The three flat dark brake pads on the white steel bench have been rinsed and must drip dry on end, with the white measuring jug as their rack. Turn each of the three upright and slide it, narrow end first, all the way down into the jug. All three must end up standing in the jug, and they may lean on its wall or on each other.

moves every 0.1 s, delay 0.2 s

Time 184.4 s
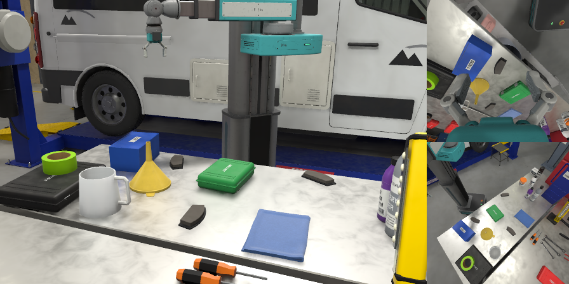C518 R439542673500600500591500541070e462493684

hold
R502500497499505499500
R505500493497514499500
R509500489495523498500
R512499485494531496500
R513499482494536494500
R513498482493537493500
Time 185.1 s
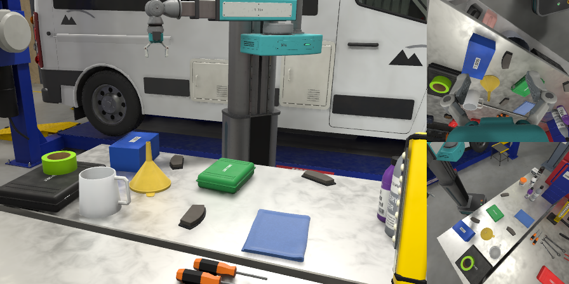C518 R442542670502600494599499517070e463493684

R513498482493536493500
R513497482494536492500
R512497481494536491500
R511496481494536490500
R511496482494536489500
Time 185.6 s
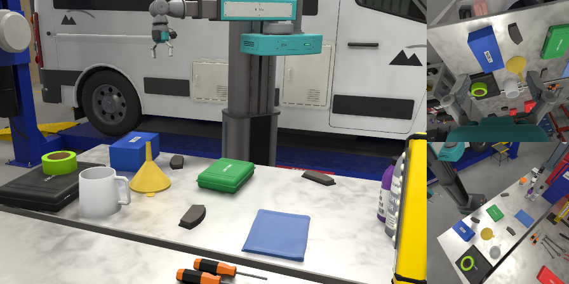C518 R449541659507597478582482446070e469493681

R511495482494536488500
R510495482494535487500
R509494482494535486500
R509494482494535485500
R509494482494534485500
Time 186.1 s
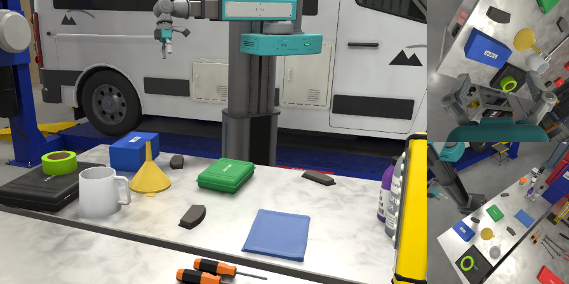C518 R454539650509593464533463413070e472493680

R509493483495533484500
R508493483494533483500
R507492483494533482500
R507492483494533481500
R507492483494532480500
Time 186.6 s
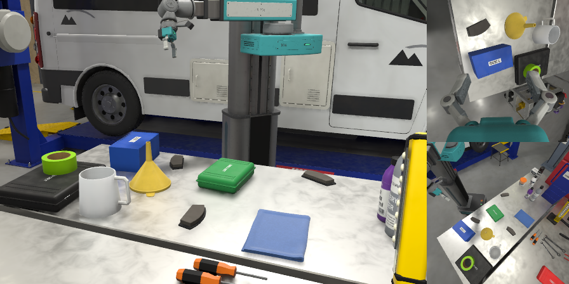C518 R459535640508586449464455418070e476493678

R507491483493531480500
R507490484493531479500
R506490485493531478500
R505491486493527479500
R504492488494523482500
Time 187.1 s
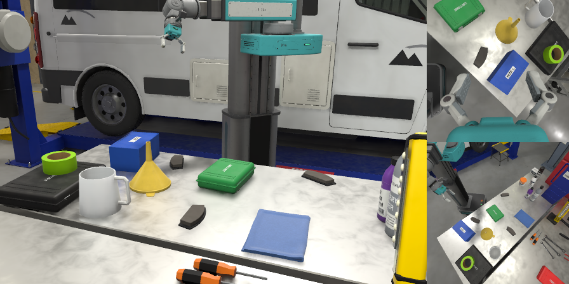C518 R463531631505576436412473461070e481493676

R504493490495518485500
R503494493496513489500
R501497496497508493500
hold
R500499500
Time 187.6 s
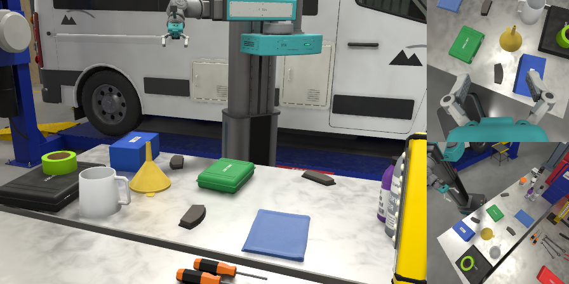C518 R465527626502569428400499496070e485493675

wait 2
R500501500
R500505500e500504500
R500510500e500510500
R500516500e500515500
R500521500e500520500
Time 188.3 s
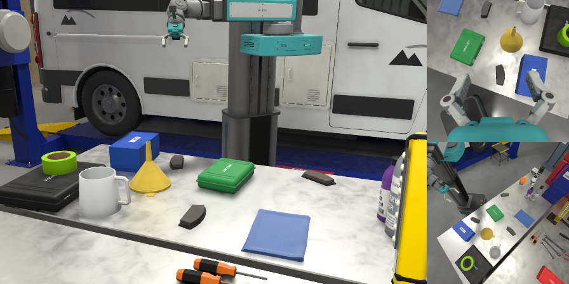C518 R465528626502568427400500498070e485496675

R500525500e500522499
R500529500e500522498
R500528500e500522498
R500527500e500522499
R500526500e500522499
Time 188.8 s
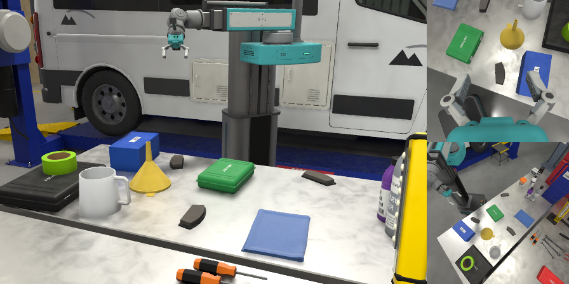C518 R465541626502570428400500497070e485508675

R500527500e500522499
R500527500e500522499
R500526500e500522500
R500525500e500522500
R500527500e500522499
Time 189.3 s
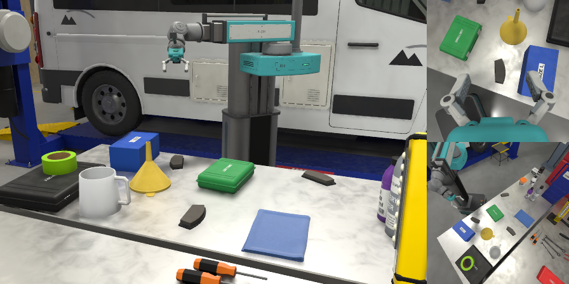C518 R465553626502570429400500497070e485520675

R500526500e500522499
R500526500e500522500
R500526500e500522500
R500526500e500522499
R500526500e500522500
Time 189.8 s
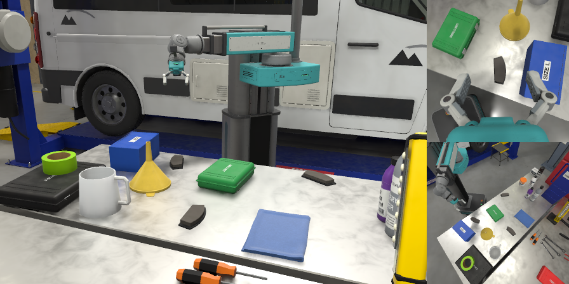C518 R465564626502570428400500497070e485530675

R500526500e500522500
R500524500e500522500
R501520500e501522502
R501514500e501516502
R500507500e500507500
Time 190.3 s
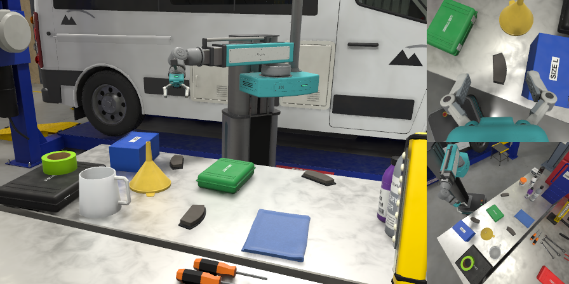C518 R465577626502570428400500497070e485543675

hold
hold
hold
hold
R500501500
R500505500e500505500
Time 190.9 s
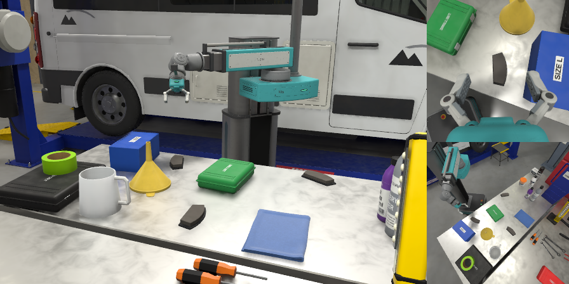C518 R465581626502568427400500497070e485547675

R500510500e500510500
R500515500e500515500
R500520500e500519499
R500525500e500522499
R500529500e500523497
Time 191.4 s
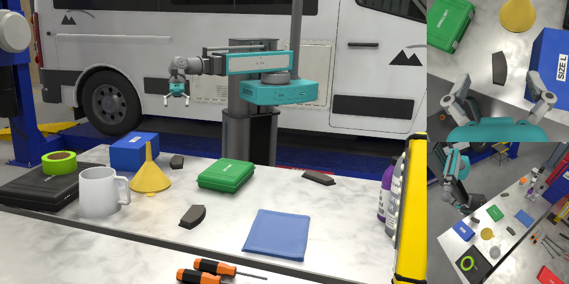C518 R465587626502568427400500497070e485553675

R500528500e500522498
R500527500e500522499
R500526500e500522500
R500527500e500522499
R500526500e500522499
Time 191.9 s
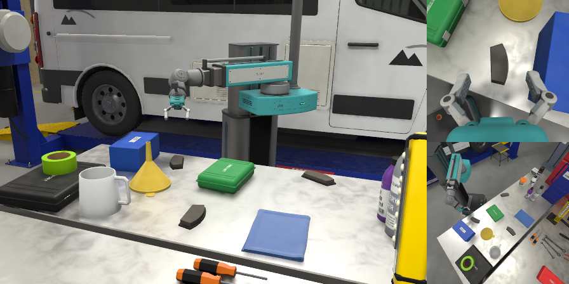C518 R465600626502570428400500497070e485566675

R500526500e500522500
R500526500e500522500
R500527500e500522499
R500526500e500522499
R500526500e500522500
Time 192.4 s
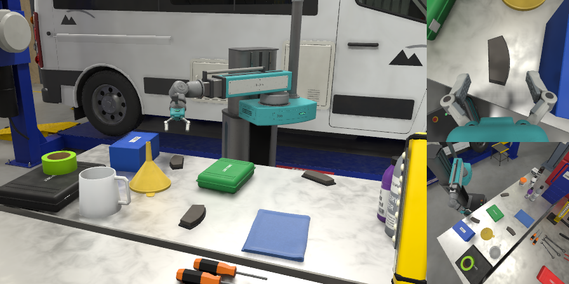C518 R465611626502570428400500497070e485576675

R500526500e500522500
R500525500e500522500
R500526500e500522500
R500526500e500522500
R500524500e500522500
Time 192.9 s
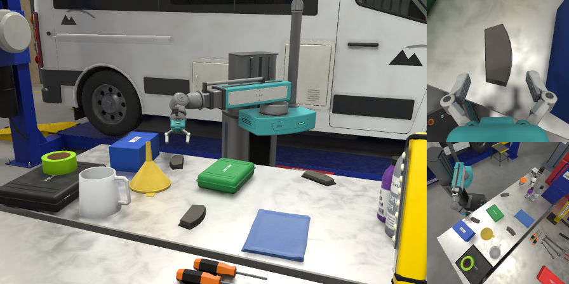C518 R465625626502570428400500497070e485591675

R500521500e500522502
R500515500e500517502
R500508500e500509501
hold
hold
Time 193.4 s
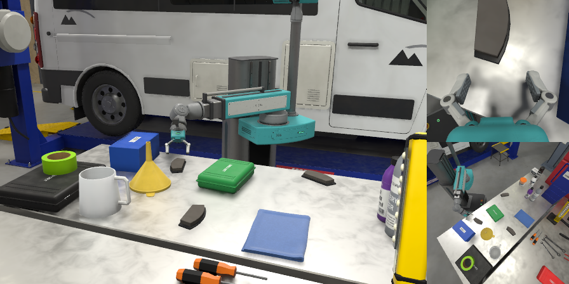C518 R465634626502568427400500498070e485600675

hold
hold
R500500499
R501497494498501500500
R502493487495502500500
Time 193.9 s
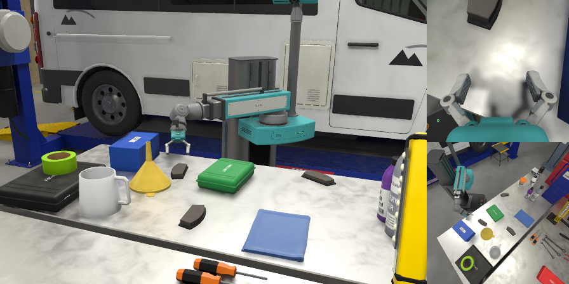C518 R465634626502568427400500497070e485601675

R503490478493503500500
R504490471492504500500
R506494469496506500500
R508501472501507500500
R508506482504505500500
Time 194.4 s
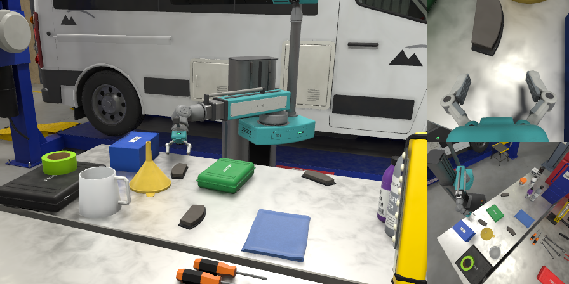C518 R467631614497561421400500504070e488601668

R506508491506503500500
R503507498506502499500
R502506500505502499500
R501503501
hold
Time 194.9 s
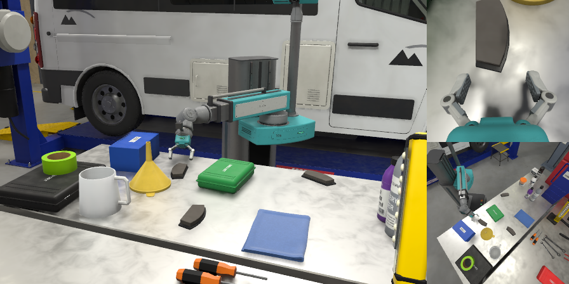C518 R469634608492568427401500511070e492601661

hold
hold
R500496495497500501500
R500492490494500501500
R501491482493500501500
R502492478494500500500
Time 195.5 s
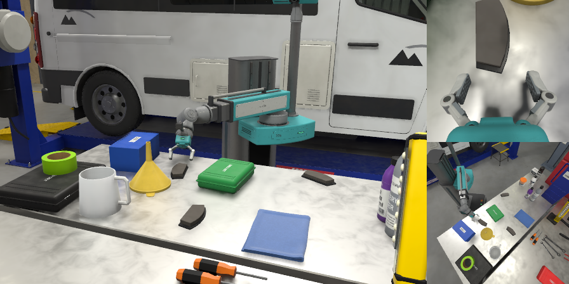C518 R469633607491566426401500511070e492601661

R503499486500500500500
R503506497505500500500
R502508503506500499500
R501506503505500499500
R501504502
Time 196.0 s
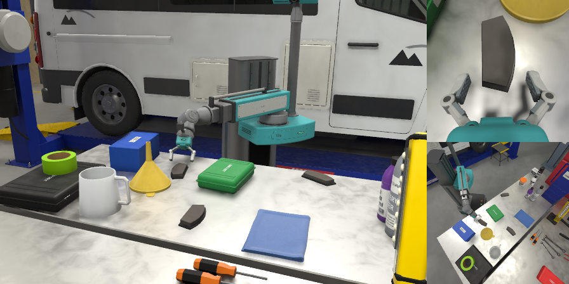C518 R471633601491566426401500511070e493601655

hold
hold
R499502498502500500492
R499503496503500500500
R500503495503500499500
R500502497
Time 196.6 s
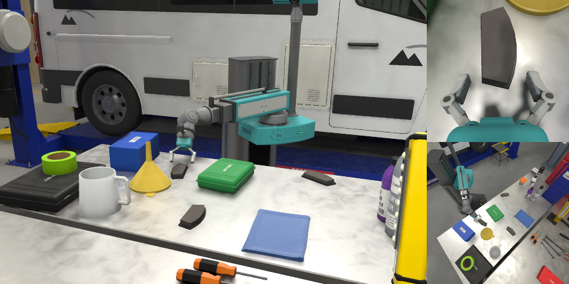C518 R471635601492569428401500511068e493601653

R500501498501500500500
hold
hold
R500500500500500500475
hold
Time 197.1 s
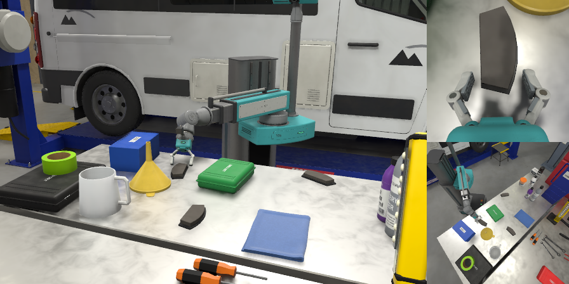C518 R471635600492571430401500511062e492601652

hold
hold
hold
hold
hold
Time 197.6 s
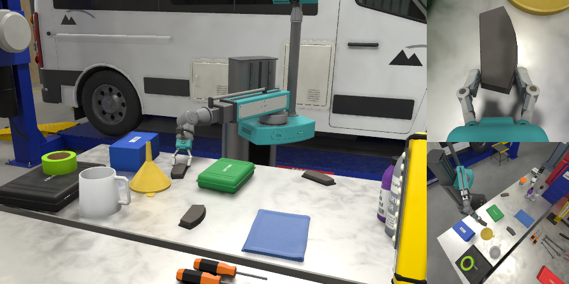C518 R471635600492571430401500511043e492601652

hold
R500499500500500500490
R500496500e500496500
R500491500e500491500
R500485500e500486500
R500481501e500482500
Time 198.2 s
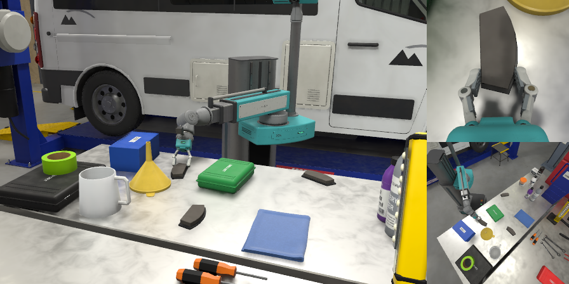C518 R471635600492571430401500511043e492600652

R501477501e500479502
R501473501e501478502
R500470500e500478503
R500471500e500478502
R500472500e500478502
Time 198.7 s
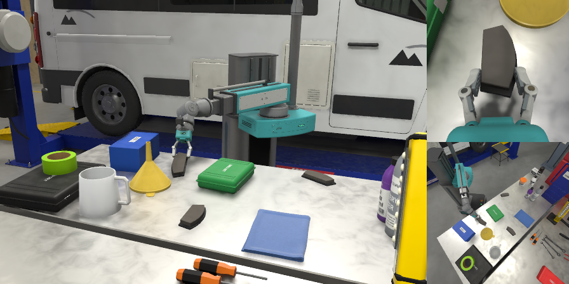C518 R471624600492570430401500511043e493588652

R500473500e500478501
R500473501e500478501
R500473501e500478501
R500473500e500478501
R500472500e500478501
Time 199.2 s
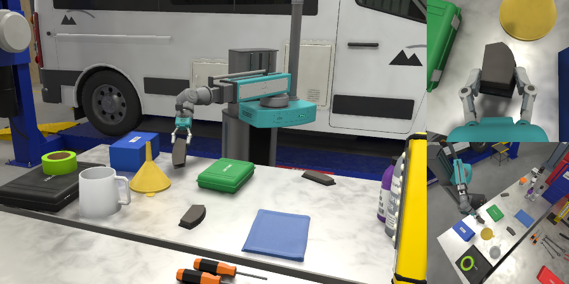C518 R471612600492570429401500511043e492578652

R501472500e500478501
R501472501e500478501
R500472500e500478501
R500473500e500478501
R500473500e500478500
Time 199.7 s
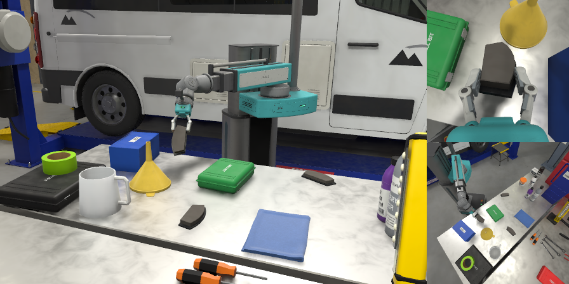C518 R471598600492570429401500511043e493563653

R500473501e500478501
R500474501e500478501
R500474500e500478501
R500473500e500478501
R501473500e500478501
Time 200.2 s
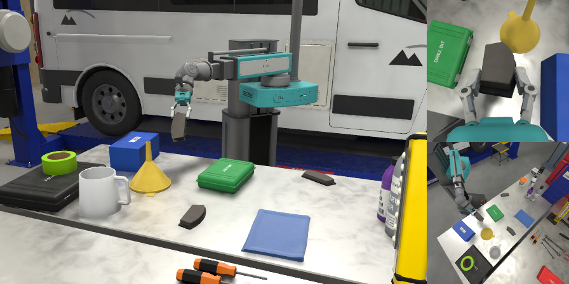C518 R471587600492570429401500511043e492553653

R501473501e500478501
R500474500e500478501
R500476500e499478500
R500480500e499479498
R500486501e500486499
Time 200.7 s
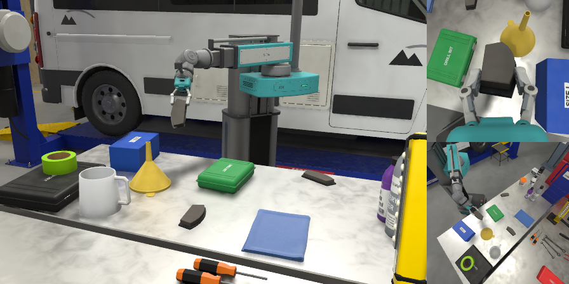C518 R471573600492570429401500511043e492538652

R500492501e500493500
Re500498500
hold
hold
hold
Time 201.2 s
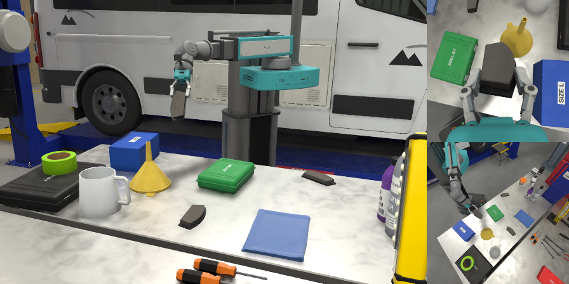C518 R471568600492571430401500511043e492533652

R495502489502499500500
R489505477504499501500
R482508465507499501500
R478509459508499501500
R475509456509499502500
R473509456509500502500
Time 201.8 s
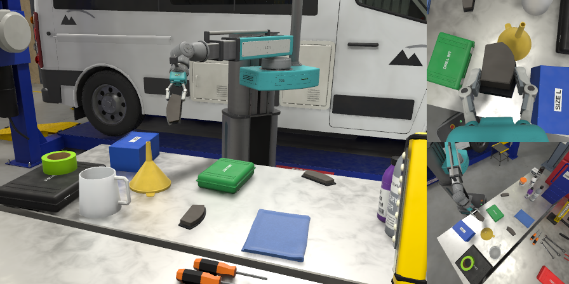C518 R465571589492577436400498510043e484534635

R473508457509500502500
R473507457509501503500
R472506458509502503500
R472505458508502503500
R470505458508502504500
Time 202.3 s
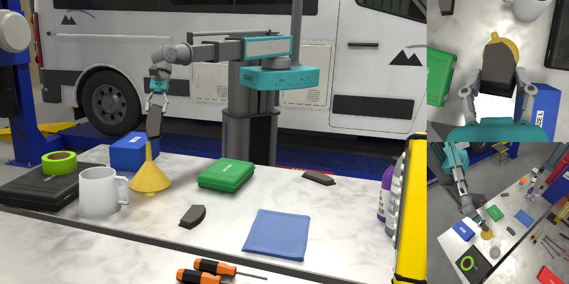C518 R450576564489587452401492509043e470534605

R470504458509503504500
R470504458509503504500
R469503459508504504500
R469502460508504505500
R470500460508504505500
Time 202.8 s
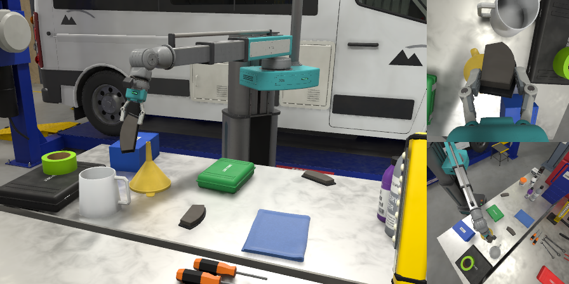C518 R436579543482592466402485512043e459534581

R472500463507504505500
R476500470505503504500
R483499479503503503500
R488498485503502503500
R494499492
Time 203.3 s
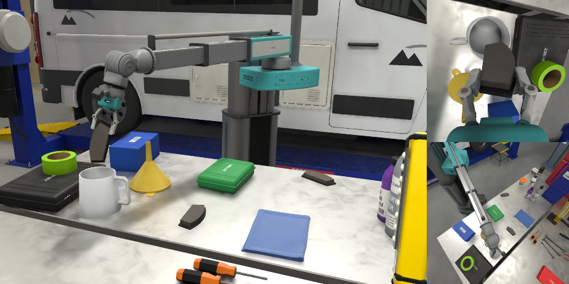C518 R420580523472594481405475516043e447534554

hold
hold
hold
hold
R500503500e501505500
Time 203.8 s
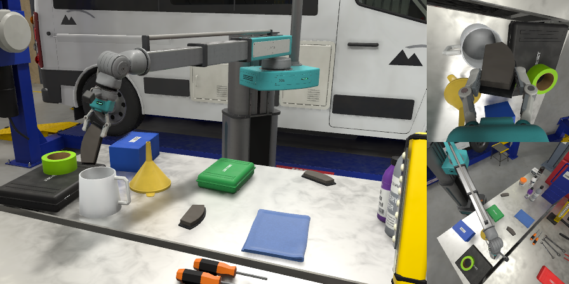C518 R417579519470594484405472517043e445534548

R500509501e501511500
R500516500e500517500
R501522500e499520499
R501528500e498522498
R501527501e498522499
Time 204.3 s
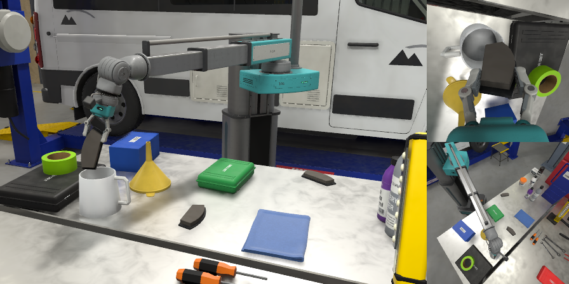C518 R416585519470594484405472517043e445537548

R500527501e499522499
R500526501e500522500
R500526500e500522499
R500526500e500522499
R501526500e500522499
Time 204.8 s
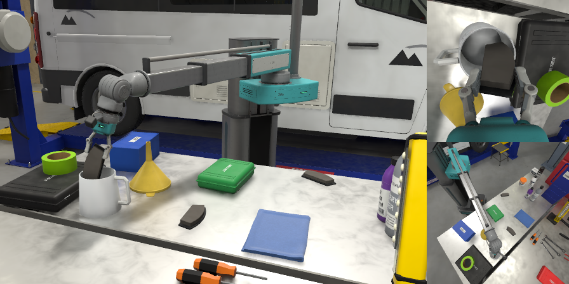C518 R417597519471594484405473517043e445550548

R501526501e500522500
R501526501e500522500
R500523500e501522500
R500517500e502520500
R500509500e501511500
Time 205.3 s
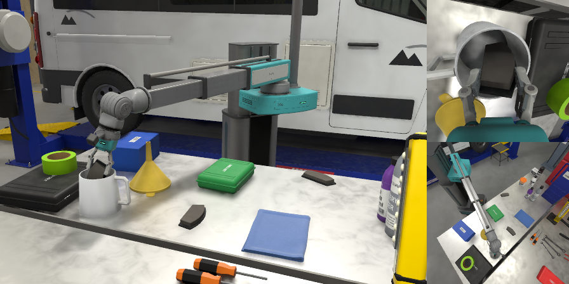C518 R417611519470594484405473517043e445565548

hold
hold
hold
hold
R501499504
R501499507
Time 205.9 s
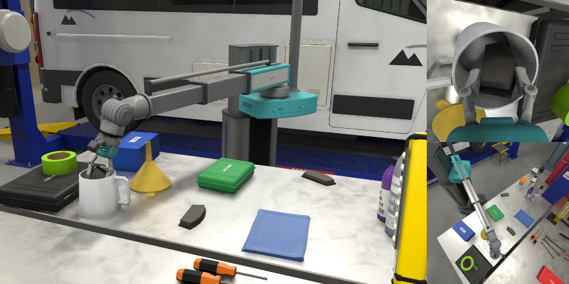C518 R416613519470594484405472517043e445568548

R500499508
R500499507501500500500
R500500506502501500500
R500500505502501500500
R500500503502500500500
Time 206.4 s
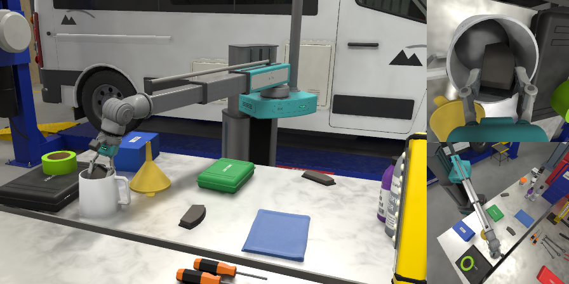C518 R417613522470594485405472517043e445567551

R500500501502500500500
hold
R500500500500500500510
R500500500500500500507
hold
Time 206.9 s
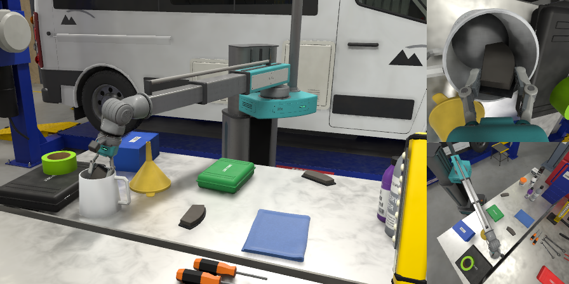C518 R416614523470595488405472517043e445568550

R500500500
hold
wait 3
R500497500
R500491500e500491500
R500482501e500484501
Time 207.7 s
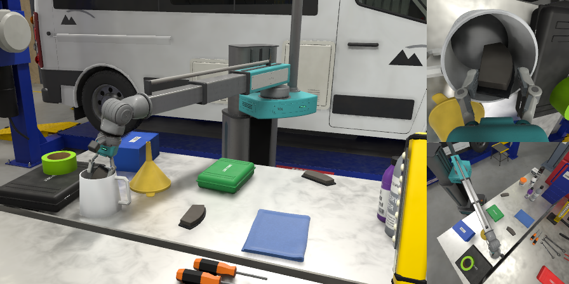C518 R416614523470595488405472517049e445567550

R500476501e501479501
R500474500e501477501
R500476500e500478500
R500481500e499481500
hold
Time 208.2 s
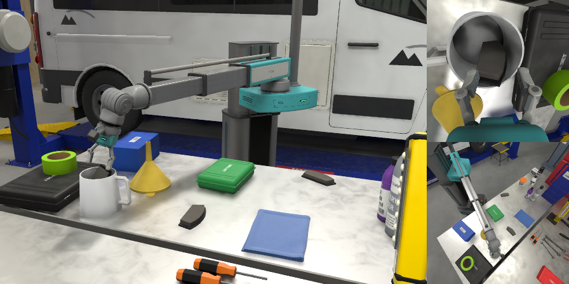C518 R416604523470594488406472517050e445556550

hold
hold
hold
hold
R512497499496500502500
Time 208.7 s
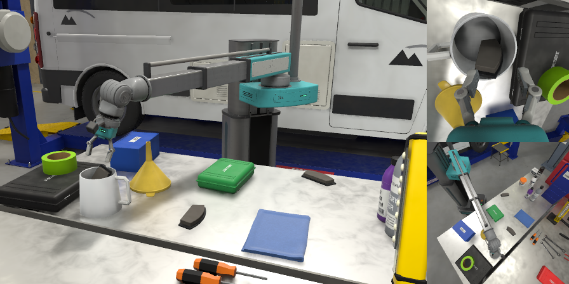C518 R416600523470595488405472517050e445554550

R525495497492500504500
R540492496488501505500
R547491494485501505510
R551490493484500504500
R552489492484499502519
R551490491483499499500
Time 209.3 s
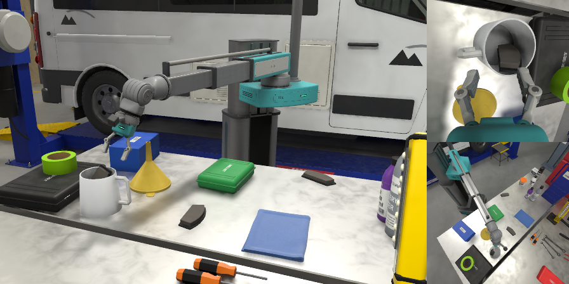C518 R434597520463588470408469523052e468554558

R551490492484498498500
R552489493485498497500
R552489493485498495500
R552489494485497493500
R550489495486496493500
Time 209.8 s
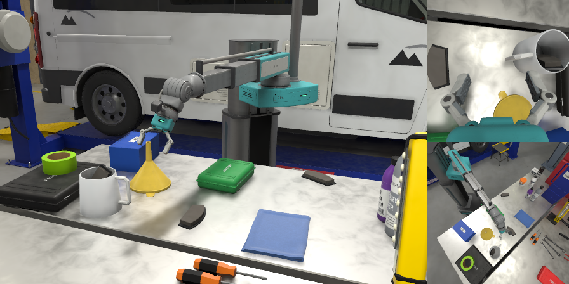C518 R463591516466576445407480529069e492554567

R545490496489497494500
R538492498491497494500
R529494498493497495500
R520495499495498496500
R510498500
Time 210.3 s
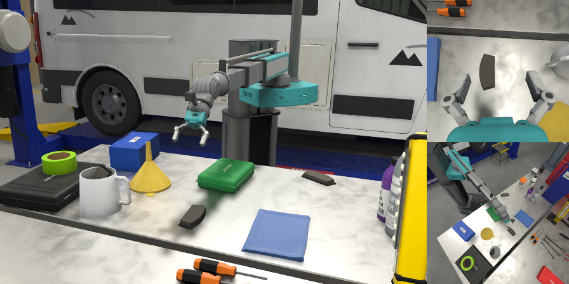C518 R485587514477567429404495527069e506554572

R503500500
R500500500
hold
hold
hold
R500501500
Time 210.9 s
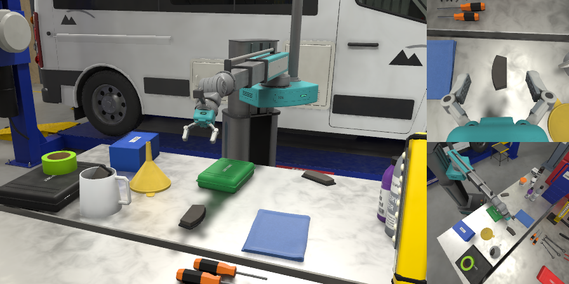C518 R491585514480564426403500526069e509554574

R500505500e500505500
R500511500e500511500
R500516500e500517500
R500521500e500519499
R500526500e500522498
R500528500e499522498
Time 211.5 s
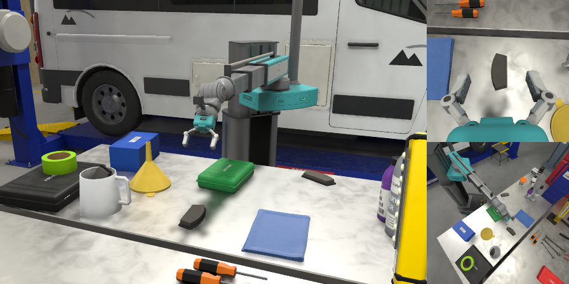C518 R491592514481565426403500526069e509561574

R500527500e500522498
R500525500e500522500
R500526500e500522499
R500526500e500522500
R500525500e500522500
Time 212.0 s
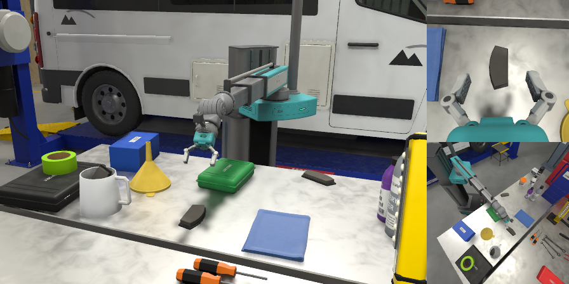C518 R491604514481566427403500525069e509571573

R500526500e500522500
R500525500e500522500
R500526500e500522500
R500526500e500522500
R500525500e500522500
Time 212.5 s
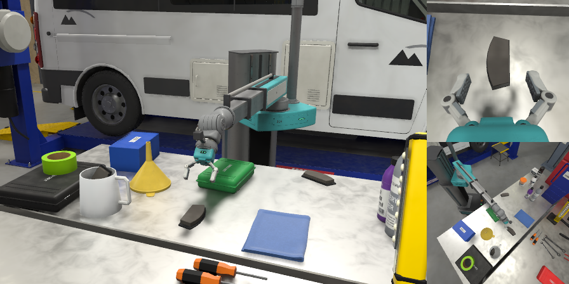C518 R491617514481566427403500525069e509583573

R500525500e500522500
R500526501e500522500
R500524500e500522500
R500520500e501522502
R500515500e501517502
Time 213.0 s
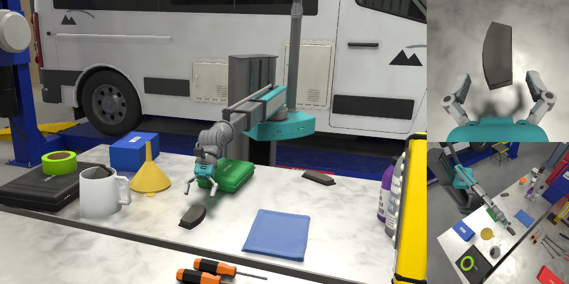C518 R491630514481566427403500526069e509598573

R500507500e500509501
R500501500
hold
hold
hold
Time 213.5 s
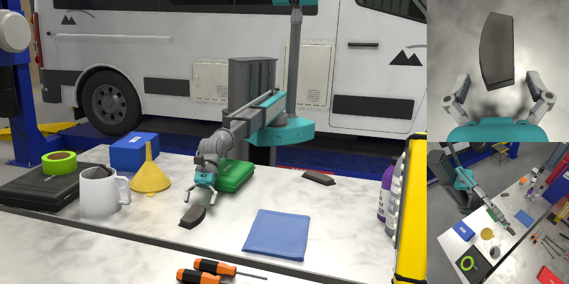C518 R491634514480564426403500526069e509603574

R500502498502500499492
R499504495503500499468
R499503495
hold
hold
hold
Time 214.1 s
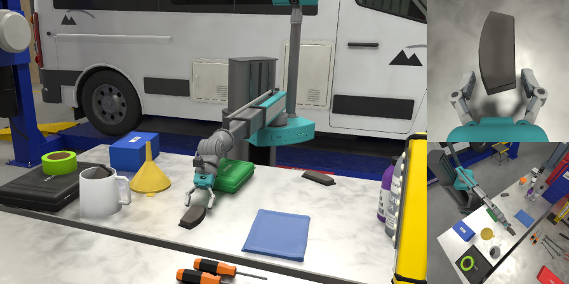C518 R490635512481567428403500525054e509603571

hold
hold
R500501500500500500492
hold
hold
hold
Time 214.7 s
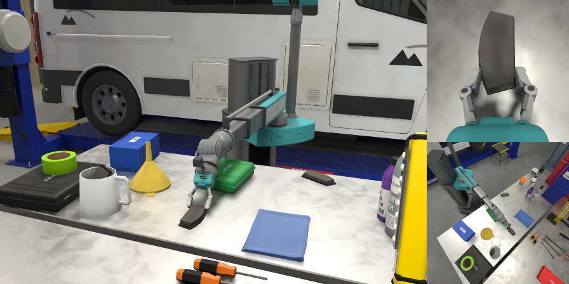C518 R490635512481566428403500526043e509603572

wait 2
R500500500
R500497500e500496500
R500492500e500491500
R500486500e500486500
R500482501e500483500
R500478501e500480502
R500474501e500478502
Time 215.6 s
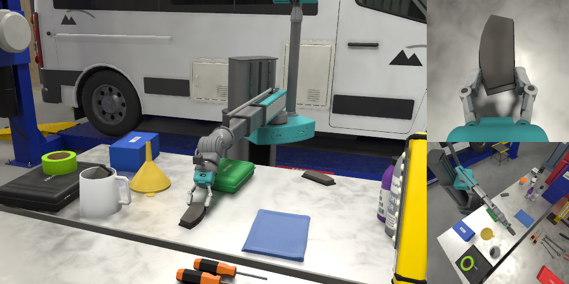C518 R490632512481567428403500525043e509600571

R500471501e501478503
R501471501e501478503
R501472500e501478502
R500472500e500478501
R500473500e500478501
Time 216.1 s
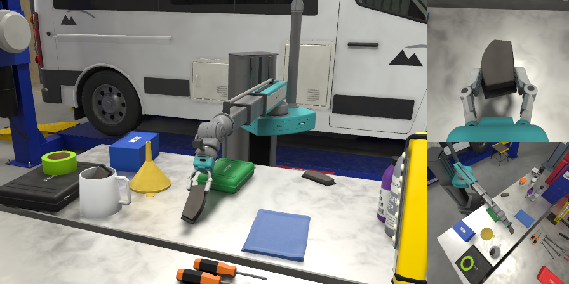C518 R491618513481566427403500525042e509585572

R500473501e500478501
R500472501e500478501
R500472501e500478501
R500472500e500478501
R500472500e500478501
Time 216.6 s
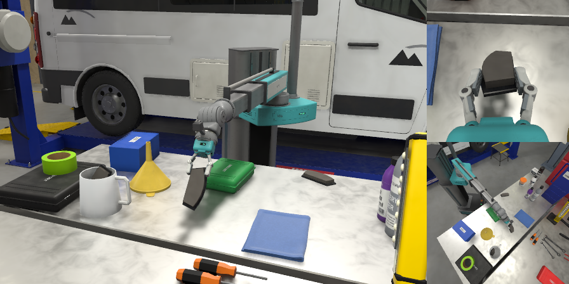C518 R490607513481565427403500526042e509575572

R500472500e500478501
R500472501e500478501
R500473501e500478501
R501473501e500478501
R501473500e500478501
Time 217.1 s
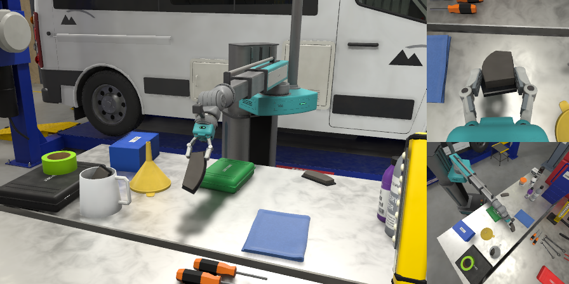C518 R490594512481565427403500526042e509563572

R500472500e500478501
R500474501e500478501
R500474501e500478501
R500472501e500478501
R500472500e500478501
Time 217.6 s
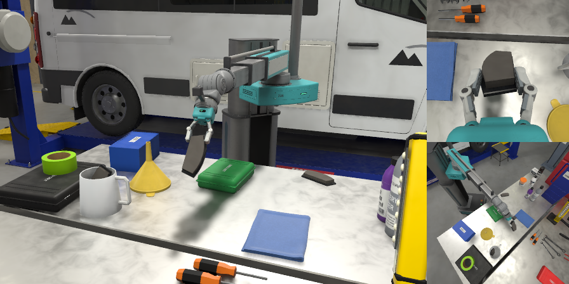C518 R490581513481566427403500525042e509548572

R500473501e500478501
R500473500e500478501
R500475501e500478500
R501478501e500478499
R501483501e500482499
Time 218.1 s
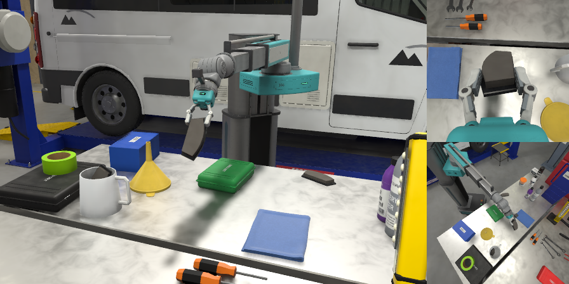C518 R490570512481565427403500526042e509538572

R500489500e499490499
R500495500
hold
hold
hold
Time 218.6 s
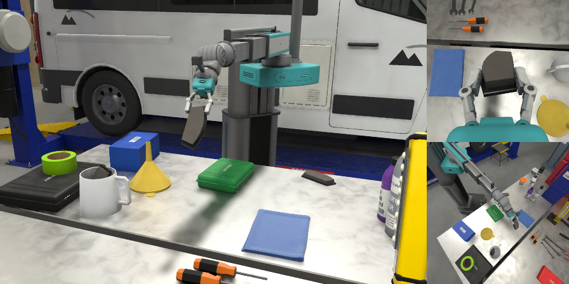C518 R490563512481567428403500525042e509530571

R488502502502500499490
R475505502505500497500
R461509503507500496500
R452511504509500495500
R449512504510499494500
R448511504510498493500
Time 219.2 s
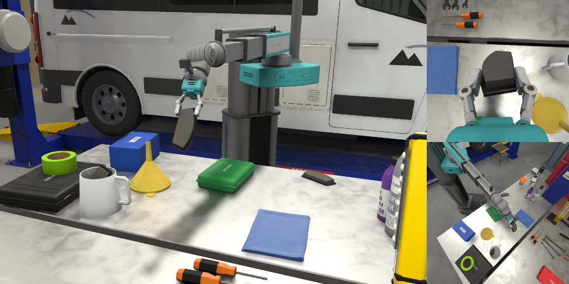C518 R481565513484572433403502526042e499530569

R449510505510498493500
R449508506510497492500
R448507506509496491500
R448506505508495491500
R449505504508494490500
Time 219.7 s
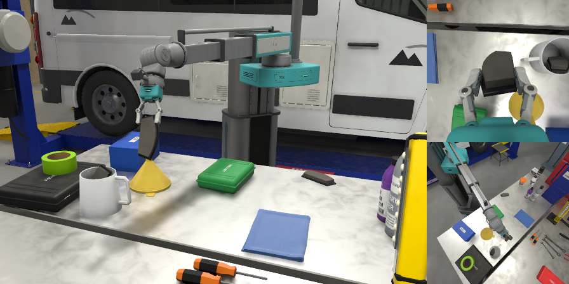C518 R453571515497585447403510523042e467530563

R450503504508493490500
R455502504506493491500
R462500504505494492500
R472499503503495493500
R480498502502497495500
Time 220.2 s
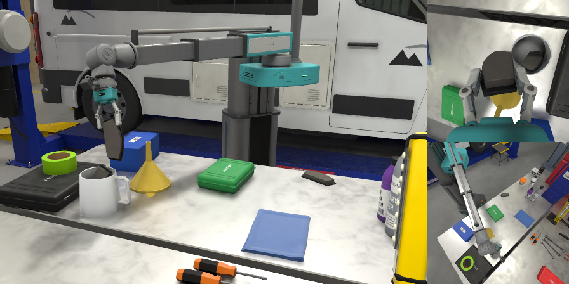C518 R424574518520590462405527513042e427530556

R490498501
hold
R501500501500500500500
hold
R500499500
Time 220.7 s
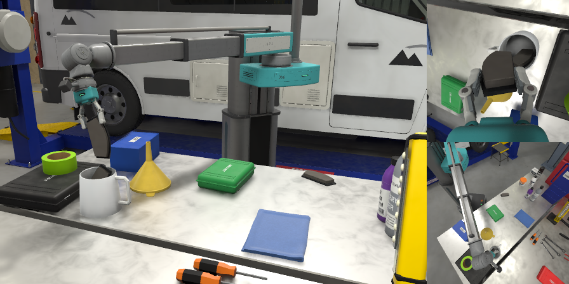C518 R416574518527590466406532510042e419530555

hold
R500500500
R500505501e499507500
R500512501e499514500
R500518500e499519500
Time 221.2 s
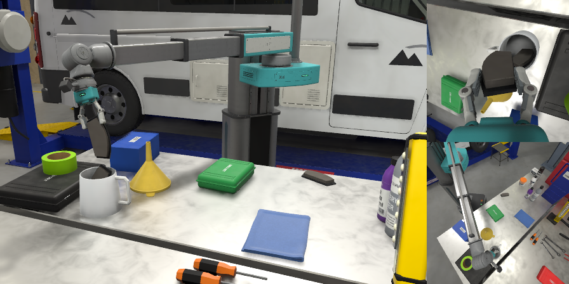C518 R416574518527590466406532510042e419531555

R500524500e500521498
R500528500e501522497
R500526501e500522499
R500526501e500522499
R500526501e500522499
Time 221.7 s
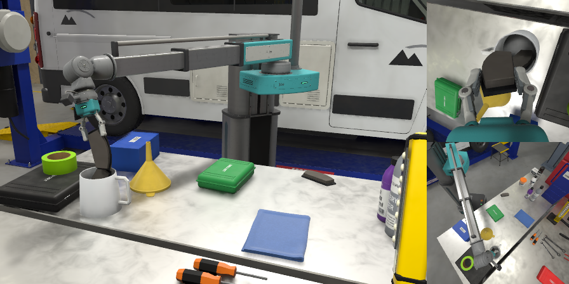C518 R416585518526591467406531511042e419542554

R500526500e500522499
R500526500e500522499
R500526501e500522499
R500526501e500522500
R500525501e499522500
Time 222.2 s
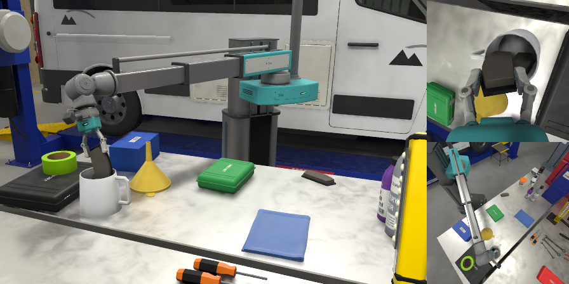C518 R416596518526591467406531511042e419552554

R500525501e499522500
R500525501e499522500
R500522500e499522500
R500516501e498519501
R500508501500500499500e499510500
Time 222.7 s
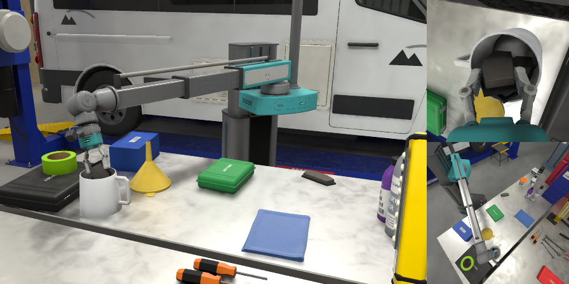C518 R416610518526590466406531510042e419567555

hold
hold
hold
R501499501
R502500500500500500510
R501500500500500500508
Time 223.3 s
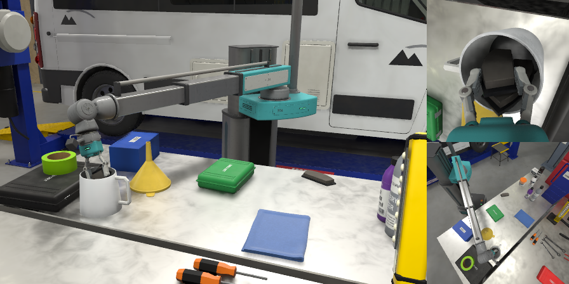C518 R416613518527590466406532510042e419569555

hold
hold
hold
hold
hold
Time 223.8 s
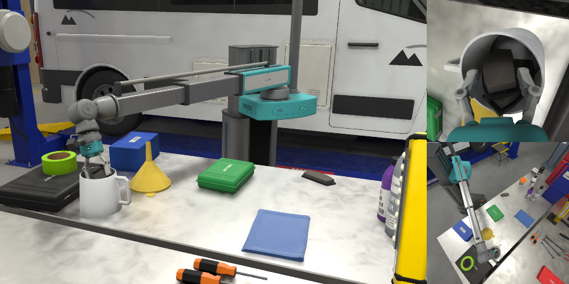C518 R417614518527590466406532510050e419570555

R500497500
R500491500e499491500
R500482501e499484500
R500476501e499479501
R500474500e499477500
R500476500e499478499
R500482500e500482499
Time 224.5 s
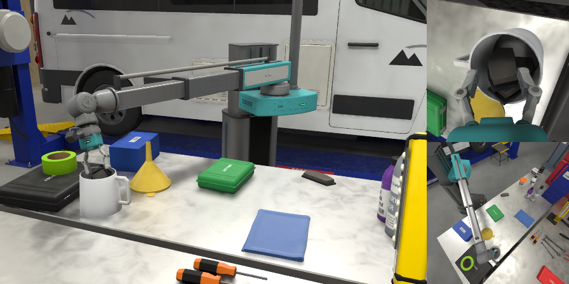C518 R417607518527590465406532510050e419563555

R500491500e500491499
hold
hold
hold
hold
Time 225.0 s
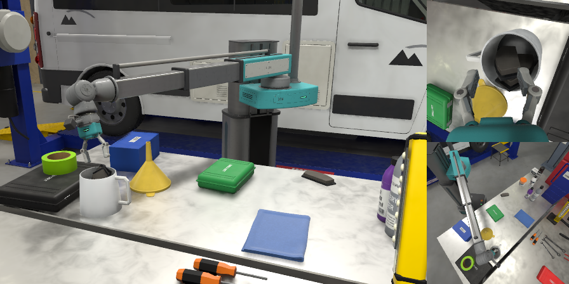C518 R417600518527590466406532510050e419556555

R512499504499498500500
R526498508498496500500
R540497512497495501500
R548497514496493501510
R551497515495493501500
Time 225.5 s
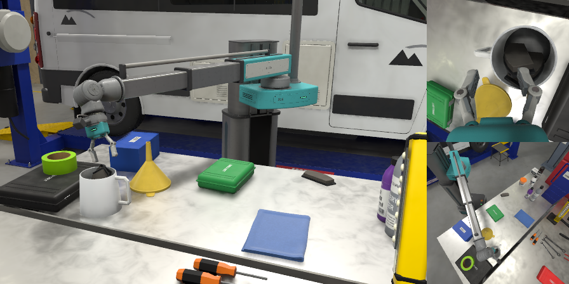C518 R426599521528589465405532505050e428556559

R551497516495493500520
R551497516495493500500
R551497516495493501500
R551497516495493501500
R552497516495493501500
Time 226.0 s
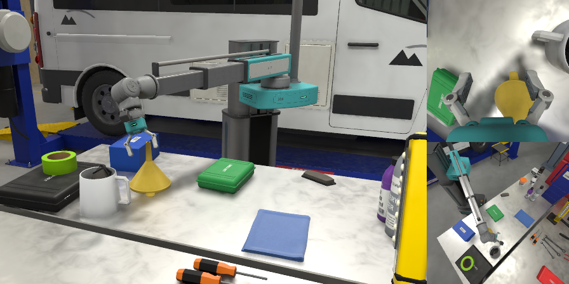C518 R452598529532586461405530491069e448556568

R551497516495493500500
R551497516495493500500
R551497516495494501500
R551496517495494501500
R552496518495494501500
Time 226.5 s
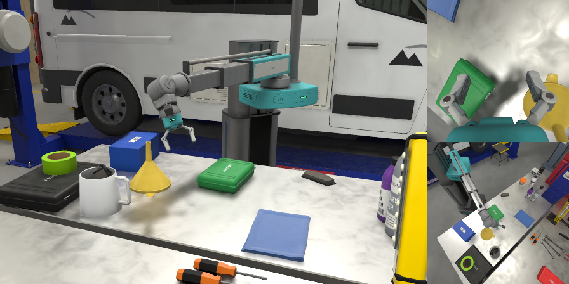C518 R482596539535583456407527475070e478556582

R551496518495494501500
R551497518495494501500
R550497517495494501500
R550497518494494501500
R551496519494494501500
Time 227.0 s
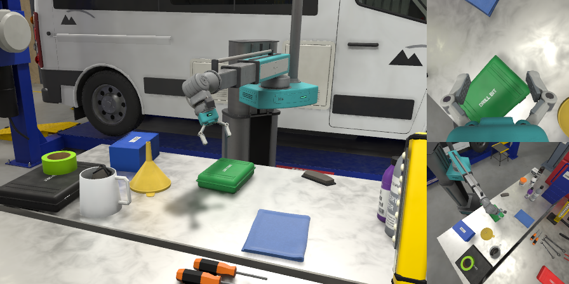C518 R510594548538580453410521462070e503556594

R550496519495494501500
R550496519495494501500
R549497520495495501500
R549497521495495501500
R549497522495495501500
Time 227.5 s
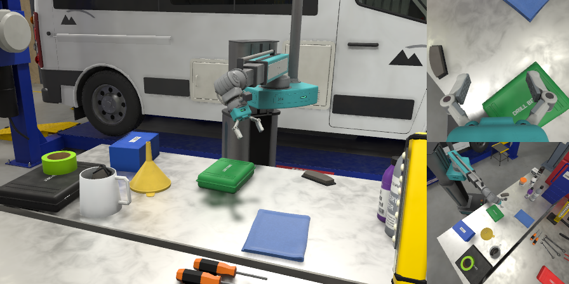C518 R535593558541576450414515452070e522556604

R548497522495495501500
R548496523495494501500
R548496524495494501500
R548496525495495501500
R546496525495496501500
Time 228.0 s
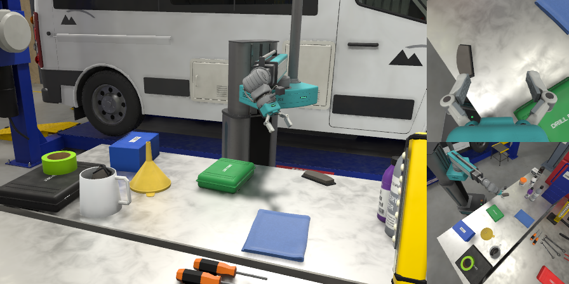C518 R564591571545572447419507442070e548556622

R540496523496496501500
R533497520497496501500
R525497516498497501500
R518498511498498500500
R509499506
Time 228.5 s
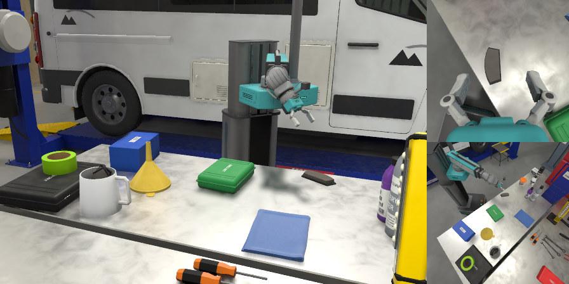C518 R584590582547569445423501436070e562556633

hold
R500499500500500500500
hold
R500500500
R500503500
R500508500e500508500
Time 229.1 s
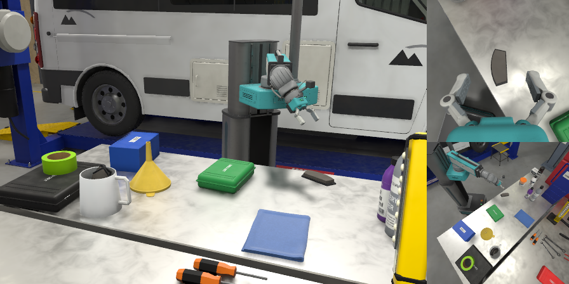C518 R587589584547569445424500435070e566556637

R500514500e500514500
R500520500e500519499
R499525500e500522499
R500529500e501522498
R500528500e501522498
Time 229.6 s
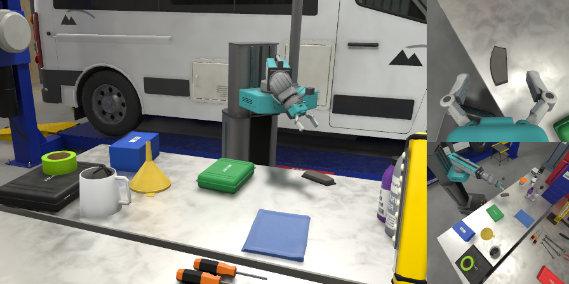C518 R587598584547569445424500435070e566564636

R500527500e501522499
R500526500e500522500
R500525500e500522500
R500526500e500522500
R500525500e500522500
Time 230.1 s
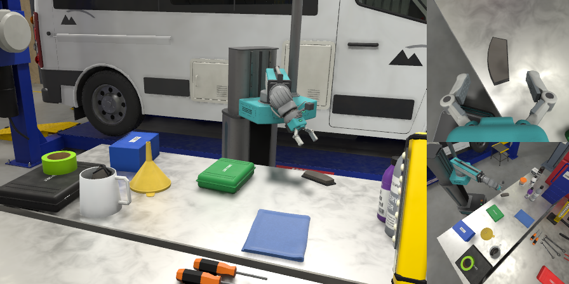C518 R587611584546570446424500435070e567577636

R500526500e500522500
R500526500e500522500
R500526500e500522499
R500526500e500522500
R500526500e500522500
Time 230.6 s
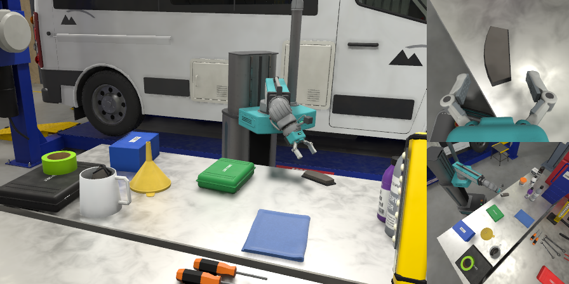C518 R587623584546570446424500435070e567589636

R500523500e499522500
R500519500e499522502
R499512500e499514502
R499505500e500506501
R500500500
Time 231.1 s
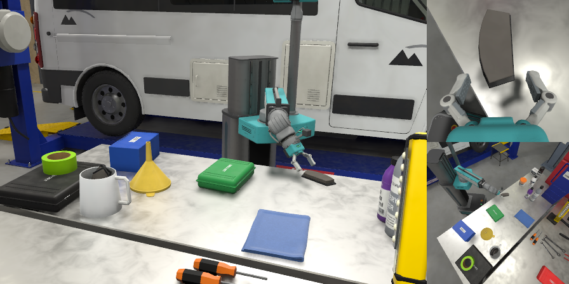C518 R587634584547569445424500435070e566600636

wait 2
R502501498501500501492
R504503496502500502500
R504503495
R503502496501500501500
R502501498
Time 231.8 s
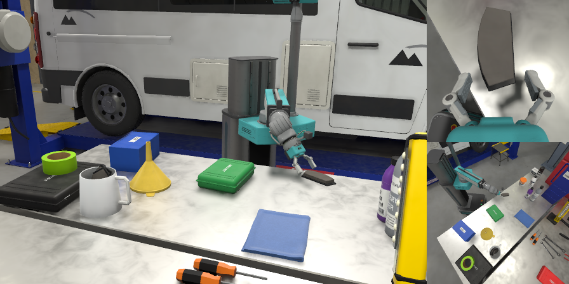C518 R588635583546570446424500435064e567600635

hold
hold
R500500500500500500475
hold
hold
hold
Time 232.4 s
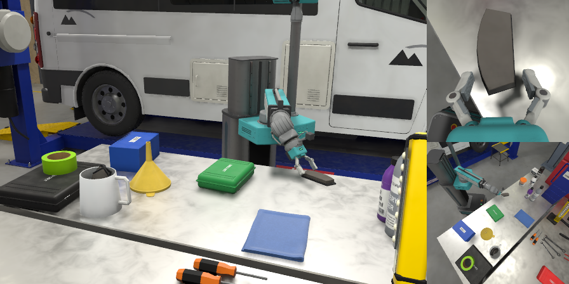C518 R589635582546571446424500435061e568600634

hold
hold
hold
hold
R500500500500499500490
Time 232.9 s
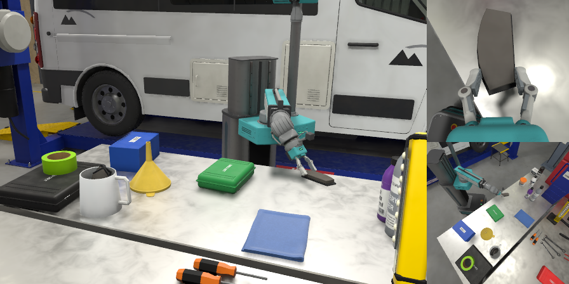C518 R589635582546571446424500435043e568600634

hold
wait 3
R500499501
R500496501e501496501
R500491500e501491500
R500486500e501486500
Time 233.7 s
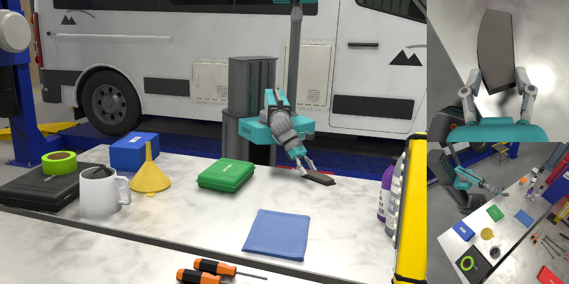C518 R589635582546571447424500435043e568600634

R500482500e500483501
R500478501e500480502
R500474500e499478502
R500471500e499478503
R499470500e499478503
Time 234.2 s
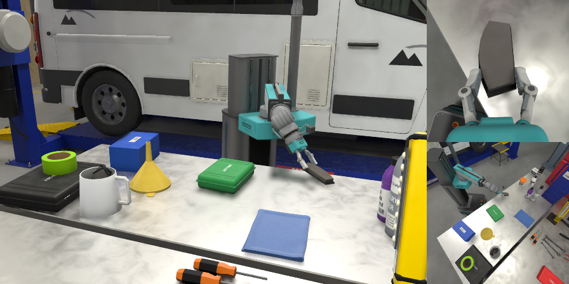C518 R589626582546571447424500435043e568590634

R499471501e499478503
R500473501e500478502
R500473500e500478501
R500473500e500478501
R500473500e500478501
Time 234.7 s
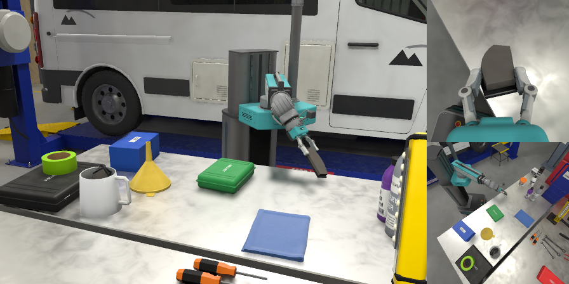C518 R589613582547570446424500435042e568578634

R500473501e500478502
R500473501e500478502
R500473500e500478501
R500473500e500478501
R500473500e500478501
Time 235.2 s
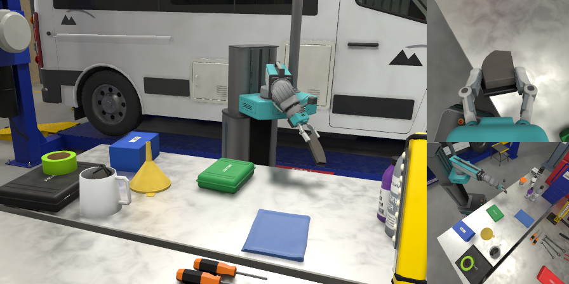C518 R589600582547570446424500435042e568565634

R500473501e500478501
R499472501e500478502
R499473500e500478501
R500473500e500478501
R500473500e500478501
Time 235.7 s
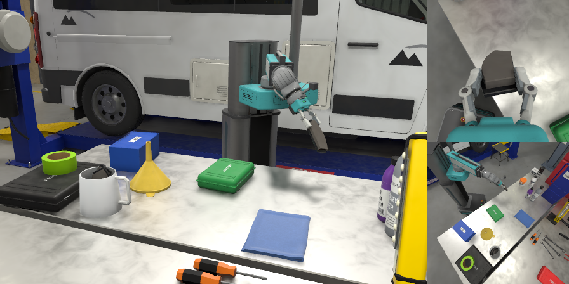C518 R589588582547570446424500435042e568553634

R500473501e500478501
R500473501e500478501
R500473500e500478501
R500473500e500478501
R500475500e500478501
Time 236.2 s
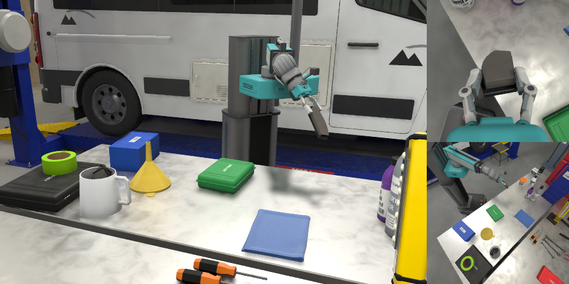C518 R589577582547570446424500435042e568543634

R500478501e501478500
R500483501e501482500
R499489500e501489500
R499495500
hold
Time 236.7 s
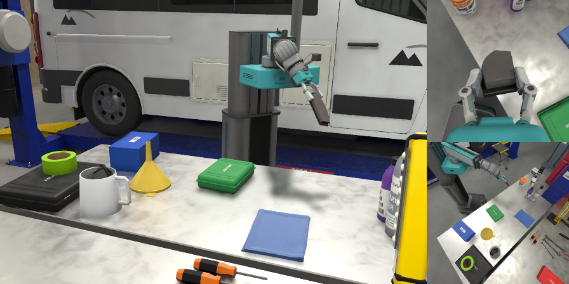C518 R589565582546571447424500435042e568530634

R500499501
hold
hold
R498500499
R489500493501502500500
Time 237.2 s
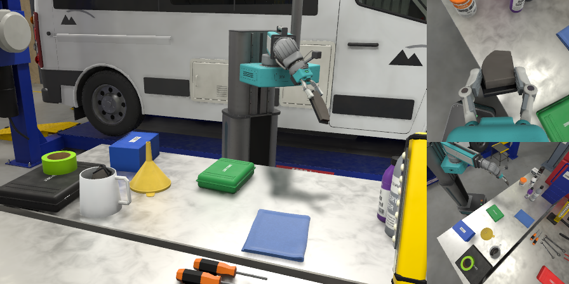C518 R589564582546571447424500435042e568530634

R478501486502503499500
R466502479503504499500
R457503475504504499500
R452503474505505499500
R451503474505505499500
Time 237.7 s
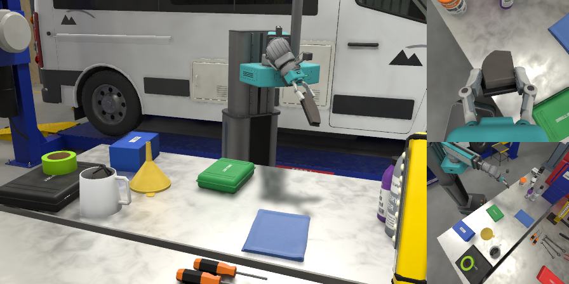C518 R578565575544573448421503438042e561530628

R452503475505505499500
R451503476505506499500
R450503478505506499500
R450503479505506500500
R451503479505506500500
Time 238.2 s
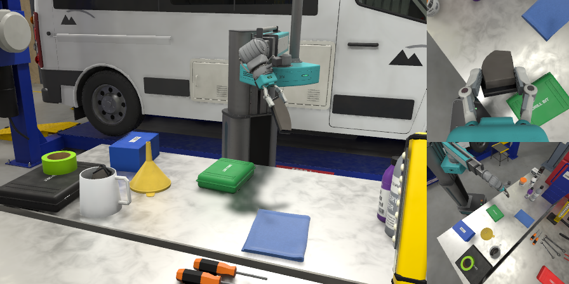C518 R551567561541577451416511447042e540530611

R450503479505506499500
R450503480505505499500
R449503480505506500500
R449503481505506500500
R449503482505506499500
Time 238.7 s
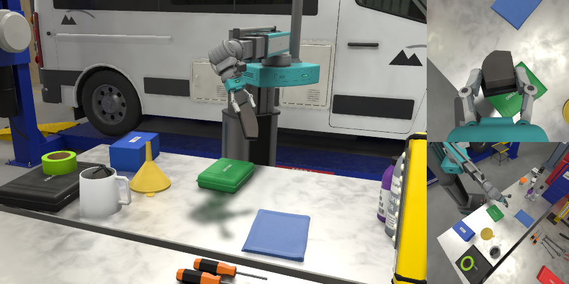C518 R523569550537581455411517457042e517530597

R448503482505506499500
R449503482505507500500
R448503482504507500500
R449502483505506500500
R448502483505507499500
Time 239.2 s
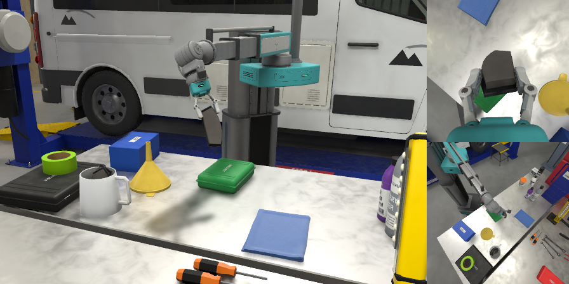C518 R492571538532586459407521472042e489530581

R447503483505507499500
R448503484505507500500
R448503484505507500500
R449502483504507500500
R448502483505507500500
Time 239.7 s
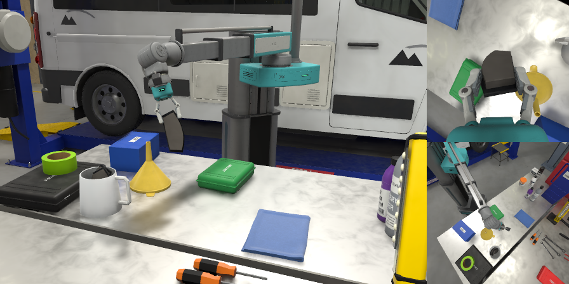C518 R464573529528589464404525486042e464529568

R448502484505507500500
R448502484505508500500
R448503485504508500500
R449502485504507501500
R455502487504506501500
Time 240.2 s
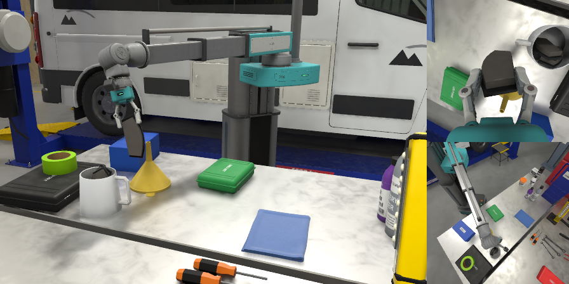C518 R438574521524592469403525500042e444529558

R461501489504506500500
R471501492503505500500
R480500494502503500500
R490499497
hold
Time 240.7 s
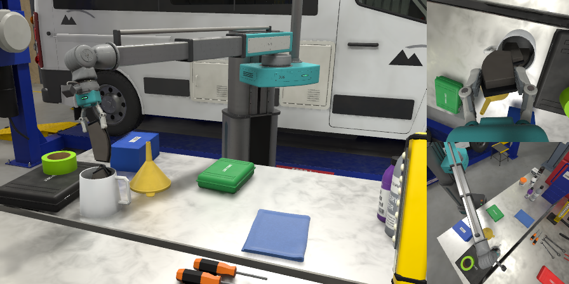C518 R417576515520594473404524512042e423530549

hold
hold
hold
R500502501e500504501
R500508501e500510501
R500516501e500516500
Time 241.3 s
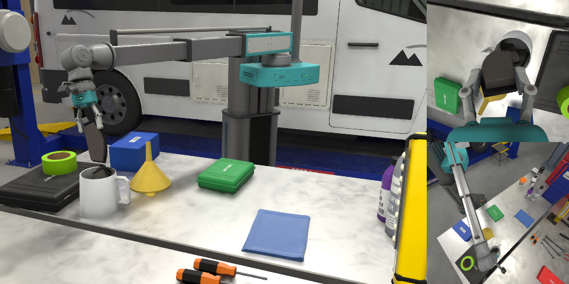C518 R415576514520594473404524512042e421530548

R500522500e501521499
R500527500e501523498
R500527500e502522498
R500527501e501522499
R500526501e501522500
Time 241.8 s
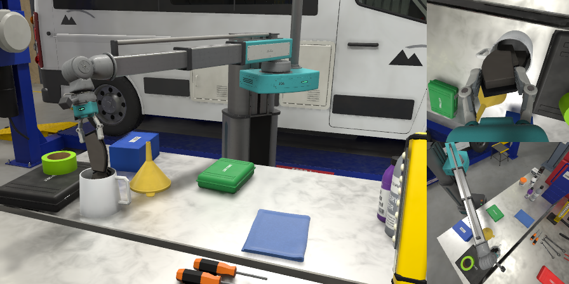C518 R415585514520594474404524513042e421538547

R500527501e501522500
R500526500e500522500
R500526500e501522500
R500526500e501522500
R500526501e501522500
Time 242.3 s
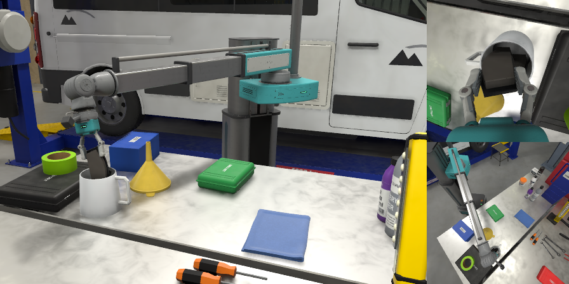C518 R415598514520595474404523513042e421553547

R500526501e501522500
R500524501e500522501
R500519501e499521502
R500511501e500513501
R500503501e501505500
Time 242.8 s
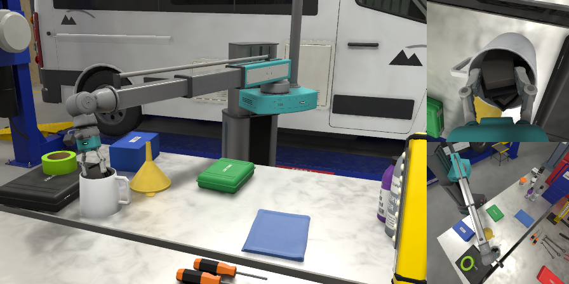C518 R415611514520594473404524513042e421565548

Re501500500
hold
hold
R503499500
R506500500500501500515
R503500500
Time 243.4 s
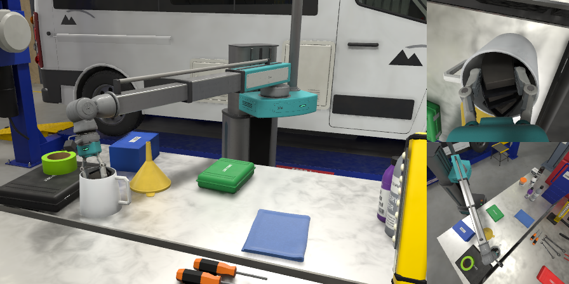C518 R415613514520594473404524512042e421566548

R498500501
R496500500
hold
R500500500
hold
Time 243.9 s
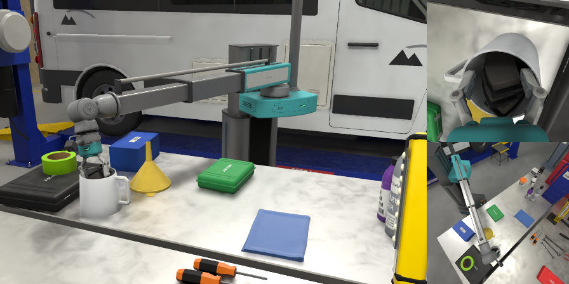C518 R416613514520594473404524513057e421567548

hold
R500496500e500496500
R500489500e500489500
R500481500e500482500
R500475501e500478501
R500470501e499477502
R500471500e499478501
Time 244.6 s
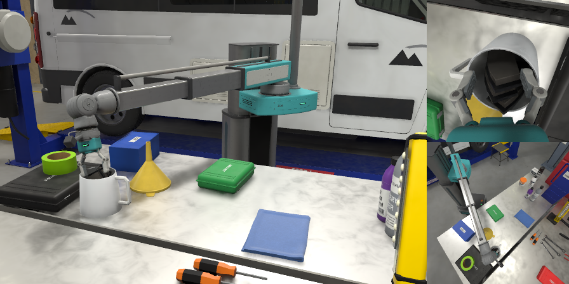C518 R416608514520594473404524513057e421562548

R500472500e500478500
R501473500e500478499
R500473500e500478499
R500472500e500478499
R500474500e500478499
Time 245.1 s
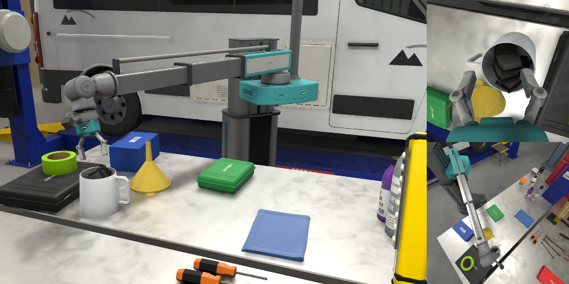C518 R416594514521594472404525513057e421547548

R500480500e501479497
R500488500e501488497
hold
R500501500
hold
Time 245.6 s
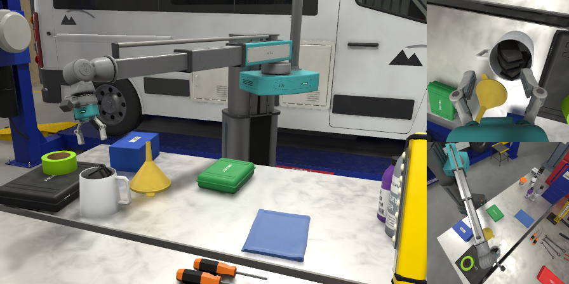C518 R416585514520594473404524513057e421539548

hold
hold
hold
hold
hold
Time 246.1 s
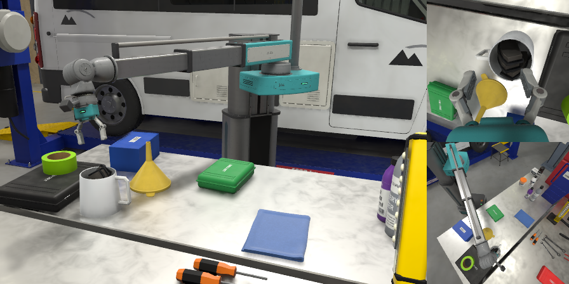C518 R416585514520594473404524513057e421539548

hold
hold
hold
hold
hold
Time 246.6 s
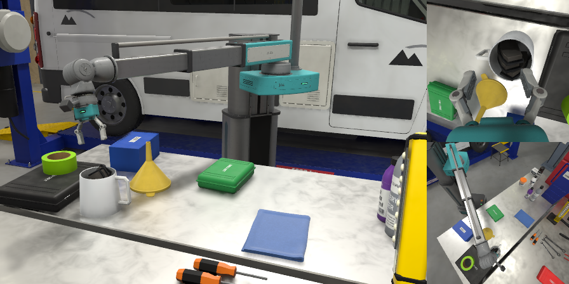C518 R416585514520594473404524513057e421539548

done
